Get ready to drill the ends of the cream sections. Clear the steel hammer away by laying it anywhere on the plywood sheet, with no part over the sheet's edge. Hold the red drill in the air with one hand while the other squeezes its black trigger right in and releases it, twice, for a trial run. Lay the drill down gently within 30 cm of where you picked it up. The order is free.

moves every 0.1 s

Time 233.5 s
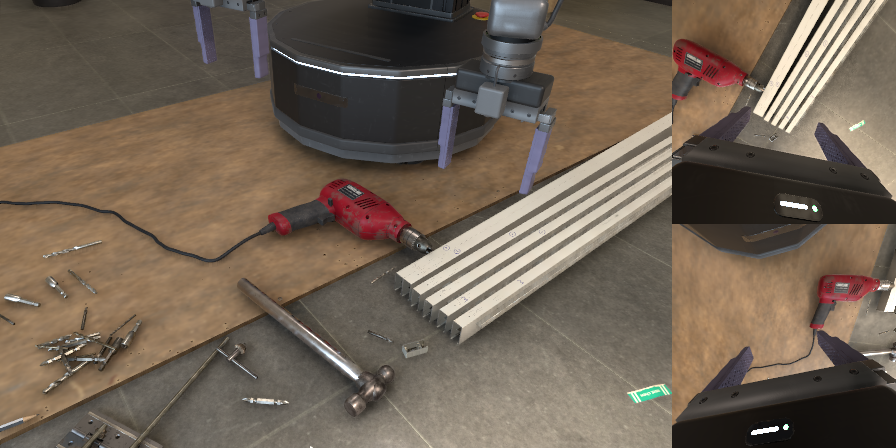C538 R456581468500600500583500444110e468449520 L553598407500600500583500444110e566463455

R500501500 L500501500
R500504500 L500504499
R501510500e500509500 L501511500e500509500
R501518500e501517500 L501519500e501517501
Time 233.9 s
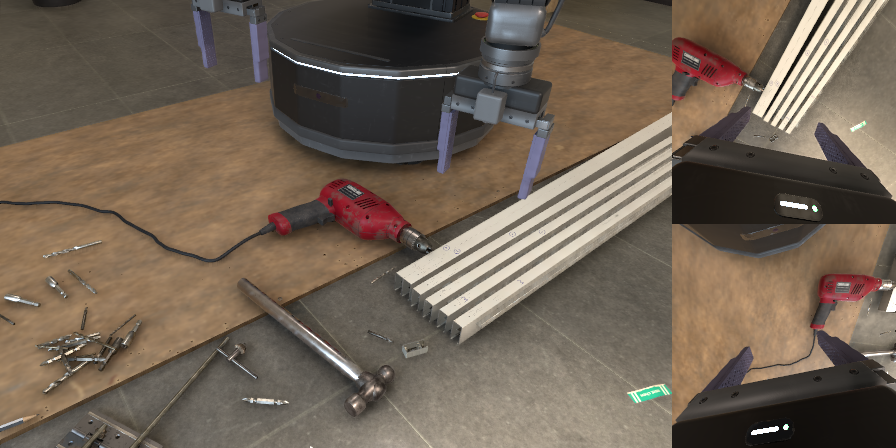C538 R456584468500600500583500444110e468450520 L553601407500600500583500444110e565464455

R500524500e500522499 L500525500e500522500
R500525500e500522498 L500525500e500522499
R500523500e500521499 L500523500e500520500
R501521500e500520500 L501521500e500519500
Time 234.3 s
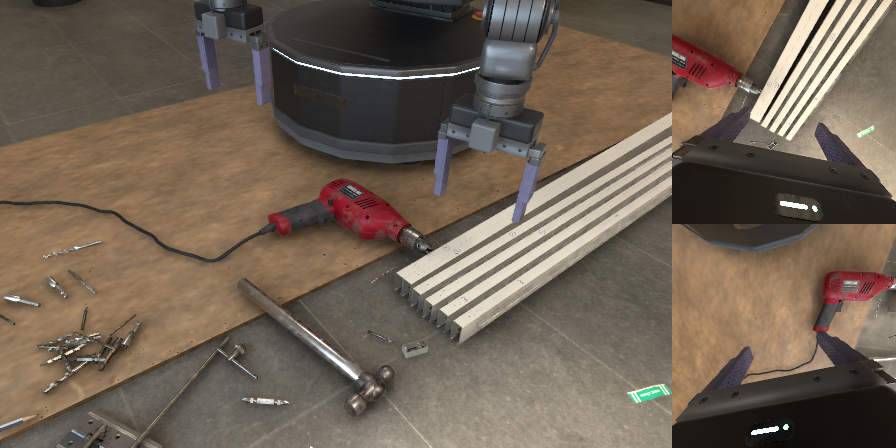C538 R456594468500600500583500444110e468460520 L553611406500600500583500444110e566474455

R501520500e500519501 L501520500e500519501
R500517499e500518502 L499518500e500517502
R499511499e500512503 L499512500e501512502
hold
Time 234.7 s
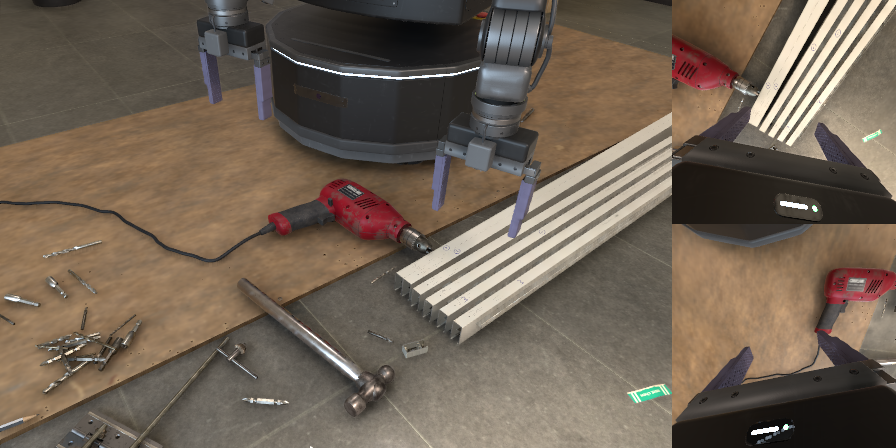C538 R456600468500600500583500444110e468467520 L553617407500600500583500444110e566481455

hold
hold
L500502500
R500501500
L499502501500499500500
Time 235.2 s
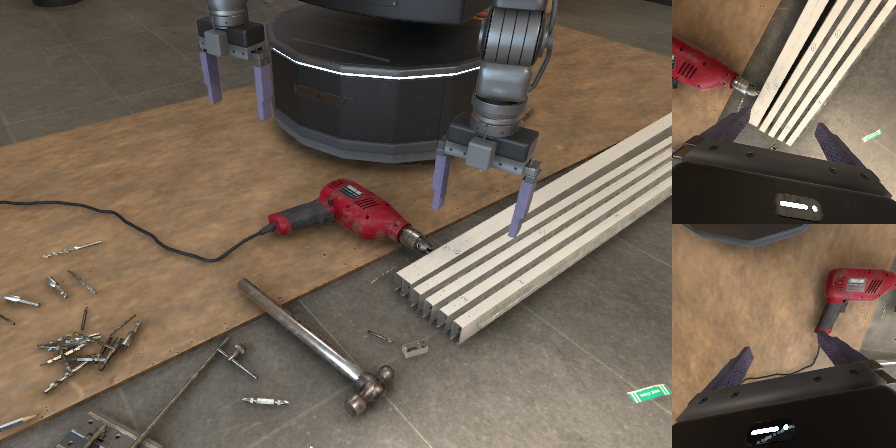C538 R456600468500600500583500444110e468467520 L553617407500600500583500444110e566481455

L496503504500497500500
L492504508500493500500
L488505512500489499500
L484506515500485499500
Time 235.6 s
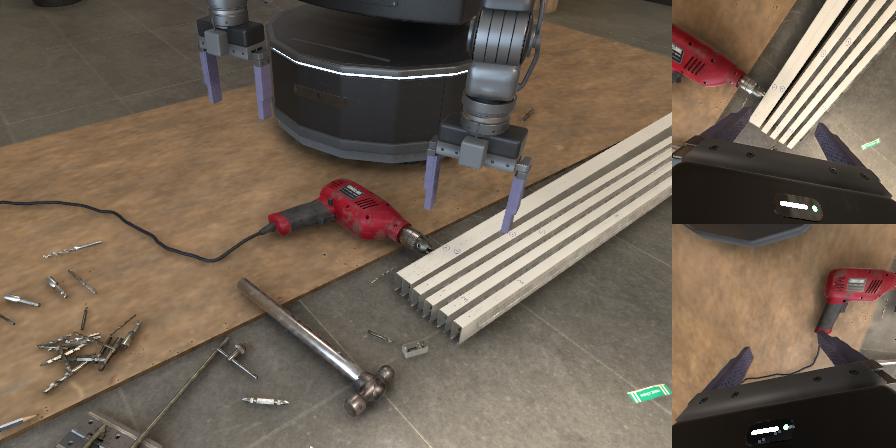C538 R456600468500600500583500444110e468467520 L550618410501600500588499453110e562480456

L481508519501483499500
L480508520501482499500
L479508520500482499500
L479508520500482499500
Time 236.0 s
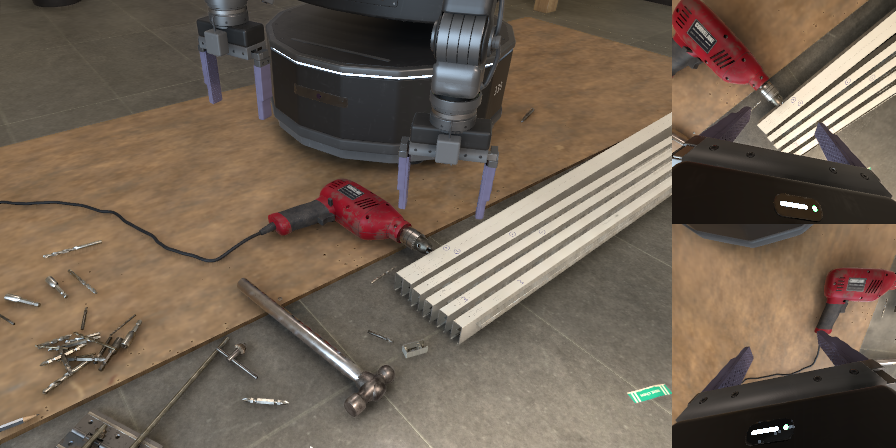C538 R456600468500600500583500444110e468467520 L541621418502600501598498478110e552479457

L479508520500481499500
L479508520500481499500
L479508520500482499500
L479508520501482499500
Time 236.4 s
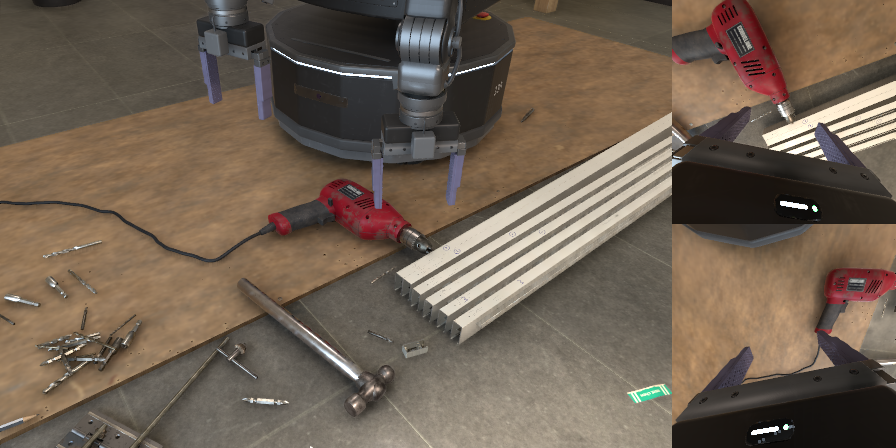C538 R456600468500600500583500444110e468467520 L532624428504600501600496507110e541479460

L479507520501482500500
L479508520500482499500
L480508520500482499500
L479508520500482499500
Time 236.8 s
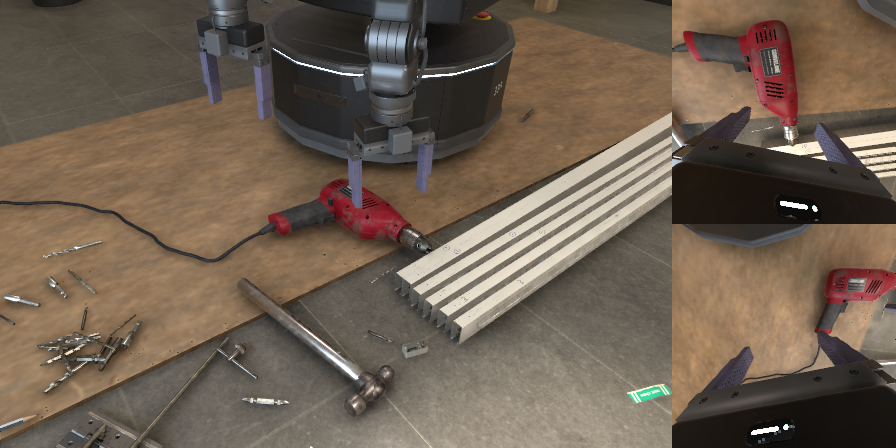C538 R456600468500600500583500444110e468467520 L523626436505600503594495535110e530481464

L479507520500482499500
L480507519501483499500
L482507518501484500500
L486506514500487500500
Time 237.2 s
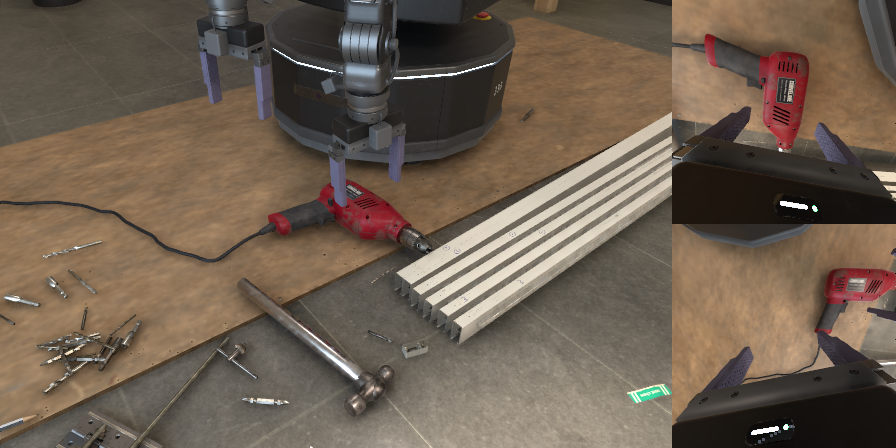C538 R456600468500600500583500444110e468467520 L514629445505600505581493558110e521482469

L490504509500492500500
L495503505500496500500
L498502502
hold
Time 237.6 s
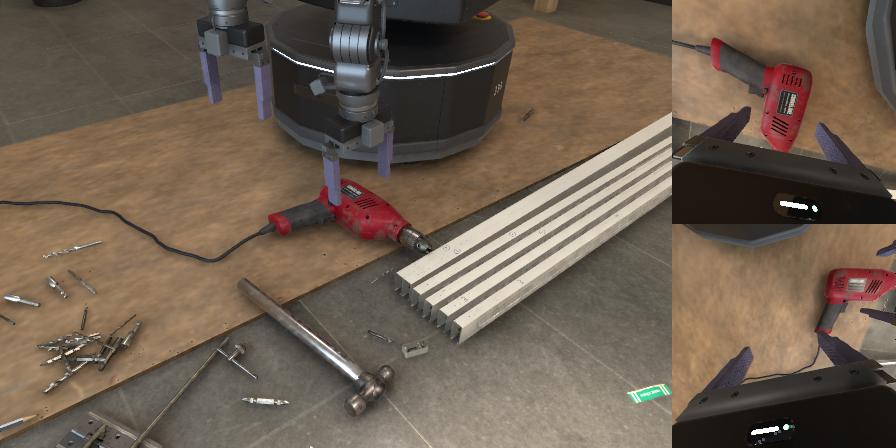C538 R456600468500600500583500444110e468467520 L511630448505600505576493565110e519483471

hold
hold
hold
L500502500
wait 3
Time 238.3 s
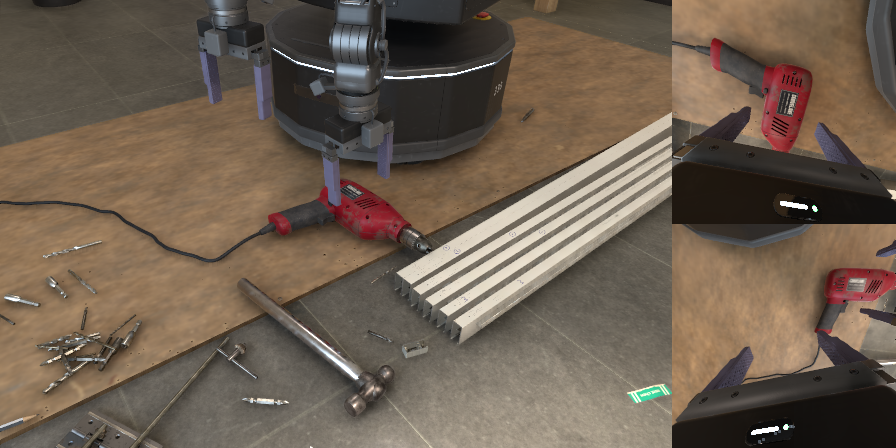C538 R456600468500600500583500444110e468467520 L511630447505600505576493564110e519483471

L501507500
L501514500
L501524501
L501531501
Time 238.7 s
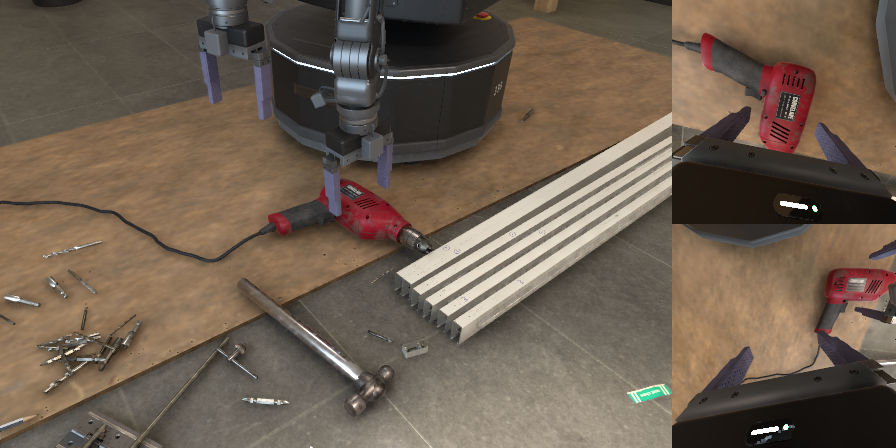C538 R456600468500600500583500444110e468467520 L512638448505600505576493564110e518488469

L502531501
L501526501500500500460
L501520501500500500460
L501515501500500501460
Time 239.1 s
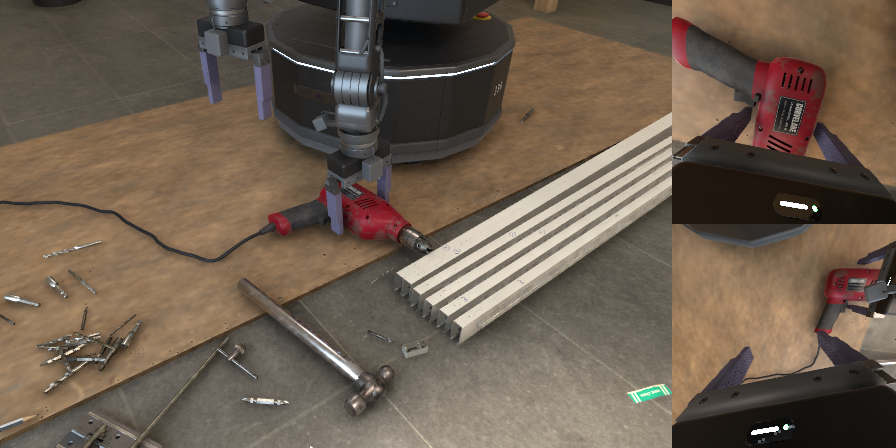C538 R456600468500600500583500444110e468467520 L512648448505600505576493564102e517498466

L500509500500500501460
L500503499500500500460
L500501500500500500460
L500501500500500500490
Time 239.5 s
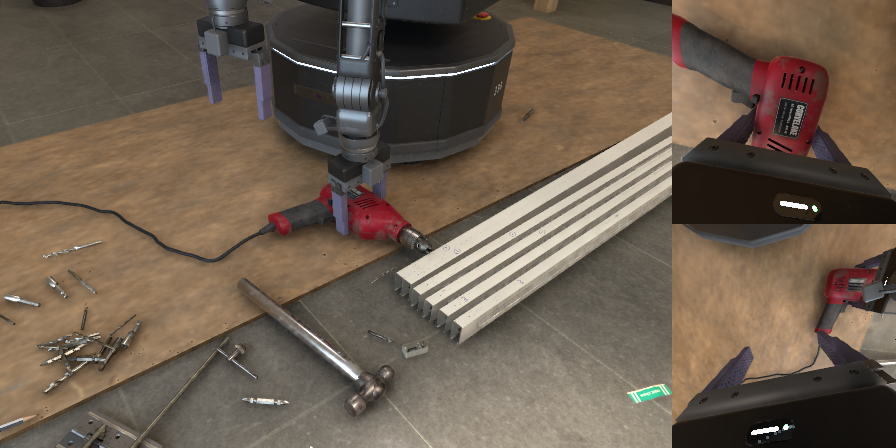C538 R456600468500600500583500444110e468467520 L512649448505600505576493564083e517500465

L500501500500500500490
L500501500500500500490
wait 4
L500497500
L500491500
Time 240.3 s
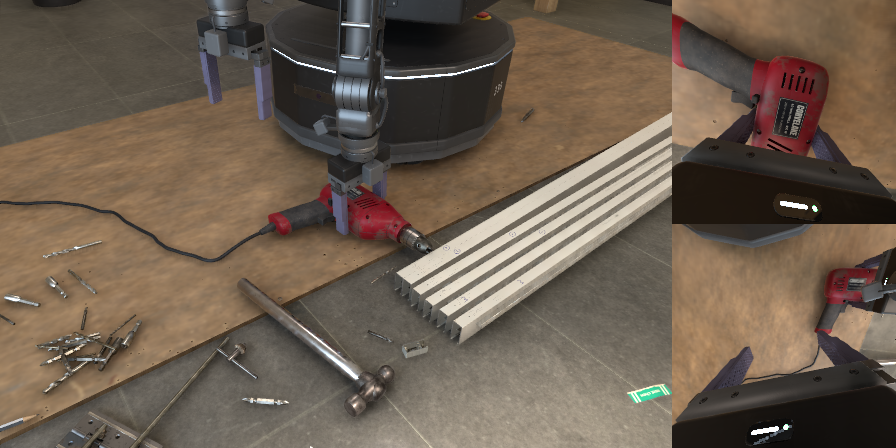C538 R456600468500600500583500444110e468467520 L512649448505600505576493564083e517500466

L499482499
L499475498
L500469499
L500470499
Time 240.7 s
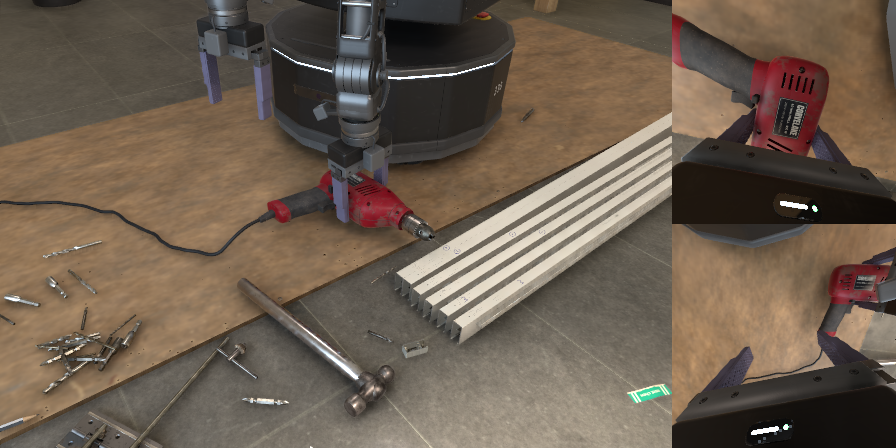C538 R456600468500600500583500444110e468467520 L512640448505600506576492564083e518492468

L499478499
L500486500
L500492500
hold
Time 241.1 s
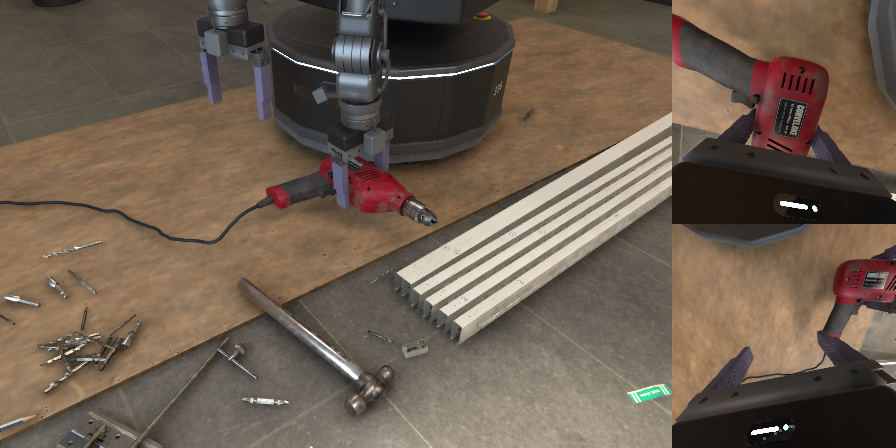C538 R456600468500600500583500444110e468467520 L512634448505600506576492564083e518486469

hold
R503501499501501499475 L500495500498501502500
R505500498502503498500 L500492501497502503500
R509499496503506496500 L502489503497504504500
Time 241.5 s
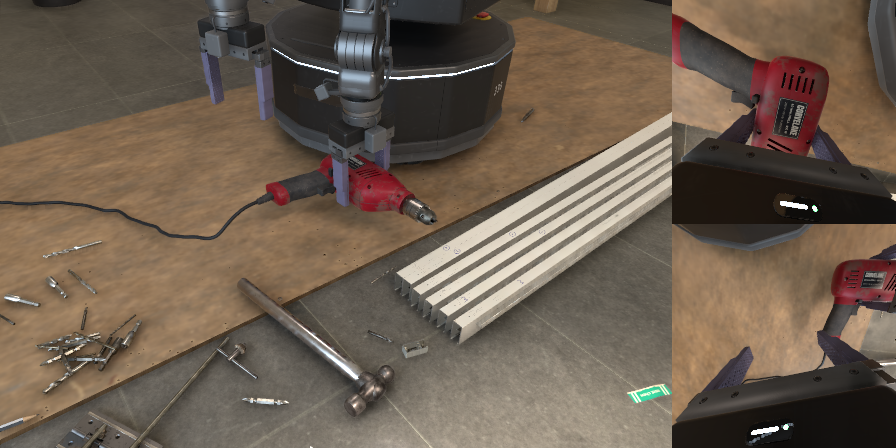C538 R457600468502600501582499442109e468468520 L512633449504600504577495563083e520484469

R512499494504508493500 L503485505497505505500
R515498492506510491500 L504481507496507507500
R518497491507512490500 L504479508495508507500
R519497491507512490500 L504481507495508507500
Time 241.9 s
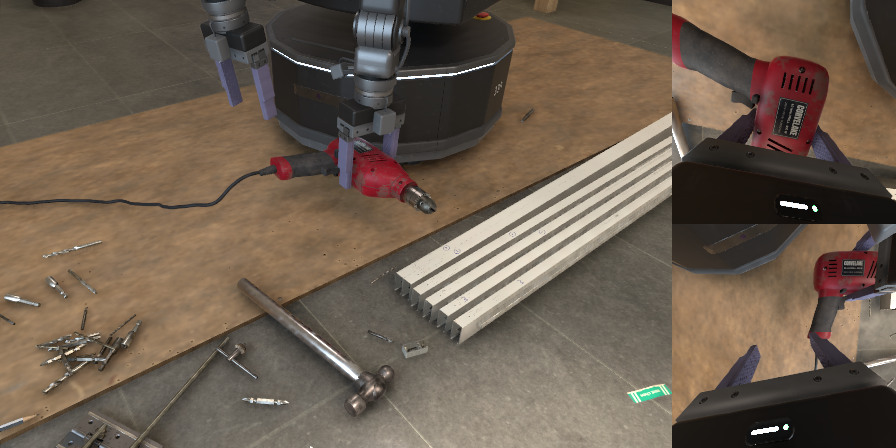C538 R464599464515598509572495430085e465473517 L514626451495600498584506554083e529476468

R519498491507512490500 L503484506496506506500
R518498490507512490500 L502488504497504504500
R518497490507512490500 L501491503498503503500
R519497490507512490500
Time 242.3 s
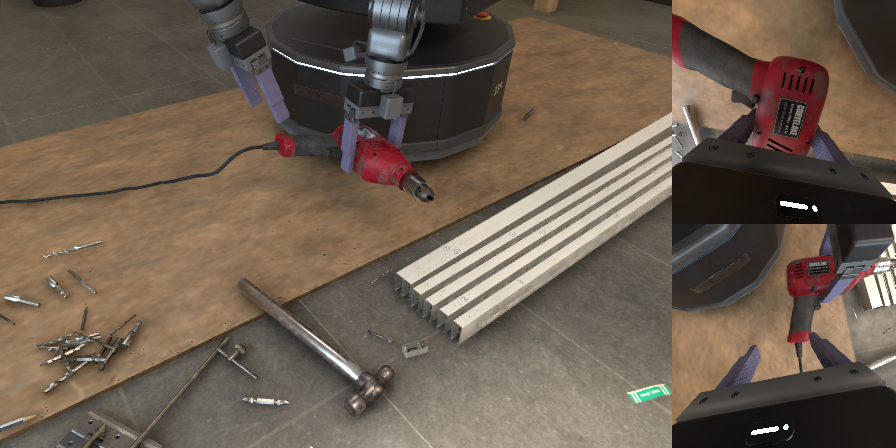C538 R472597460532594515557494418085e462480514 L515621454488599494587513547083e536471467

R519497490506513490500
R520501492506513490500
R520506494507512490500
R520511497506510491500
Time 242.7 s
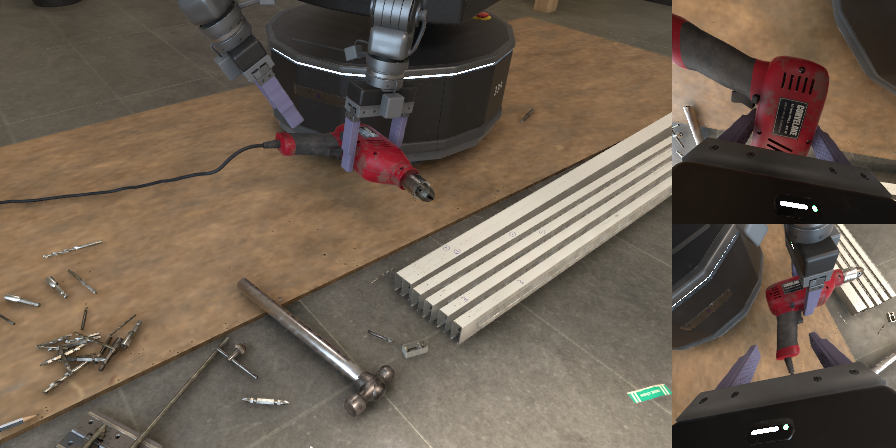C538 R480597456549586517539496408085e460488511 L515621454488599494587513547083e537471467

R518514500505509492500
R514513501503507494500
R509511501502504496500
hold
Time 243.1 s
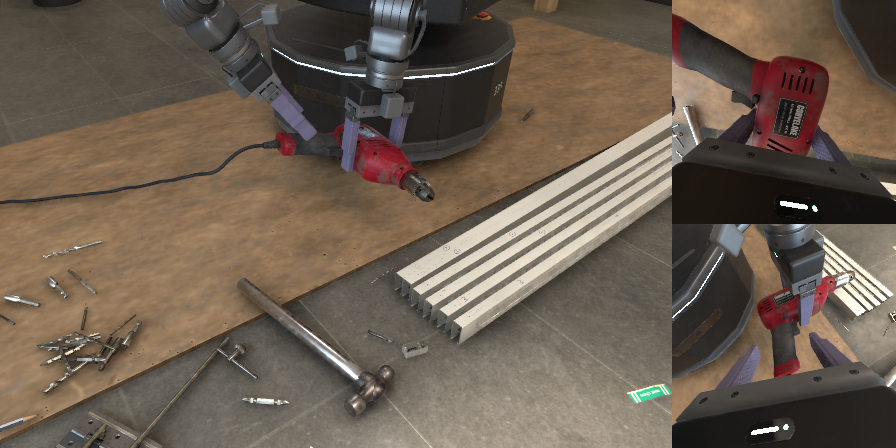C538 R487602456558580516529498404085e458495510 L515621454488599494587513547083e536471467

R501502500500501500500
R500501500
hold
hold
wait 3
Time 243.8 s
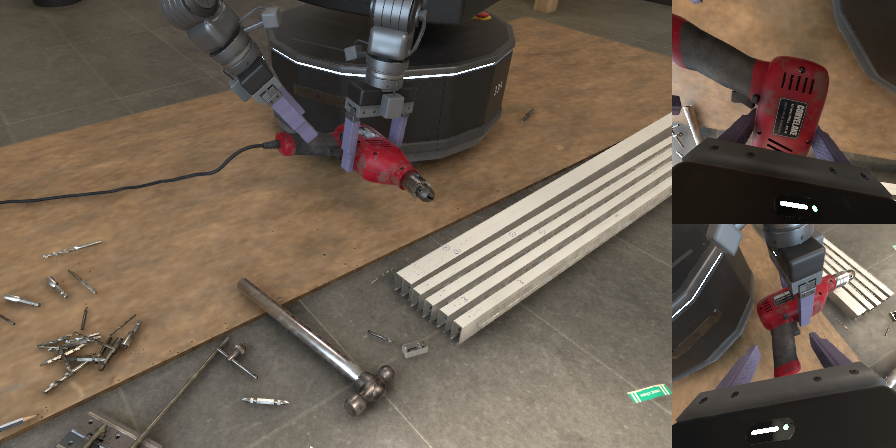C538 R487603457558580515528498404085e458495510 L515621454488599494587513547083e536471467

hold
R503505500
R506510501
R511515503500499500500
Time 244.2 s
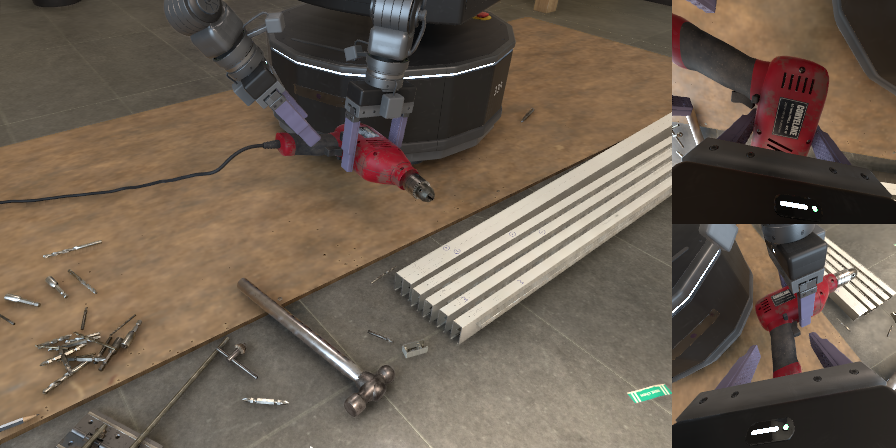C538 R488605457558580515528498404085e458496510 L515621454488599494587513547083e536471467

R515520504
R515520504
R512517503
R509513502
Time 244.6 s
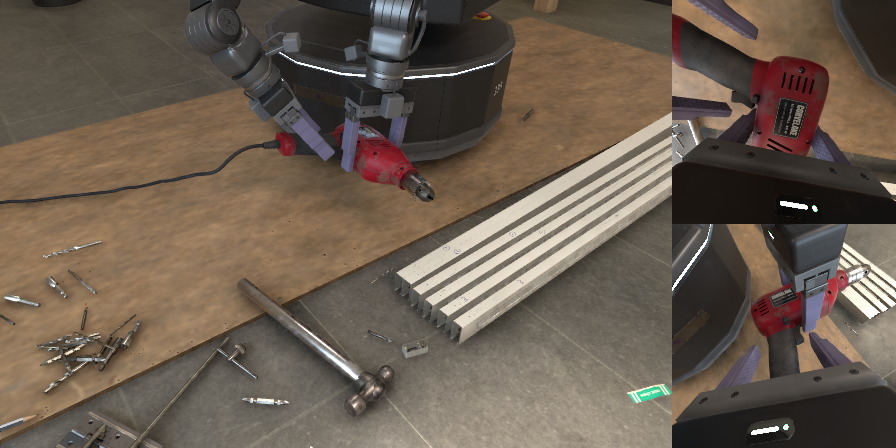C538 R494613458558580516529498404085e460500508 L515621454488599494587513547083e536471467

R507510502
R504505501
R501502500
hold
R500501500500500500460
R500501500500500500460
R500501500500500500460
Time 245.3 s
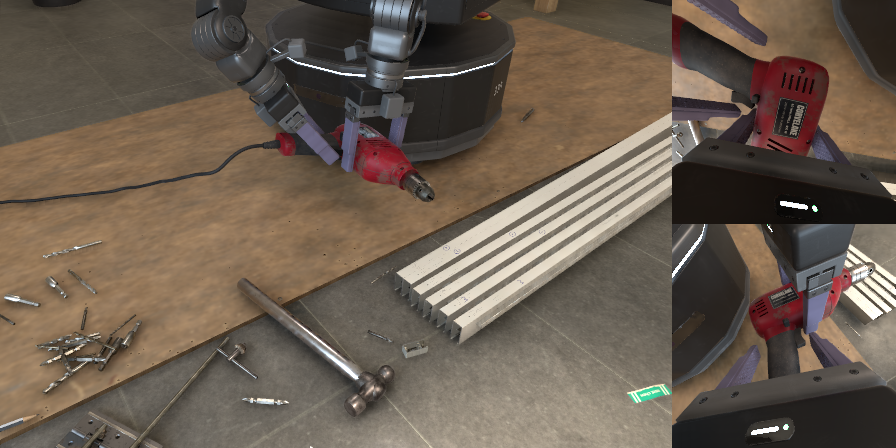C538 R496615459558580516529498404085e461502508 L515621454488599494587513547083e536471467

hold
hold
R500501500500500500460
R500501500500500500460
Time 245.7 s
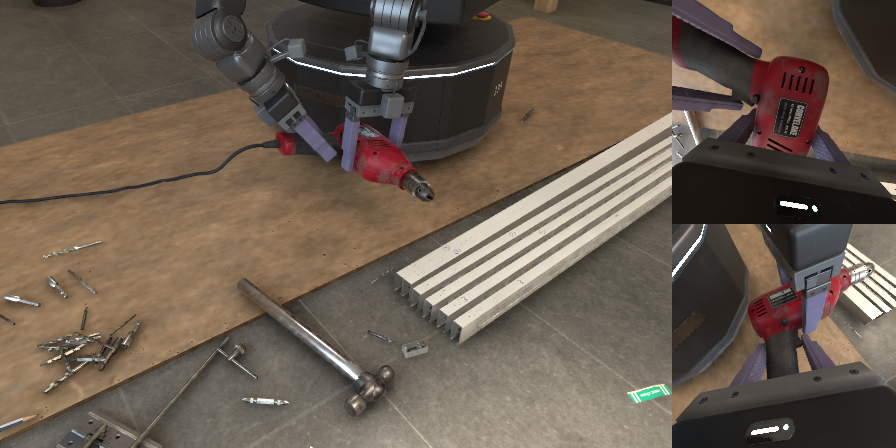C538 R496615459559580516529498404055e461502508 L515621454488599494587513547083e537471467

R500501501500500500490
R501500500500500500490
R501500500500500500490
R501501500500500500490
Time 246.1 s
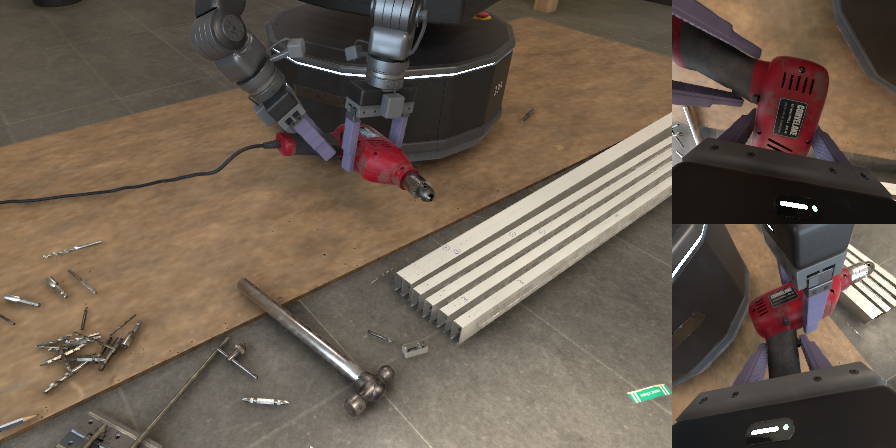C538 R496615459559580516529498404054e461501508 L515621454488599494587513547083e537471467

R501501500
hold
hold
hold
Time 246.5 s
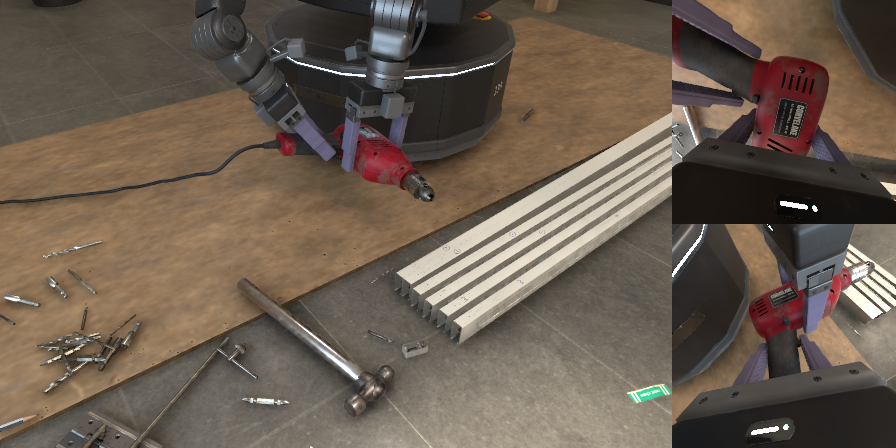C538 R496615459559580516529498404054e461501508 L515621454488599494587513547083e537471467

hold
R501501500500500500521
hold
hold
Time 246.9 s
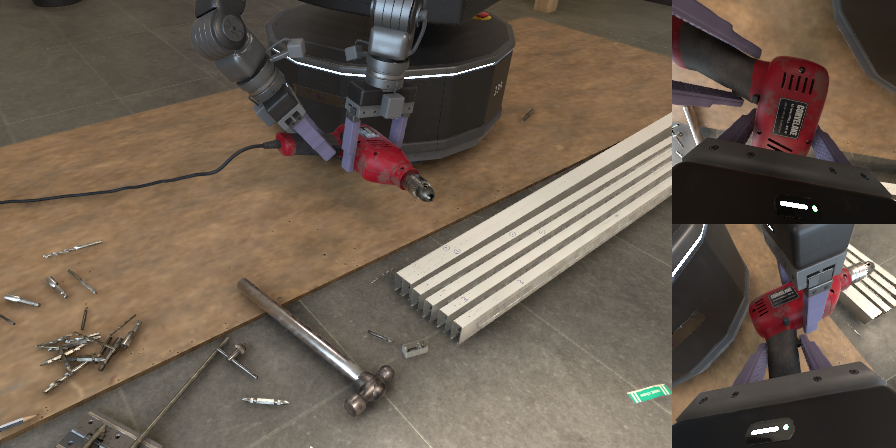C538 R496615459559580515529498404054e461501508 L515621454488599494587513547083e537471467

hold
hold
hold
hold
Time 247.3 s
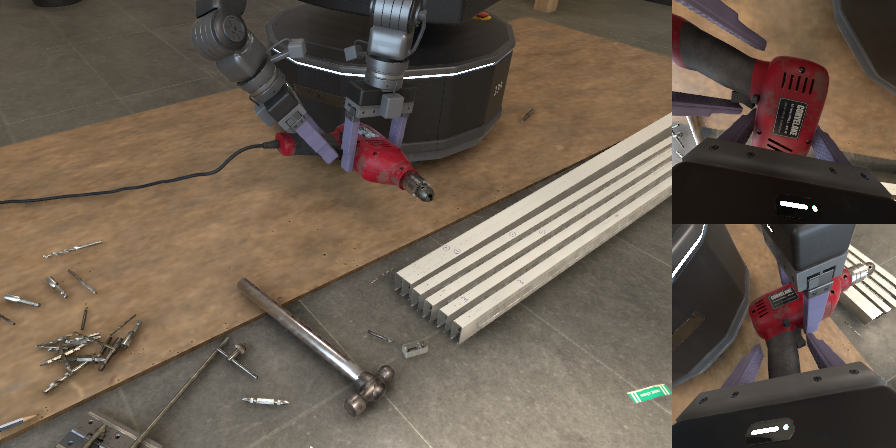C538 R496615459559580516529498404075e461501508 L515621454488599494587513547083e536471467

hold
R500500500500500500460
R500500500500500500460
R500501500500500500460
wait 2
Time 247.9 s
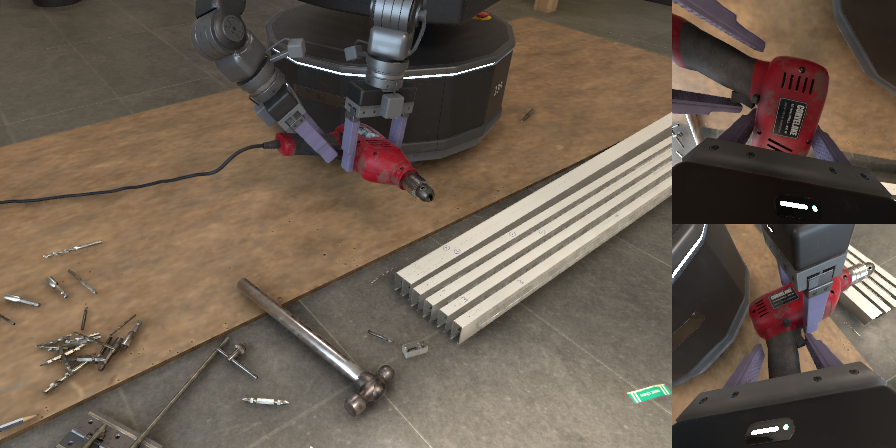C538 R496615459559579515529497404066e461502508 L515621454488599494587513547083e537471467

R500501500500499500460 L501497499499500501500
R500501500500499500490
R501501500500500500490
R501501500500500500490
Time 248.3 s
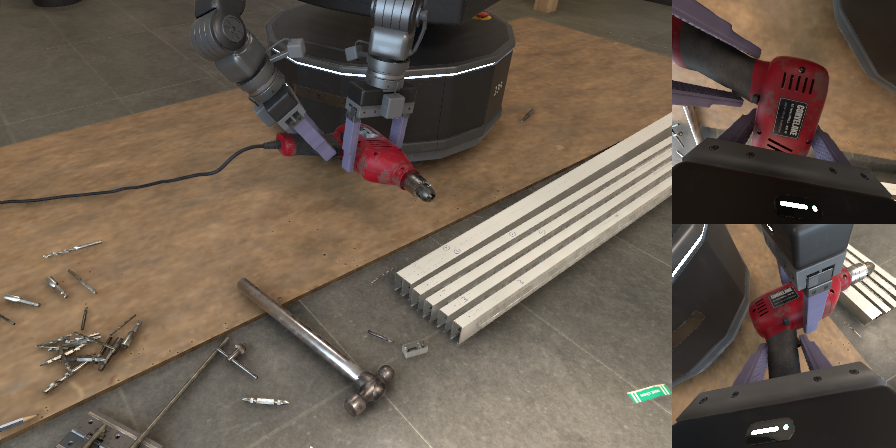C538 R496615459559579516529497404054e461502508 L515621454488599494587514547083e537471467

R500501500500500500490
hold
hold
hold
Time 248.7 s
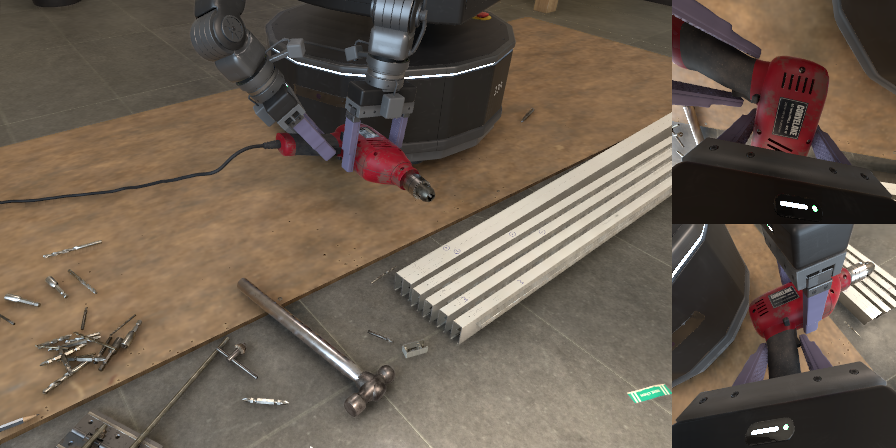C538 R496615459559579515529497404054e460502508 L515621454488599494587514547083e537471467

hold
R501501500500500500526
hold
hold
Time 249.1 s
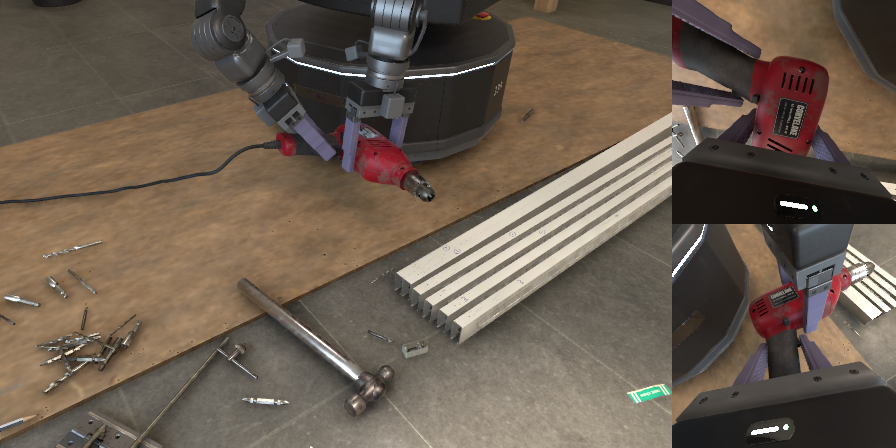C538 R496615459559579515529497404056e460502508 L515621454488599494587514547083e537471467

hold
hold
hold
hold
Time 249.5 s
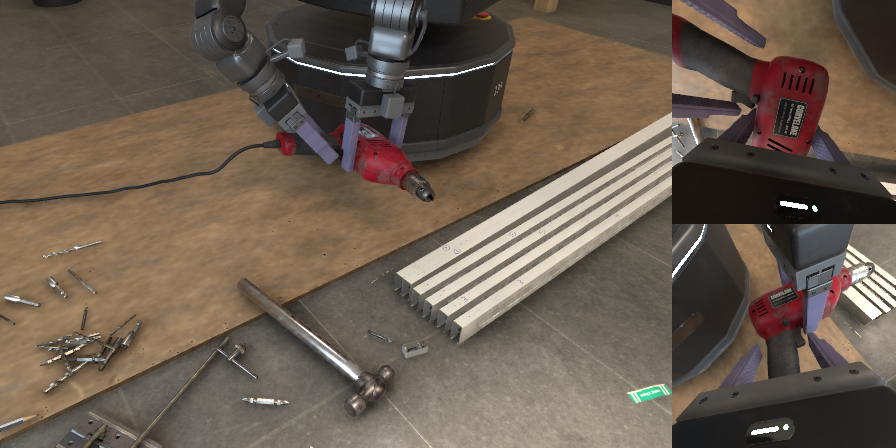C538 R496615459559579515529497404080e461502508 L515621454488599494587514547083e537471467

hold
R496496499
R492490498
R486481496
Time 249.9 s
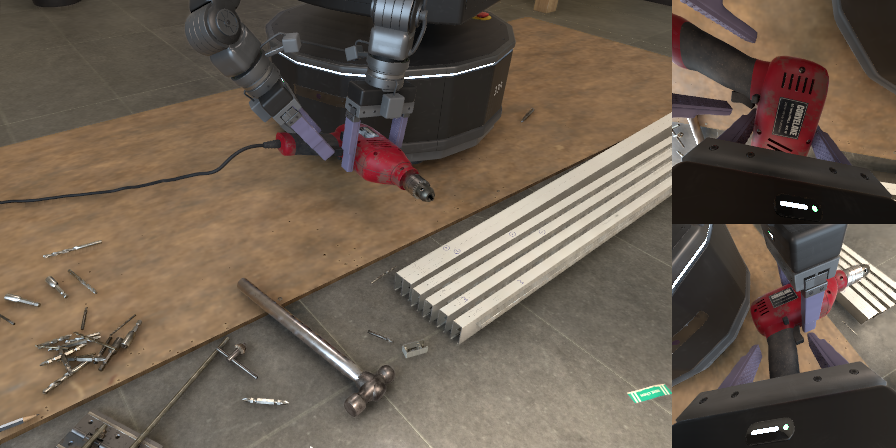C538 R493612458559579515529497404080e460500508 L515621454488599494587514547083e537471467

R480474495500500500530
R472469498 L499498499500499500500
R466470505501501501500 L498500498501497499500
R463480516501503502500 L496504496502495497500
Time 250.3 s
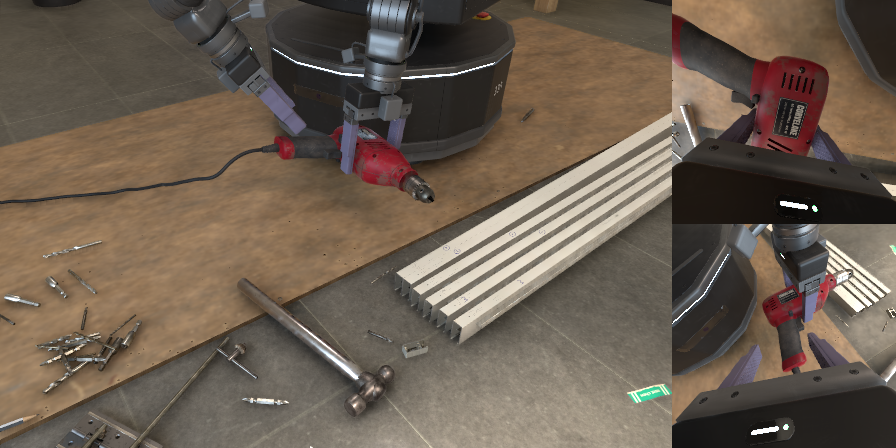C538 R480599459558580514527498404085e455492512 L515623453490599495586511550083e535472467

R462491528501505502500 L496507495503494496500
R462497533500506502500 L494511494504492494500
R461498534500505502500e483479519 L493516493505490493500
R461499534501505502500 L493526494504492493500
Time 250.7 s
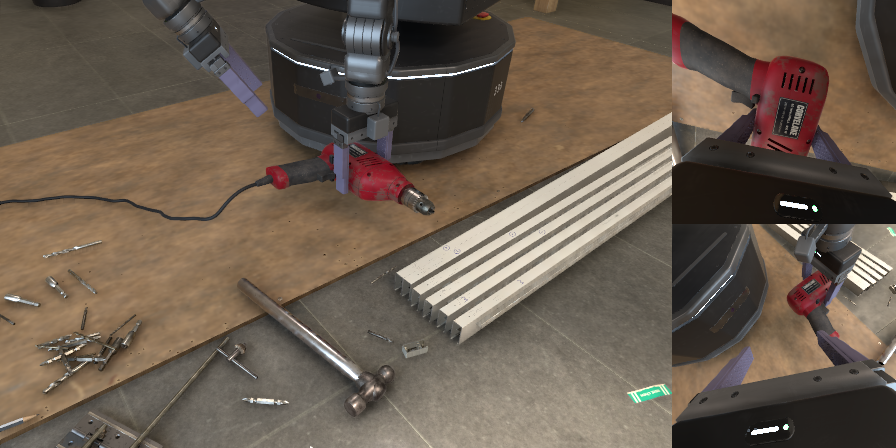C538 R463597474557582509519498402110e447481520 L512630451501600503579497562083e523480470

R462499534501505502500 L495535495503494495500
R462498534501505502500 L497533498
R462498534501506502500 L499526499
R462498534501506502500 L500517499499500501500
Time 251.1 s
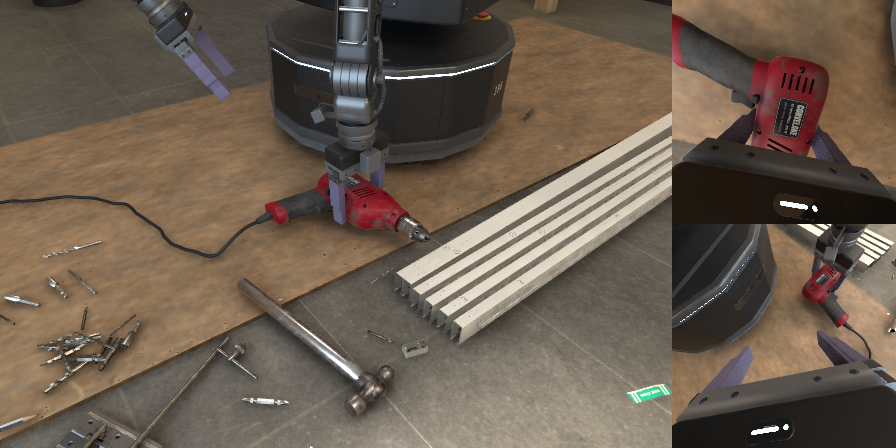C538 R446596489555583505510499400110e439475529 L511645450505600505576493564083e516495468

R462498534500505502500 L500510499
R462498534500505502500 L500505499
R462499534501505502500 L500504500
R462499535501505502500 L500501500
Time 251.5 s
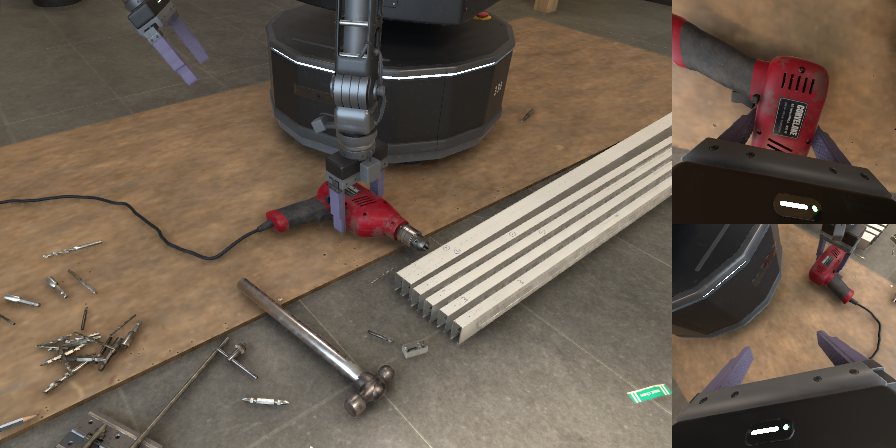C538 R429595504553585500502500400110e432472539 L511649450504600505576493565083e516500466

R462498533501506502500
R466498530501505502500
R471499526500504502500
R480499518500503502500
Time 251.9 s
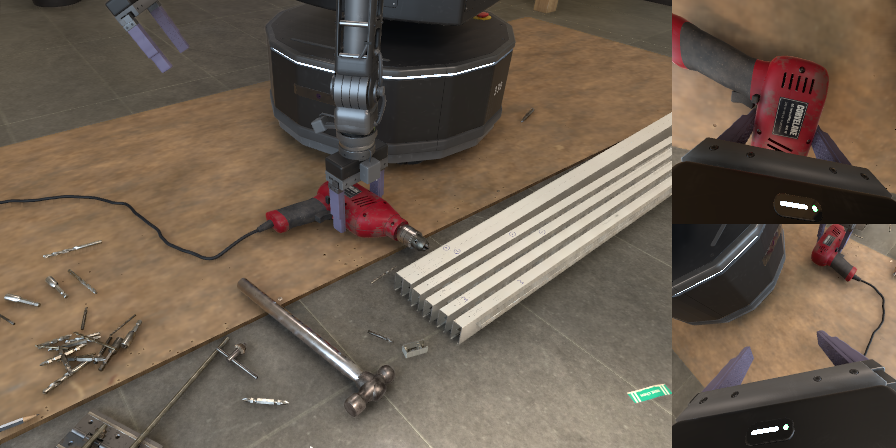C538 R415594517551586497494500400110e427471546 L511649450504600505576494565083e516500466

R487499511
R494500505
L500497500500500499500
hold
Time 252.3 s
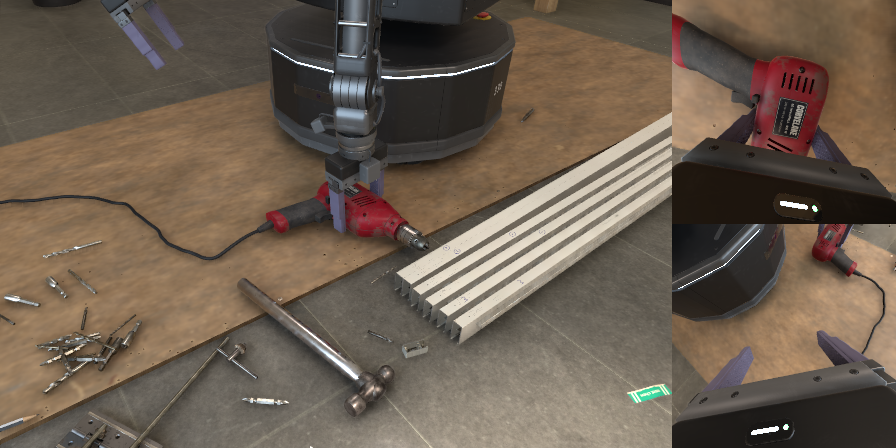C538 R413594518550586497494500400110e426471548 L511649450505600505576493565083e516500467

hold
L500501499500500500527
R501501500500501500500
hold
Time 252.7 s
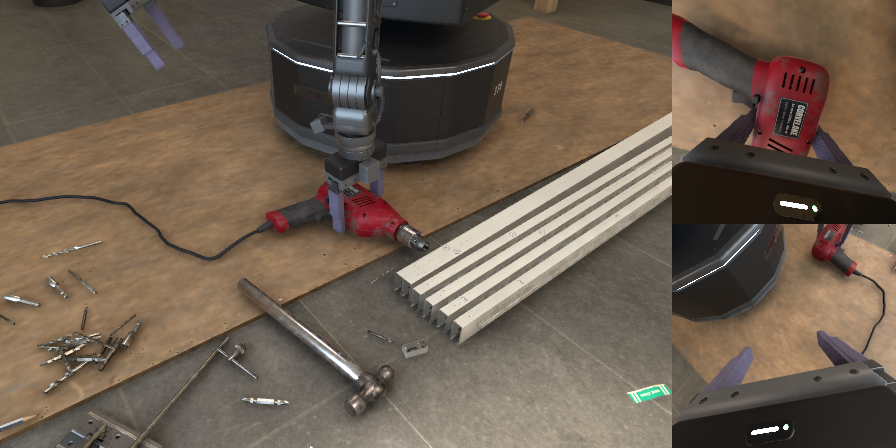C538 R413594519550586496493500400110e426471548 L511649450505600505576493565090e515500467

hold
R500500500
hold
hold
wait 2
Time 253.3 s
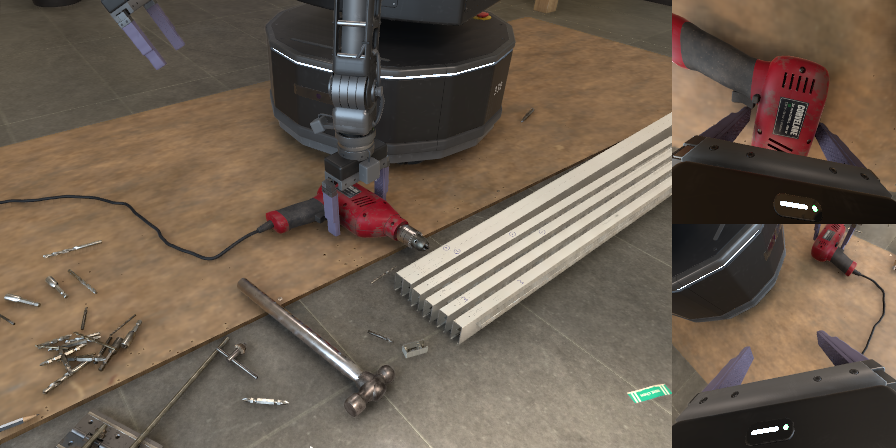C538 R413594519550586496493500400110e426471548 L511649450505600505576493565110e515500467

L500496500
L499488499
L499477498
L499468499500500500460
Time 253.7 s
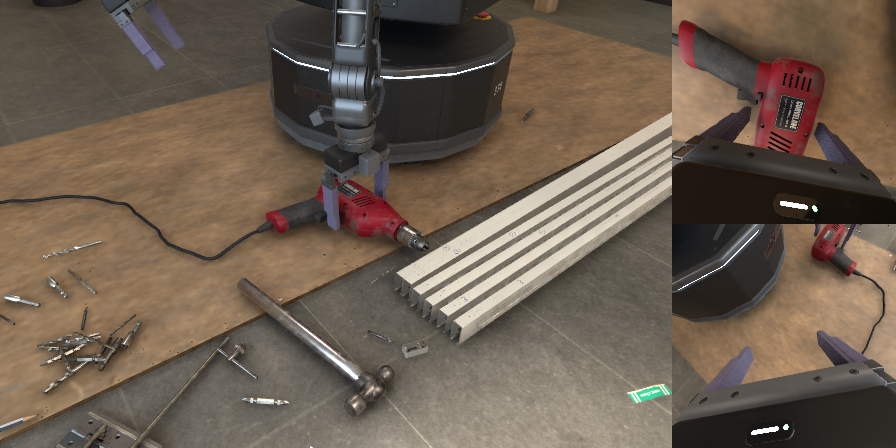C538 R413594519550586496493500400110e426471548 L511643449505600505576493565110e516495468

L498460497500500500460
L497456492499500501460
L497464479496499502500
L497476464493498502500
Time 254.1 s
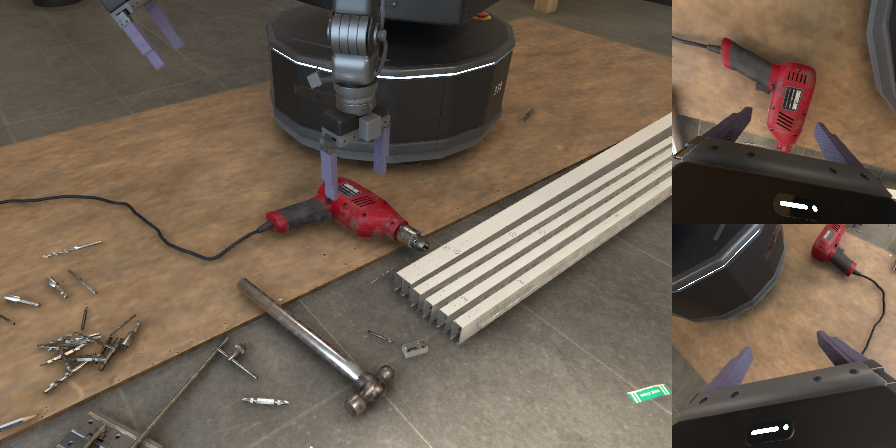C538 R413594519550586496493500400110e426471548 L509625445503600502576496565102e519480473

L496492453491497502460
L496504448490497503460
L497510447489497504460
L497510447489497504460
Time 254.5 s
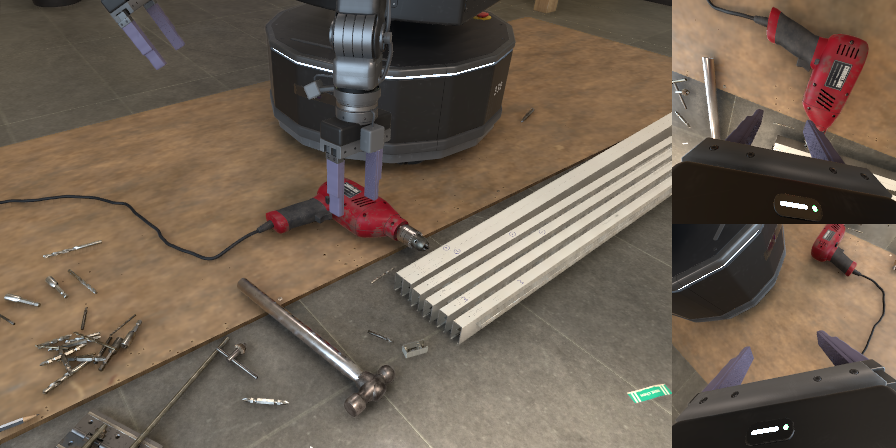C538 R413594519550586496493500400110e426471548 L508624423499599488573509568066e521483469

L497510447489497504467
L498510447488497504500
L497511447488497504500
L497512448489497504500
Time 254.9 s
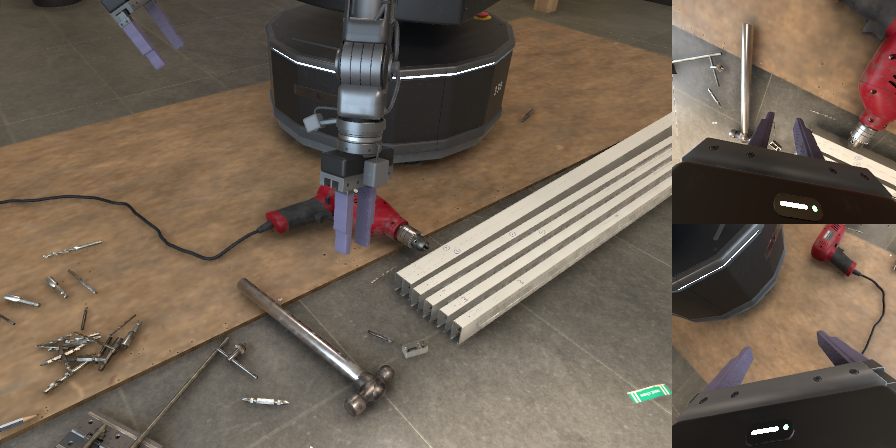C538 R413594519550586496493500400110e426471548 L506628400495596471568524569033e523493463

L497515449489497504500
L497517451489497504500
L497518458490497504500
L498517465491498503500
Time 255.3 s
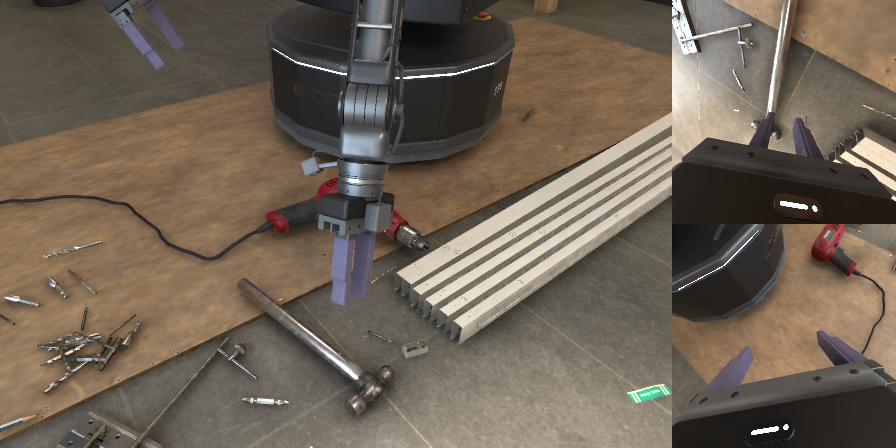C538 R413594519550586496493500400110e426471548 L505635379491590457564538567033e525508459

L499513475494498502500
L499509484496499502500
L499505492
L500503498
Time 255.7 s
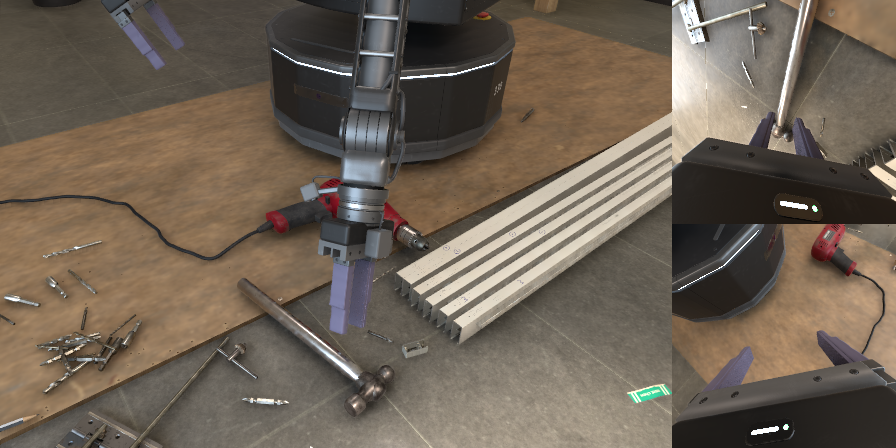C538 R413594519550586496493500400110e426471548 L504639371490587452562544565033e526517458

hold
hold
L500505497
L499509494501500499500
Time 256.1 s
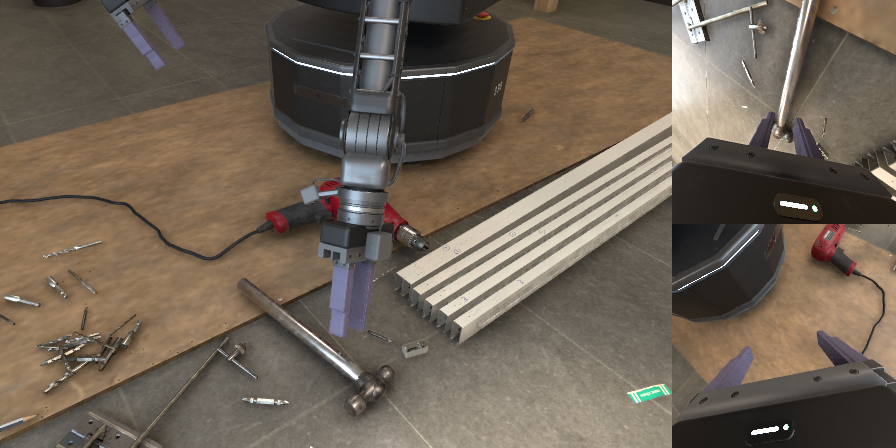C538 R413594519550586496493500400110e426471548 L504640370490587452562544565033e526518458

L499515492
L498519489
L498520489
L498518491500500500500
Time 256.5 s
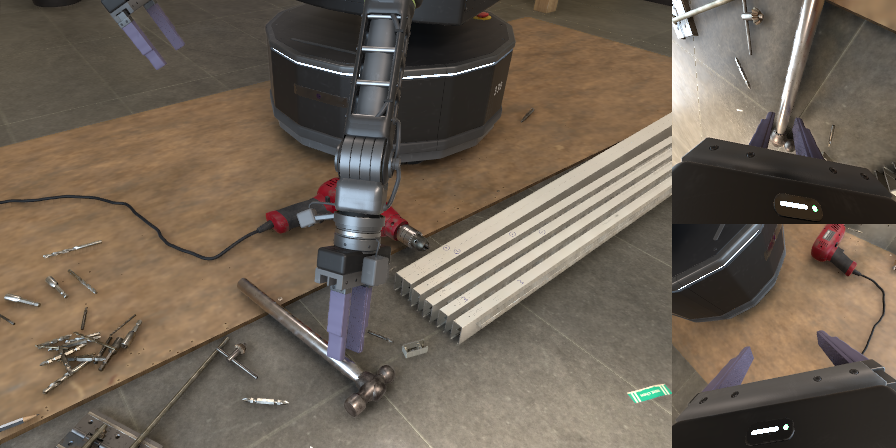C538 R413594519550586496493500400110e426471548 L503647366491588453562542566033e528532459

L499514493
L499511495
hold
L499503499
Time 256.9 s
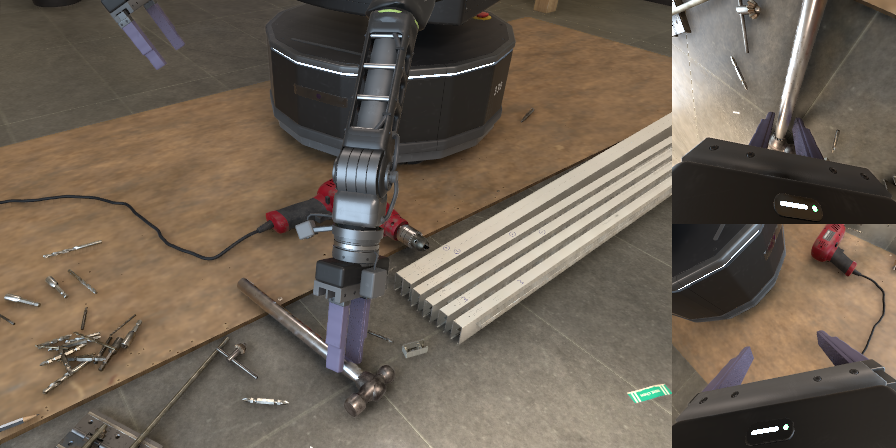C538 R413594519550586496493500400110e426471548 L503650364491588453562542566033e532542461

L499503499500500500467
hold
hold
L500503499
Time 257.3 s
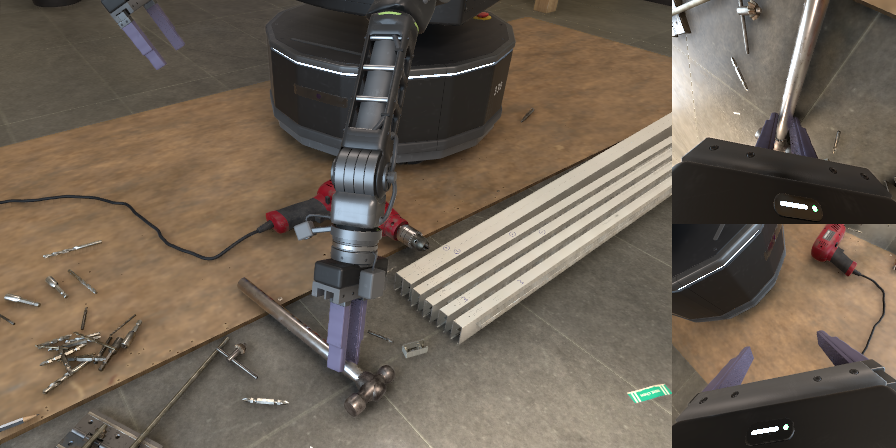C538 R413594519550586496493500400110e426471548 L503650364491588453562542566022e532543461

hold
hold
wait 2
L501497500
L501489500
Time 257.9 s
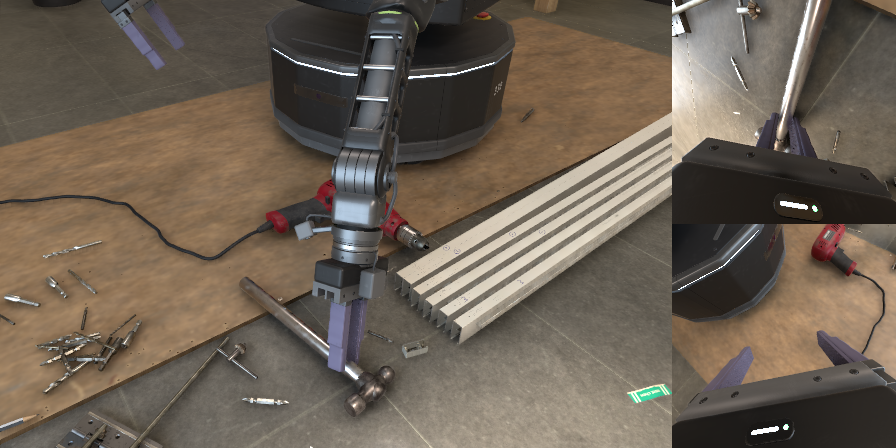C538 R413594519550586496493500400110e426471548 L503650364491588453562542566021e532541461

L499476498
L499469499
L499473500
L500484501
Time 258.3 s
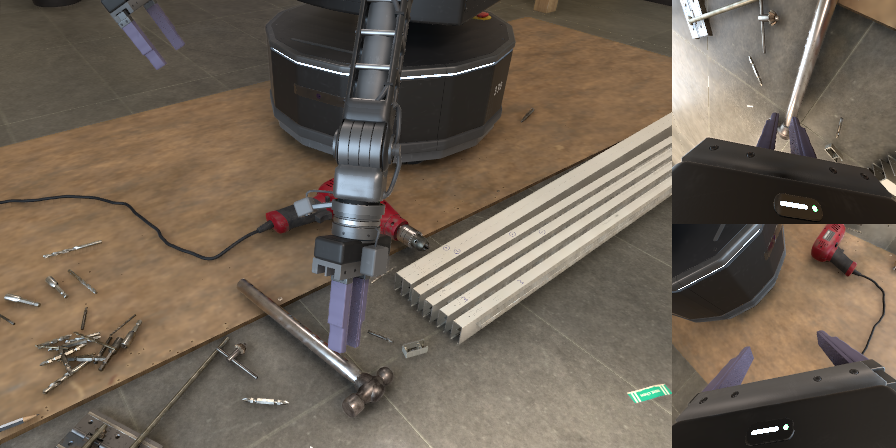C538 R413594519550586496493500400110e426471548 L503639364491587452562542566016e527526459

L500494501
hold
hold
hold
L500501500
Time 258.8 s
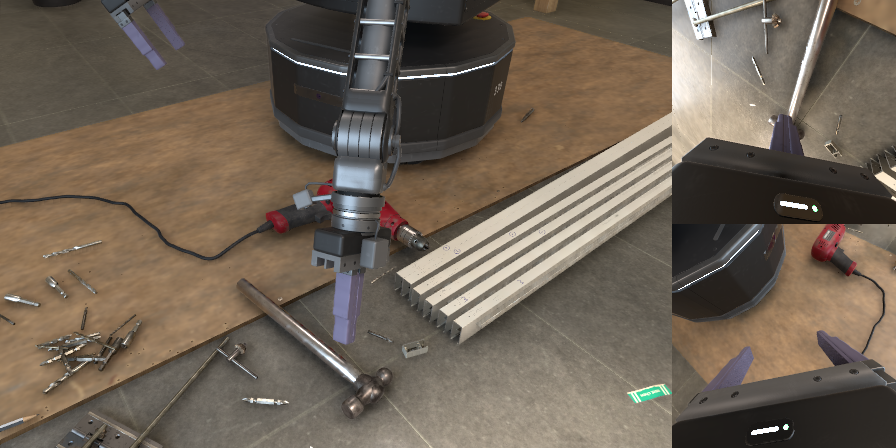C538 R413594519550586496493500400110e426471548 L503637364491588453562542566000e527523458

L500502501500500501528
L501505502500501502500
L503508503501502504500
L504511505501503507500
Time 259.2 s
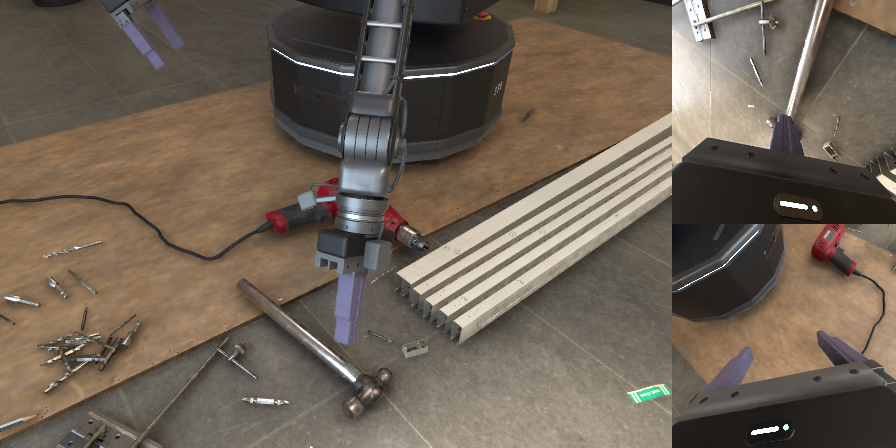C538 R413594519550586496493500400110e426471548 L503638365488588453562543565000e529523457

L504511506500503507500
L503509505500503506500
L502506503
L501503501501501502500
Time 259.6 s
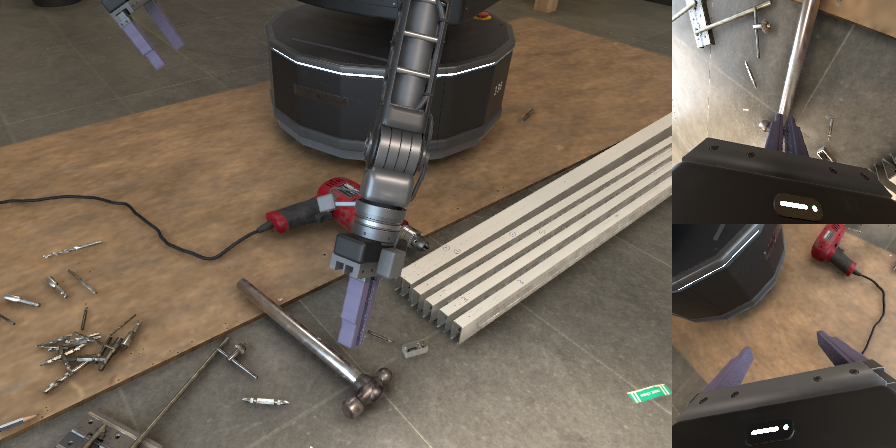C538 R413594519550586496493500400110e426471548 L505642367479586454561548563011e539522453

hold
hold
hold
hold
hold
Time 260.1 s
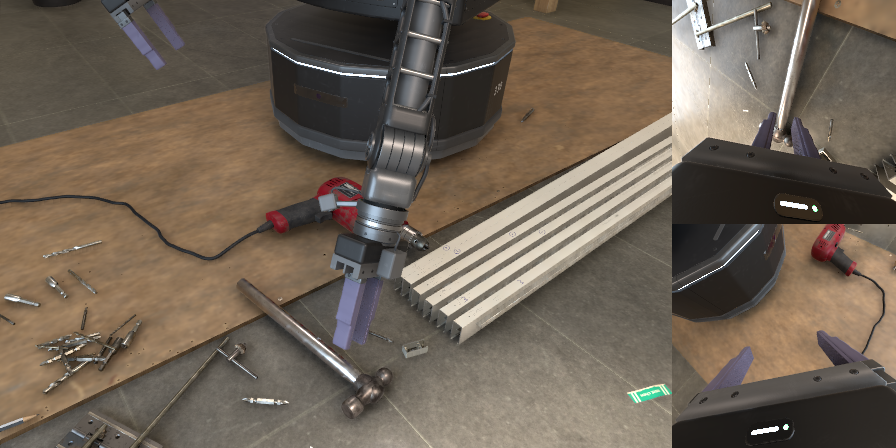C538 R413594519550586496493500400110e426471548 L505642367478587455560548563028e539522453

L499507497
L498512494
L497516492
L496517491
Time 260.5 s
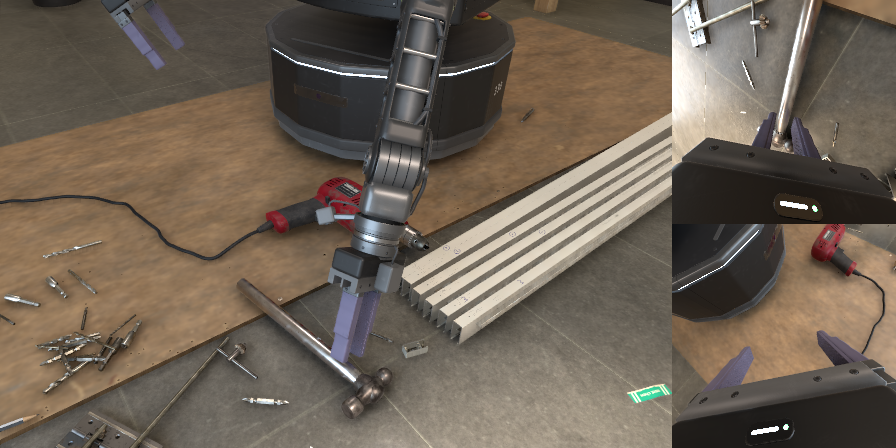C538 R413594519550586496493500400110e426471548 L504647364478587455561548563028e539530454

L496517492
L497512494499500500472
L497507497
hold
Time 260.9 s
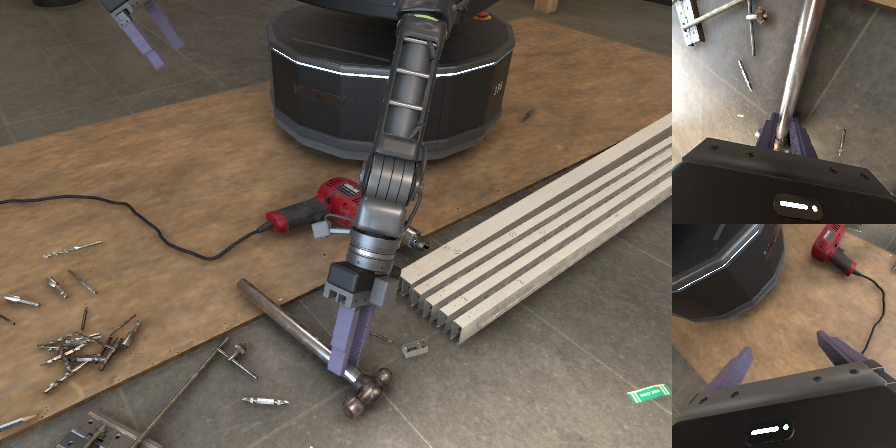C538 R413594519550586496493500400110e426471548 L502650362478586455561548563022e539543458

hold
hold
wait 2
L501504500500500500510
L500504500
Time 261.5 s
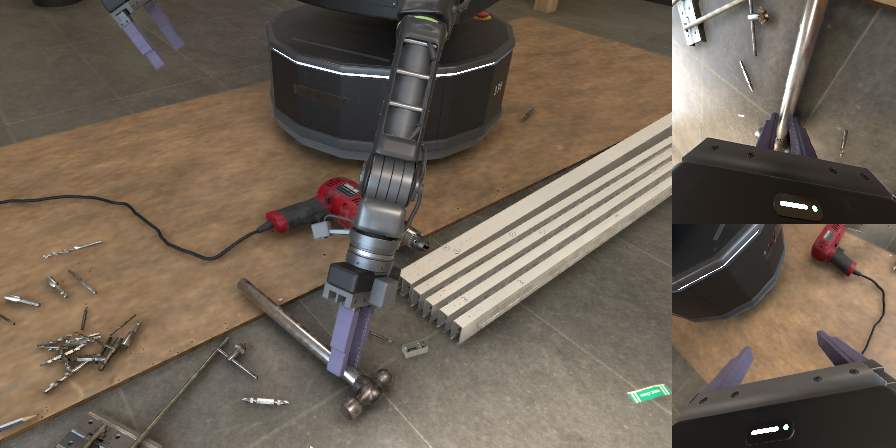C538 R413594519550586496493500400110e426471548 L502650362478586454560549563022e539544459

hold
hold
L502505502501500500469
hold
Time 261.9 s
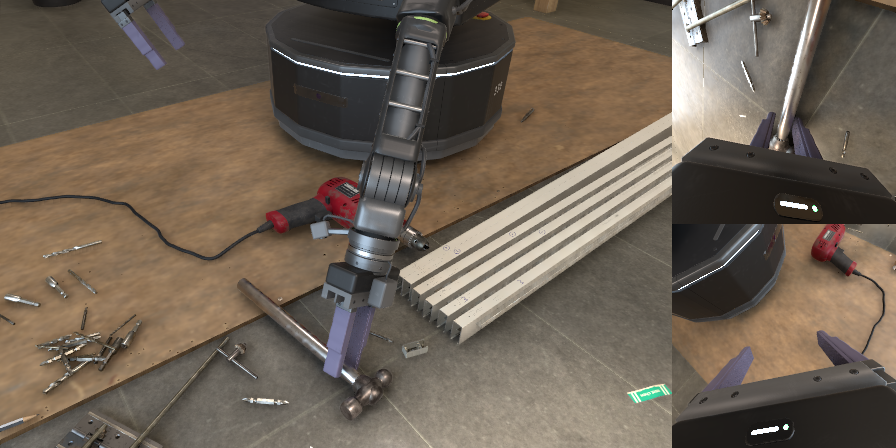C538 R413594519550586496493500400110e426471548 L502650362478586454560549563031e539544459

hold
hold
hold
L501504500500500499500
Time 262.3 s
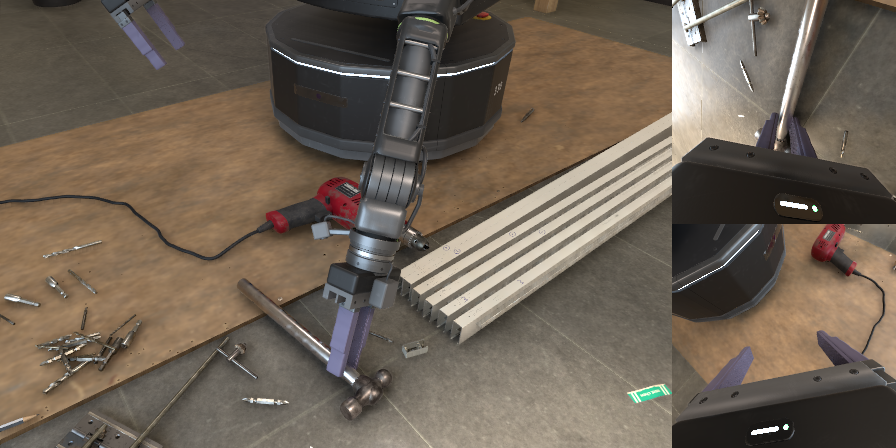C538 R413594519550586496493500400110e426471548 L502650362478586455560549563022e540544459

hold
hold
hold
L499503504
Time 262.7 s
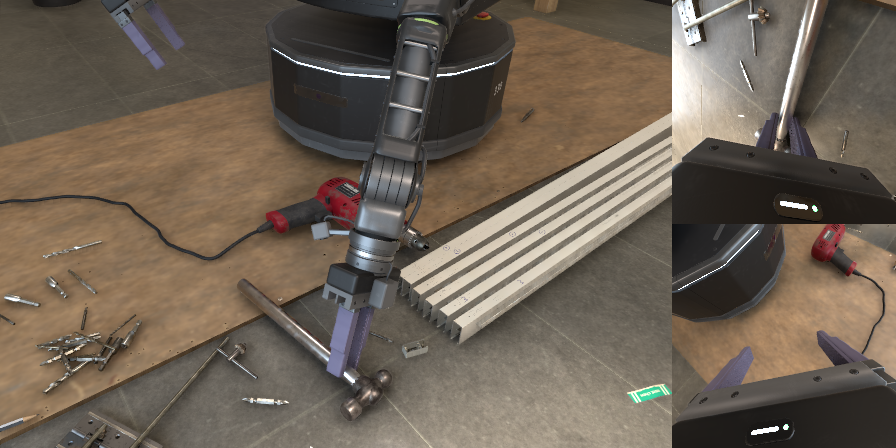C538 R413594519550586496493500400110e426471548 L502650362478586455560549563022e540545459

L496502508
L492501514
L489501519
L486501522
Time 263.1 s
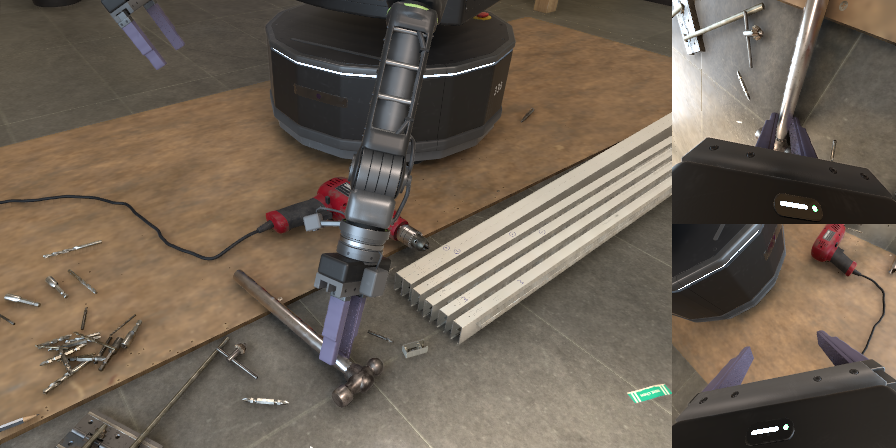C538 R413594519550586496493500400110e426471548 L499650368478586454560549563022e536535457

L484501524
L485501523
L488501520
L491501515
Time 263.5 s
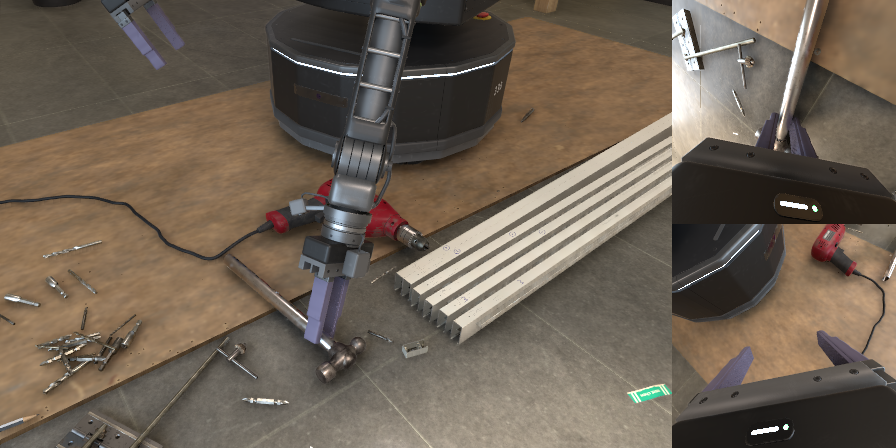C538 R413594519550586496493500400110e426471548 L493650377478586454561549563022e530527457

L493501510
hold
hold
hold
L500501500501500500510
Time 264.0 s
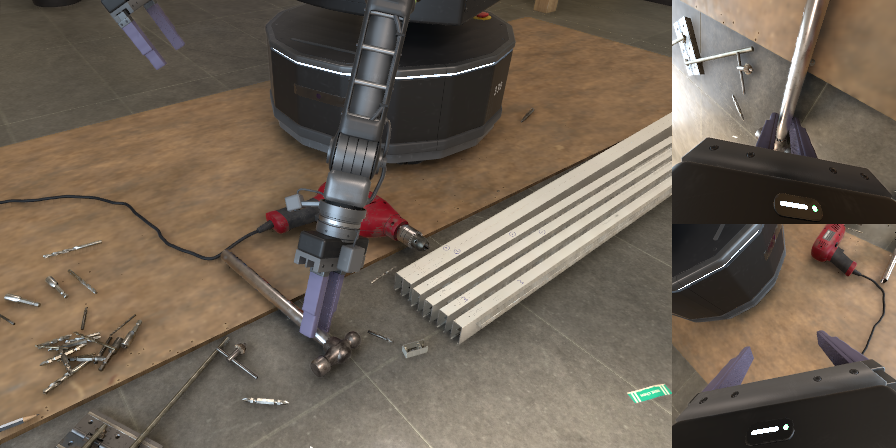C538 R413594519550586496493500400110e426471548 L492650379478586454561549563022e529526458

L500501500501500500504
hold
hold
hold
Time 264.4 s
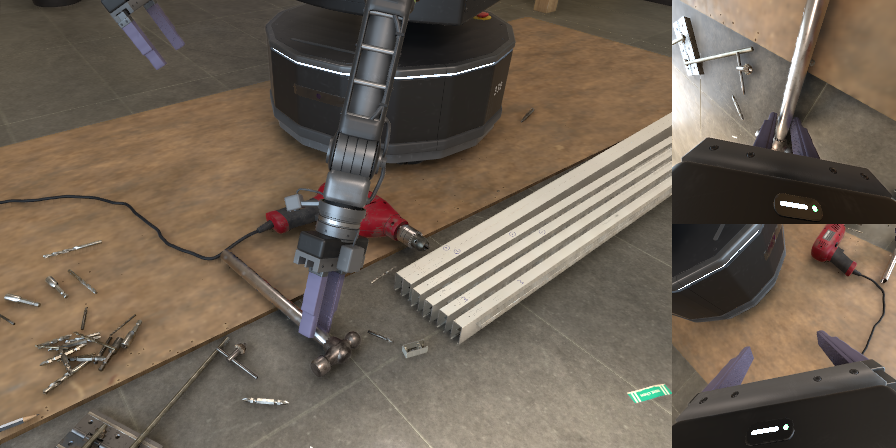C538 R413594519550586496493500400110e426471548 L492650379478586455561548563026e529526458

hold
hold
L500502500502501500500
L500502500505502499500
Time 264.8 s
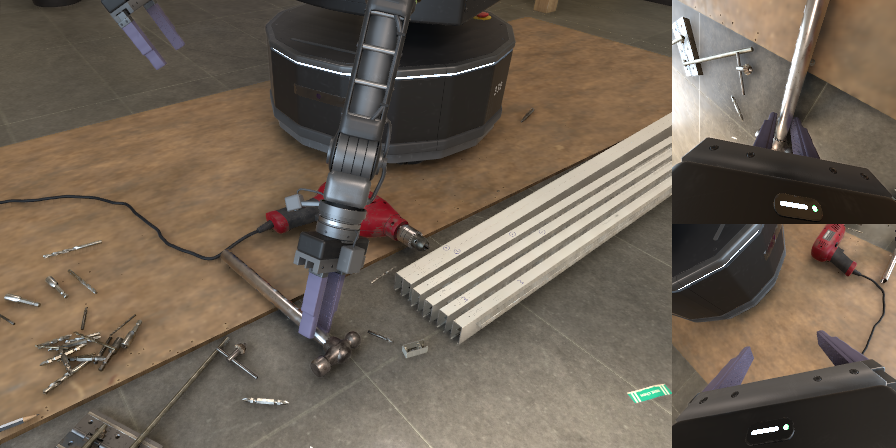C538 R413594519550586496493500400110e426471548 L492650379478588457561547564026e529526458

L501503500508502497500
L500503499509502496500
L499503500509503496500
L500503500508503497500
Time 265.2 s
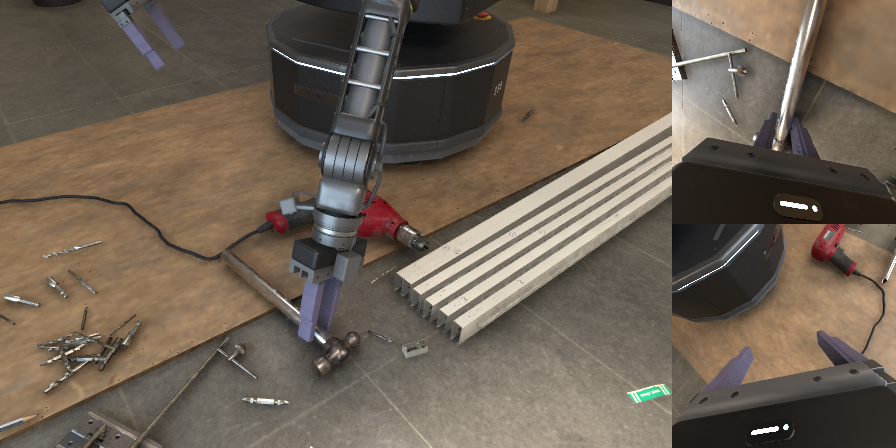C538 R413594519550586496493500400110e426471548 L492651379482594469566534566026e529533459

L501503500505502498500
L500502501503501499500
hold
hold
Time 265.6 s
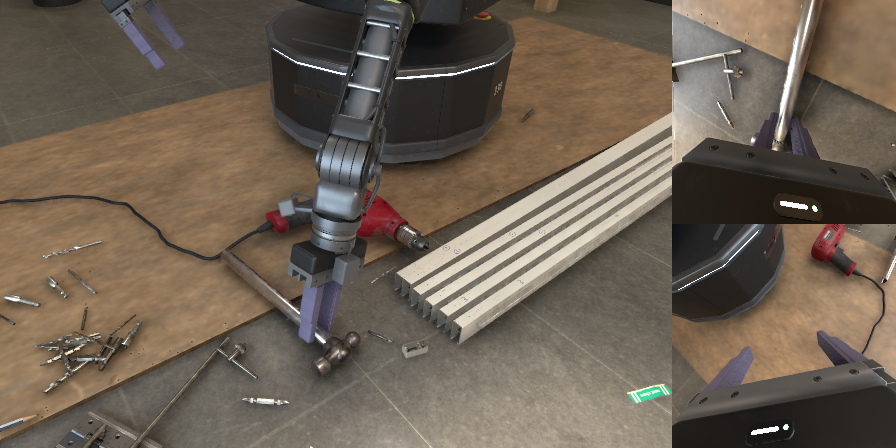C538 R413594519550586496493500400110e426471548 L492651379483595474568531567026e530538460

hold
L500501499500500500474
hold
hold
hold
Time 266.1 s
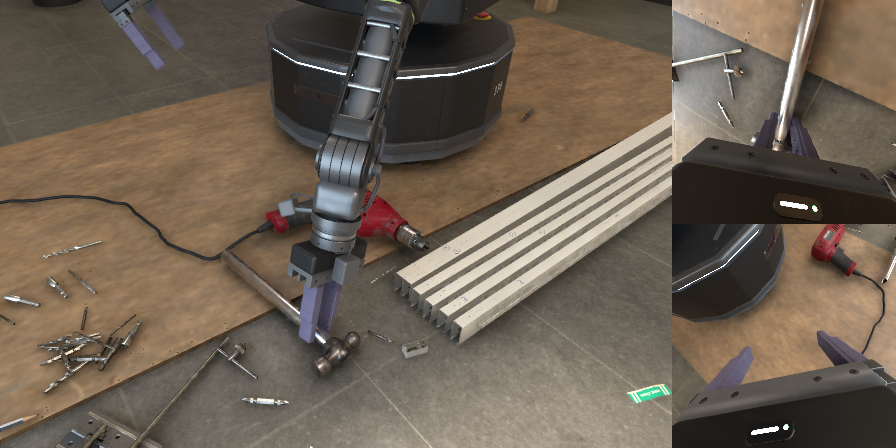C538 R413594519550586496493500400110e426471548 L492651379483595473568531567022e531539460

hold
hold
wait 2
L500498500
L500493500
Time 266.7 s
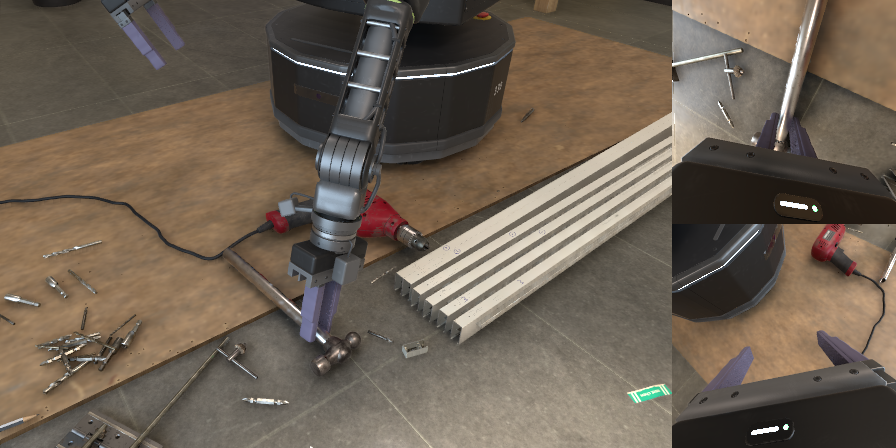C538 R413594519550586496493500400110e426471548 L492651379483595474568530567021e530538460

L499484498
L499479499
L499475500
L500477500
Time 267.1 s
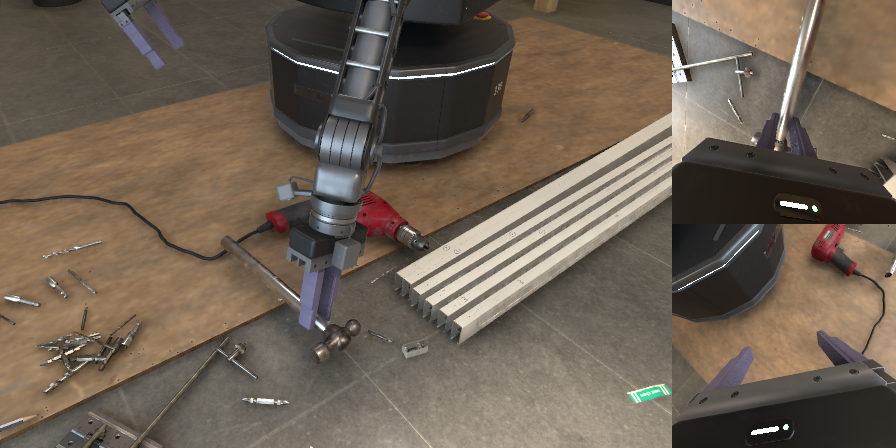C538 R413594519550586496493500400110e426471548 L492643379483595474568531567021e528526458

L499482499
L500490500
L500495500
L500498500
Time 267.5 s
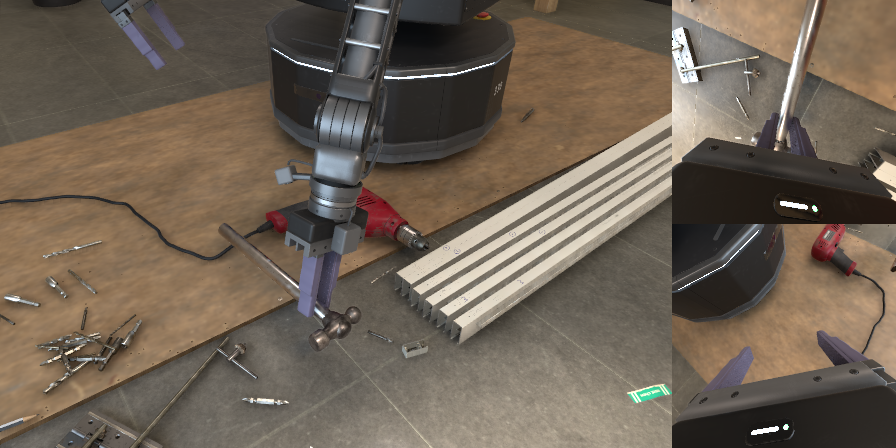C538 R413594519550586496493500400110e426471548 L492638379483595474568530567021e527520458

L500499499
hold
L500500500
L497497503
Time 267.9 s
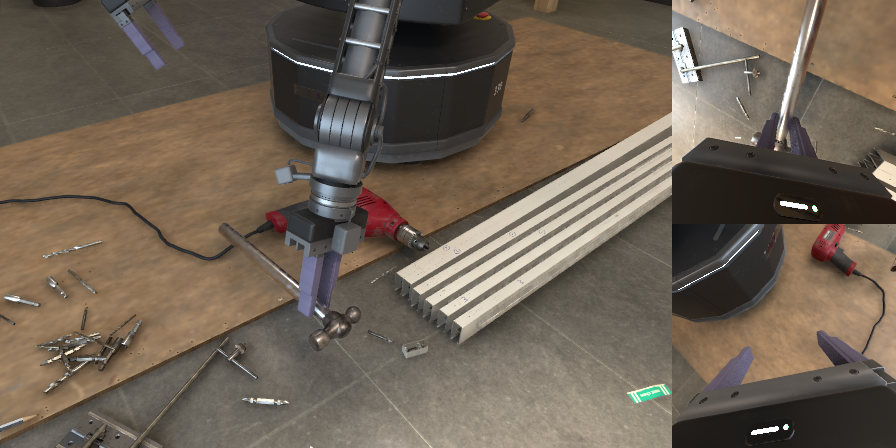C538 R413594519550586496493500400110e426471548 L492637379483595474568530567021e527520458

L494492508499501500500
L488487517499503500500
L482484525500504500500
L477483532500505499500
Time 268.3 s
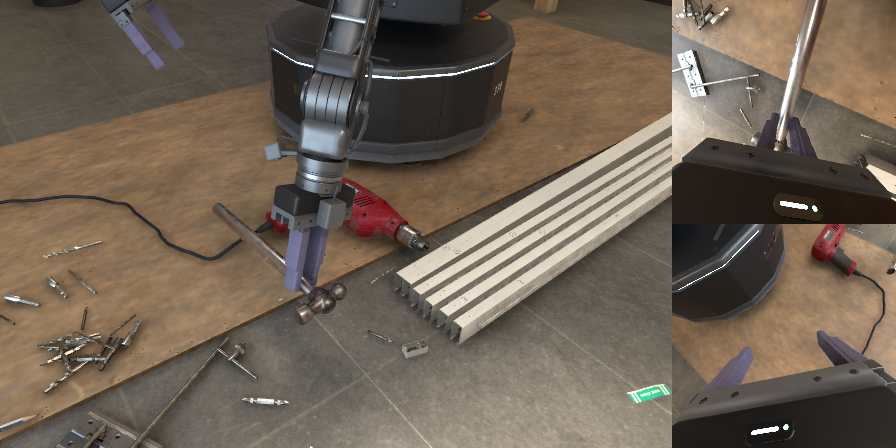C538 R413594519550586496493500400110e426471548 L486631388482595473571531563021e523510460

L473485537500506499500
L471490541500506499500
L471496542500507499500
L470500542500507499500
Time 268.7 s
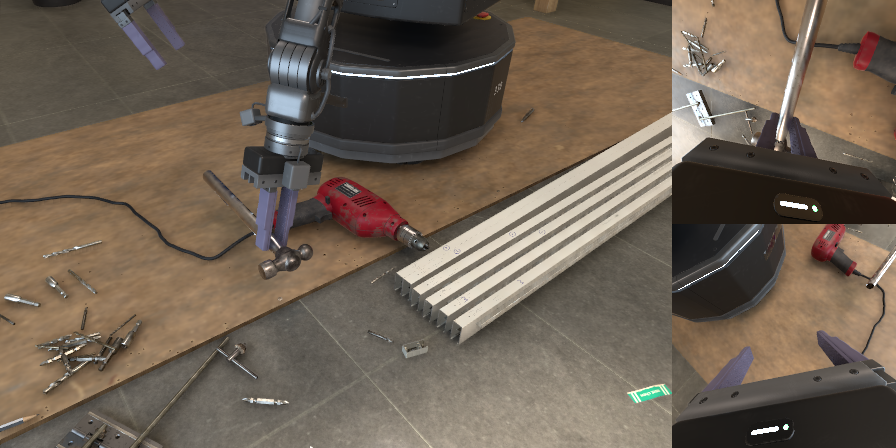C538 R413594519550586496493500400110e426471548 L473628406482595474578530556021e515499468

L470501541500507499500
L470501542500507500500
L470502542500506500500
L470502542500506499500
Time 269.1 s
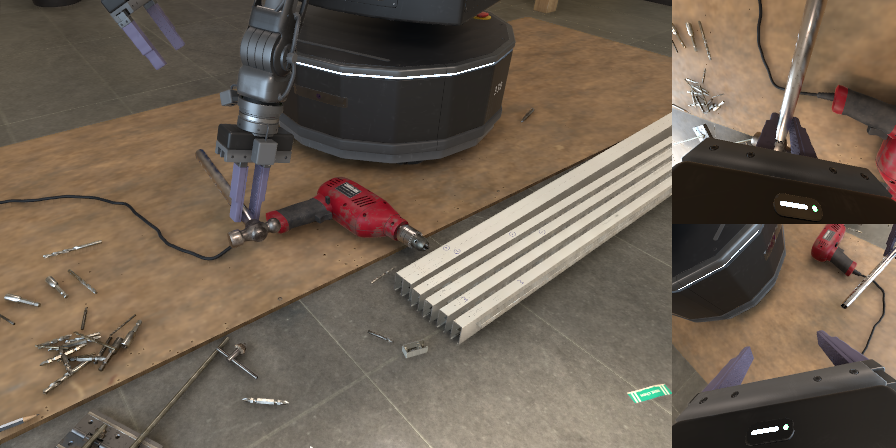C538 R413594519550586496493500400110e426471548 L460629424480595476583529548021e506496478

L470501542499507499500
L470501542499507499500
L471504542500507499500
L472512538500507500500
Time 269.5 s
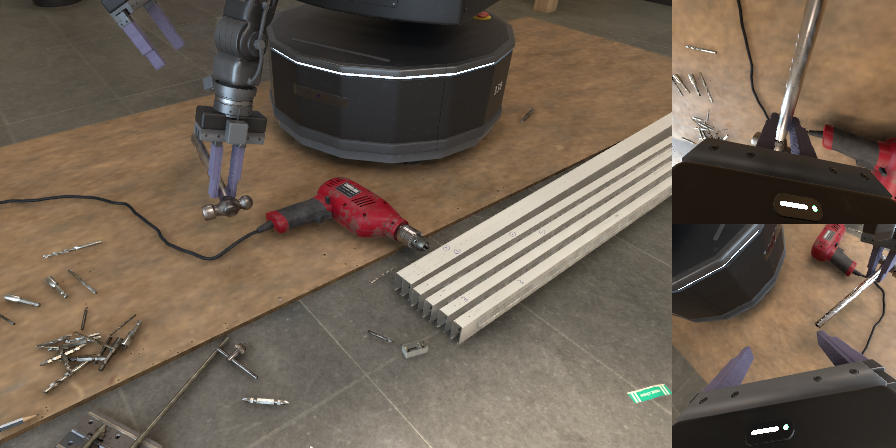C538 R413594519550586496493500400110e426471548 L447630443480595477588528538021e497496491

L475521534499505500500
L482530526499503500500
L488533517500502500500
L494528509
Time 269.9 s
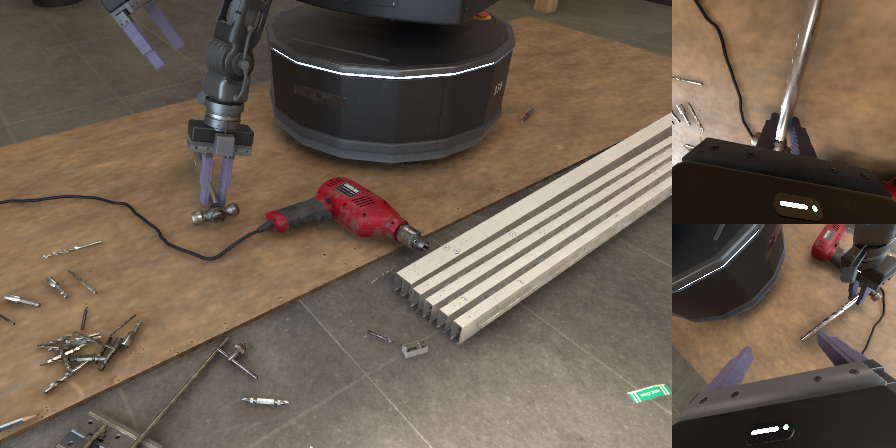C538 R413594519550586496493500400110e427471548 L440644453479595478590527534021e491508499

L497520504
L499513501
L500509500
L500504500
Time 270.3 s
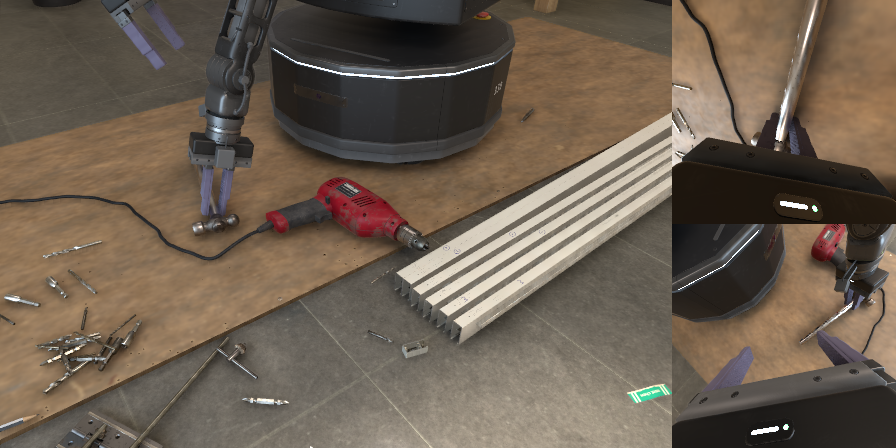C538 R413594519550586496493500400110e426471548 L439649454479595478590528534021e491515500

hold
hold
hold
L500500500
L500501500500500500510
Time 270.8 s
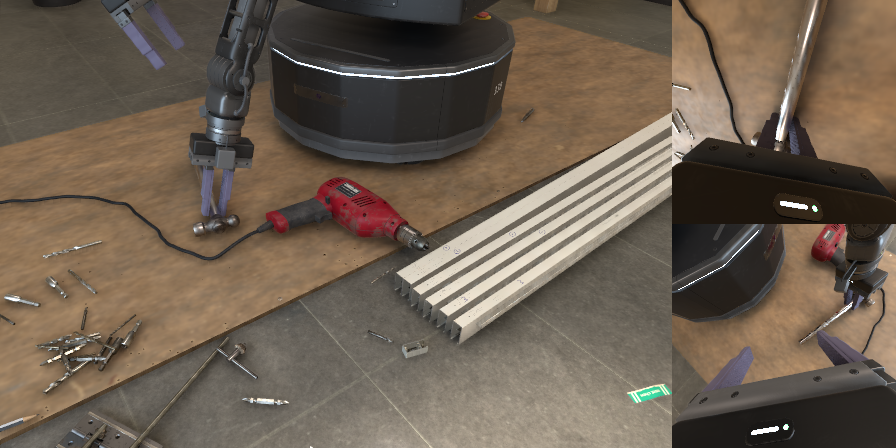C538 R413594519550586496493500400110e426471548 L439649454479595478590528534021e491516500

L500501500500500500507
hold
hold
hold
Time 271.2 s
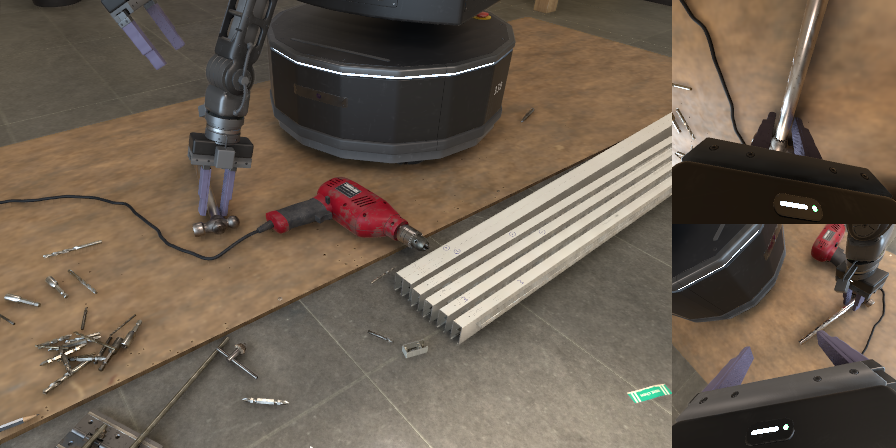C538 R413594519550586496493500400110e426471548 L439649454479595478590528534028e491516500

hold
L501499501
L502494502
L503485503500500500540
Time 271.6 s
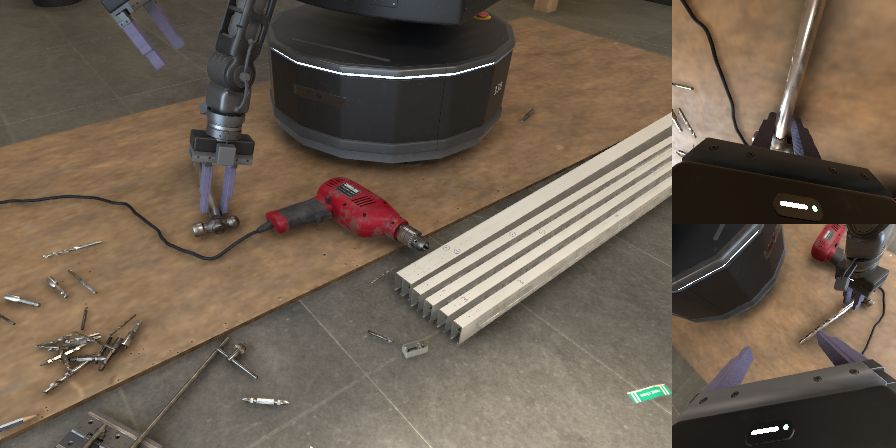C538 R413594519550586496493500400110e426471548 L440647454479595478590528534028e491514500

L504475504500500500540
L504466504500500500540
L503459503500500500540
L502458502500500500540
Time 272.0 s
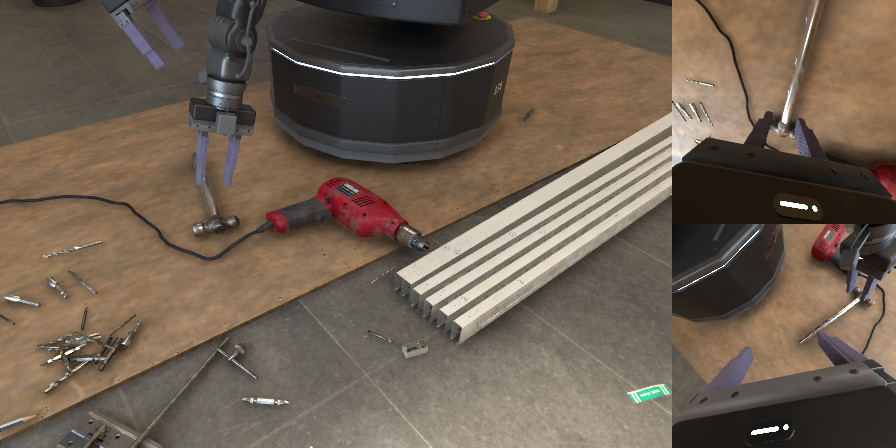C538 R413594519550586496493500400110e426471548 L441631456478595477590528534045e492499501

L501462501500500500540
L500471500500500499540
L500481499500500499540
L500490500500500500540
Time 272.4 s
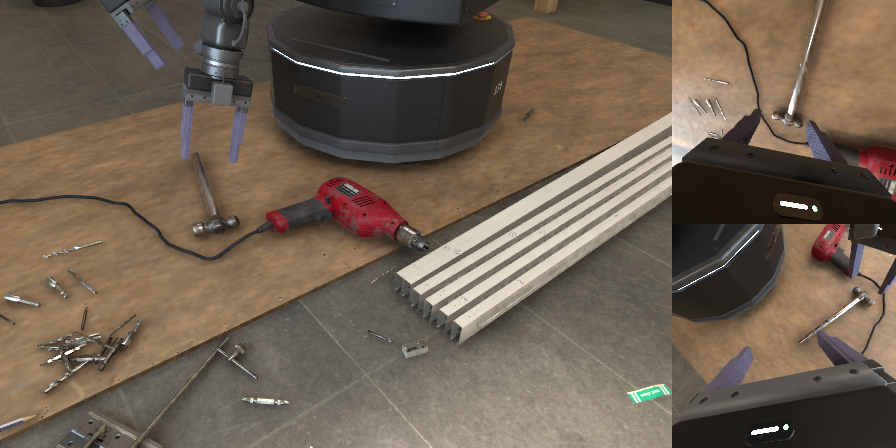C538 R413594519550586496493500400110e426471548 L441619456479595477590528534081e494488504

L501497500500500500534
hold
hold
hold
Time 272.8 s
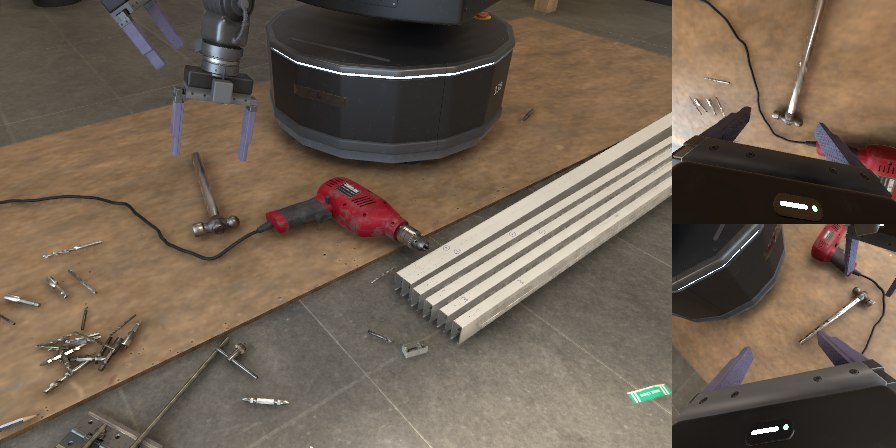C538 R413594519550586496493500400110e426471548 L441618456479595477590528534110e494487505

hold
hold
hold
hold
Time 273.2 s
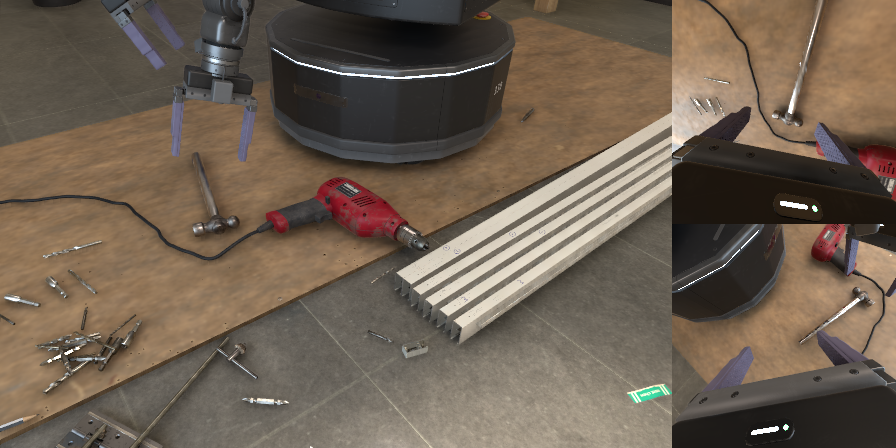C538 R413594519550586496493500400110e426471548 L441619456479595477590528534110e494487505

hold
hold
hold
hold
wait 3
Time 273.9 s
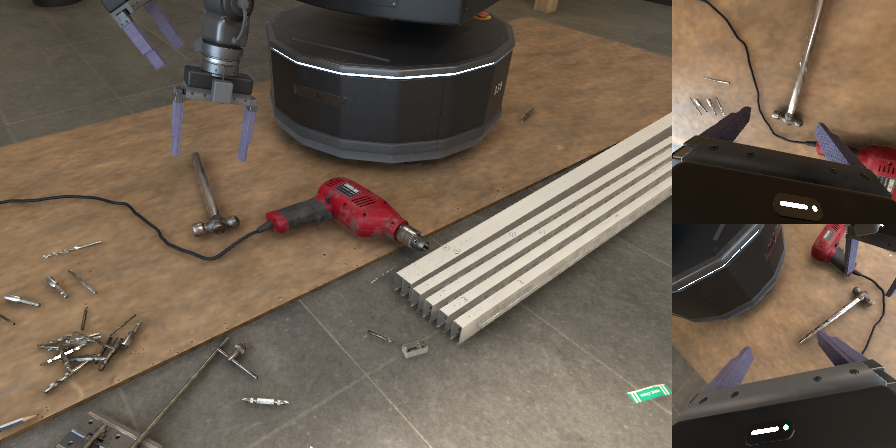C538 R413594519550586496493500400110e426471548 L441619456479595477590528534110e494487505

done
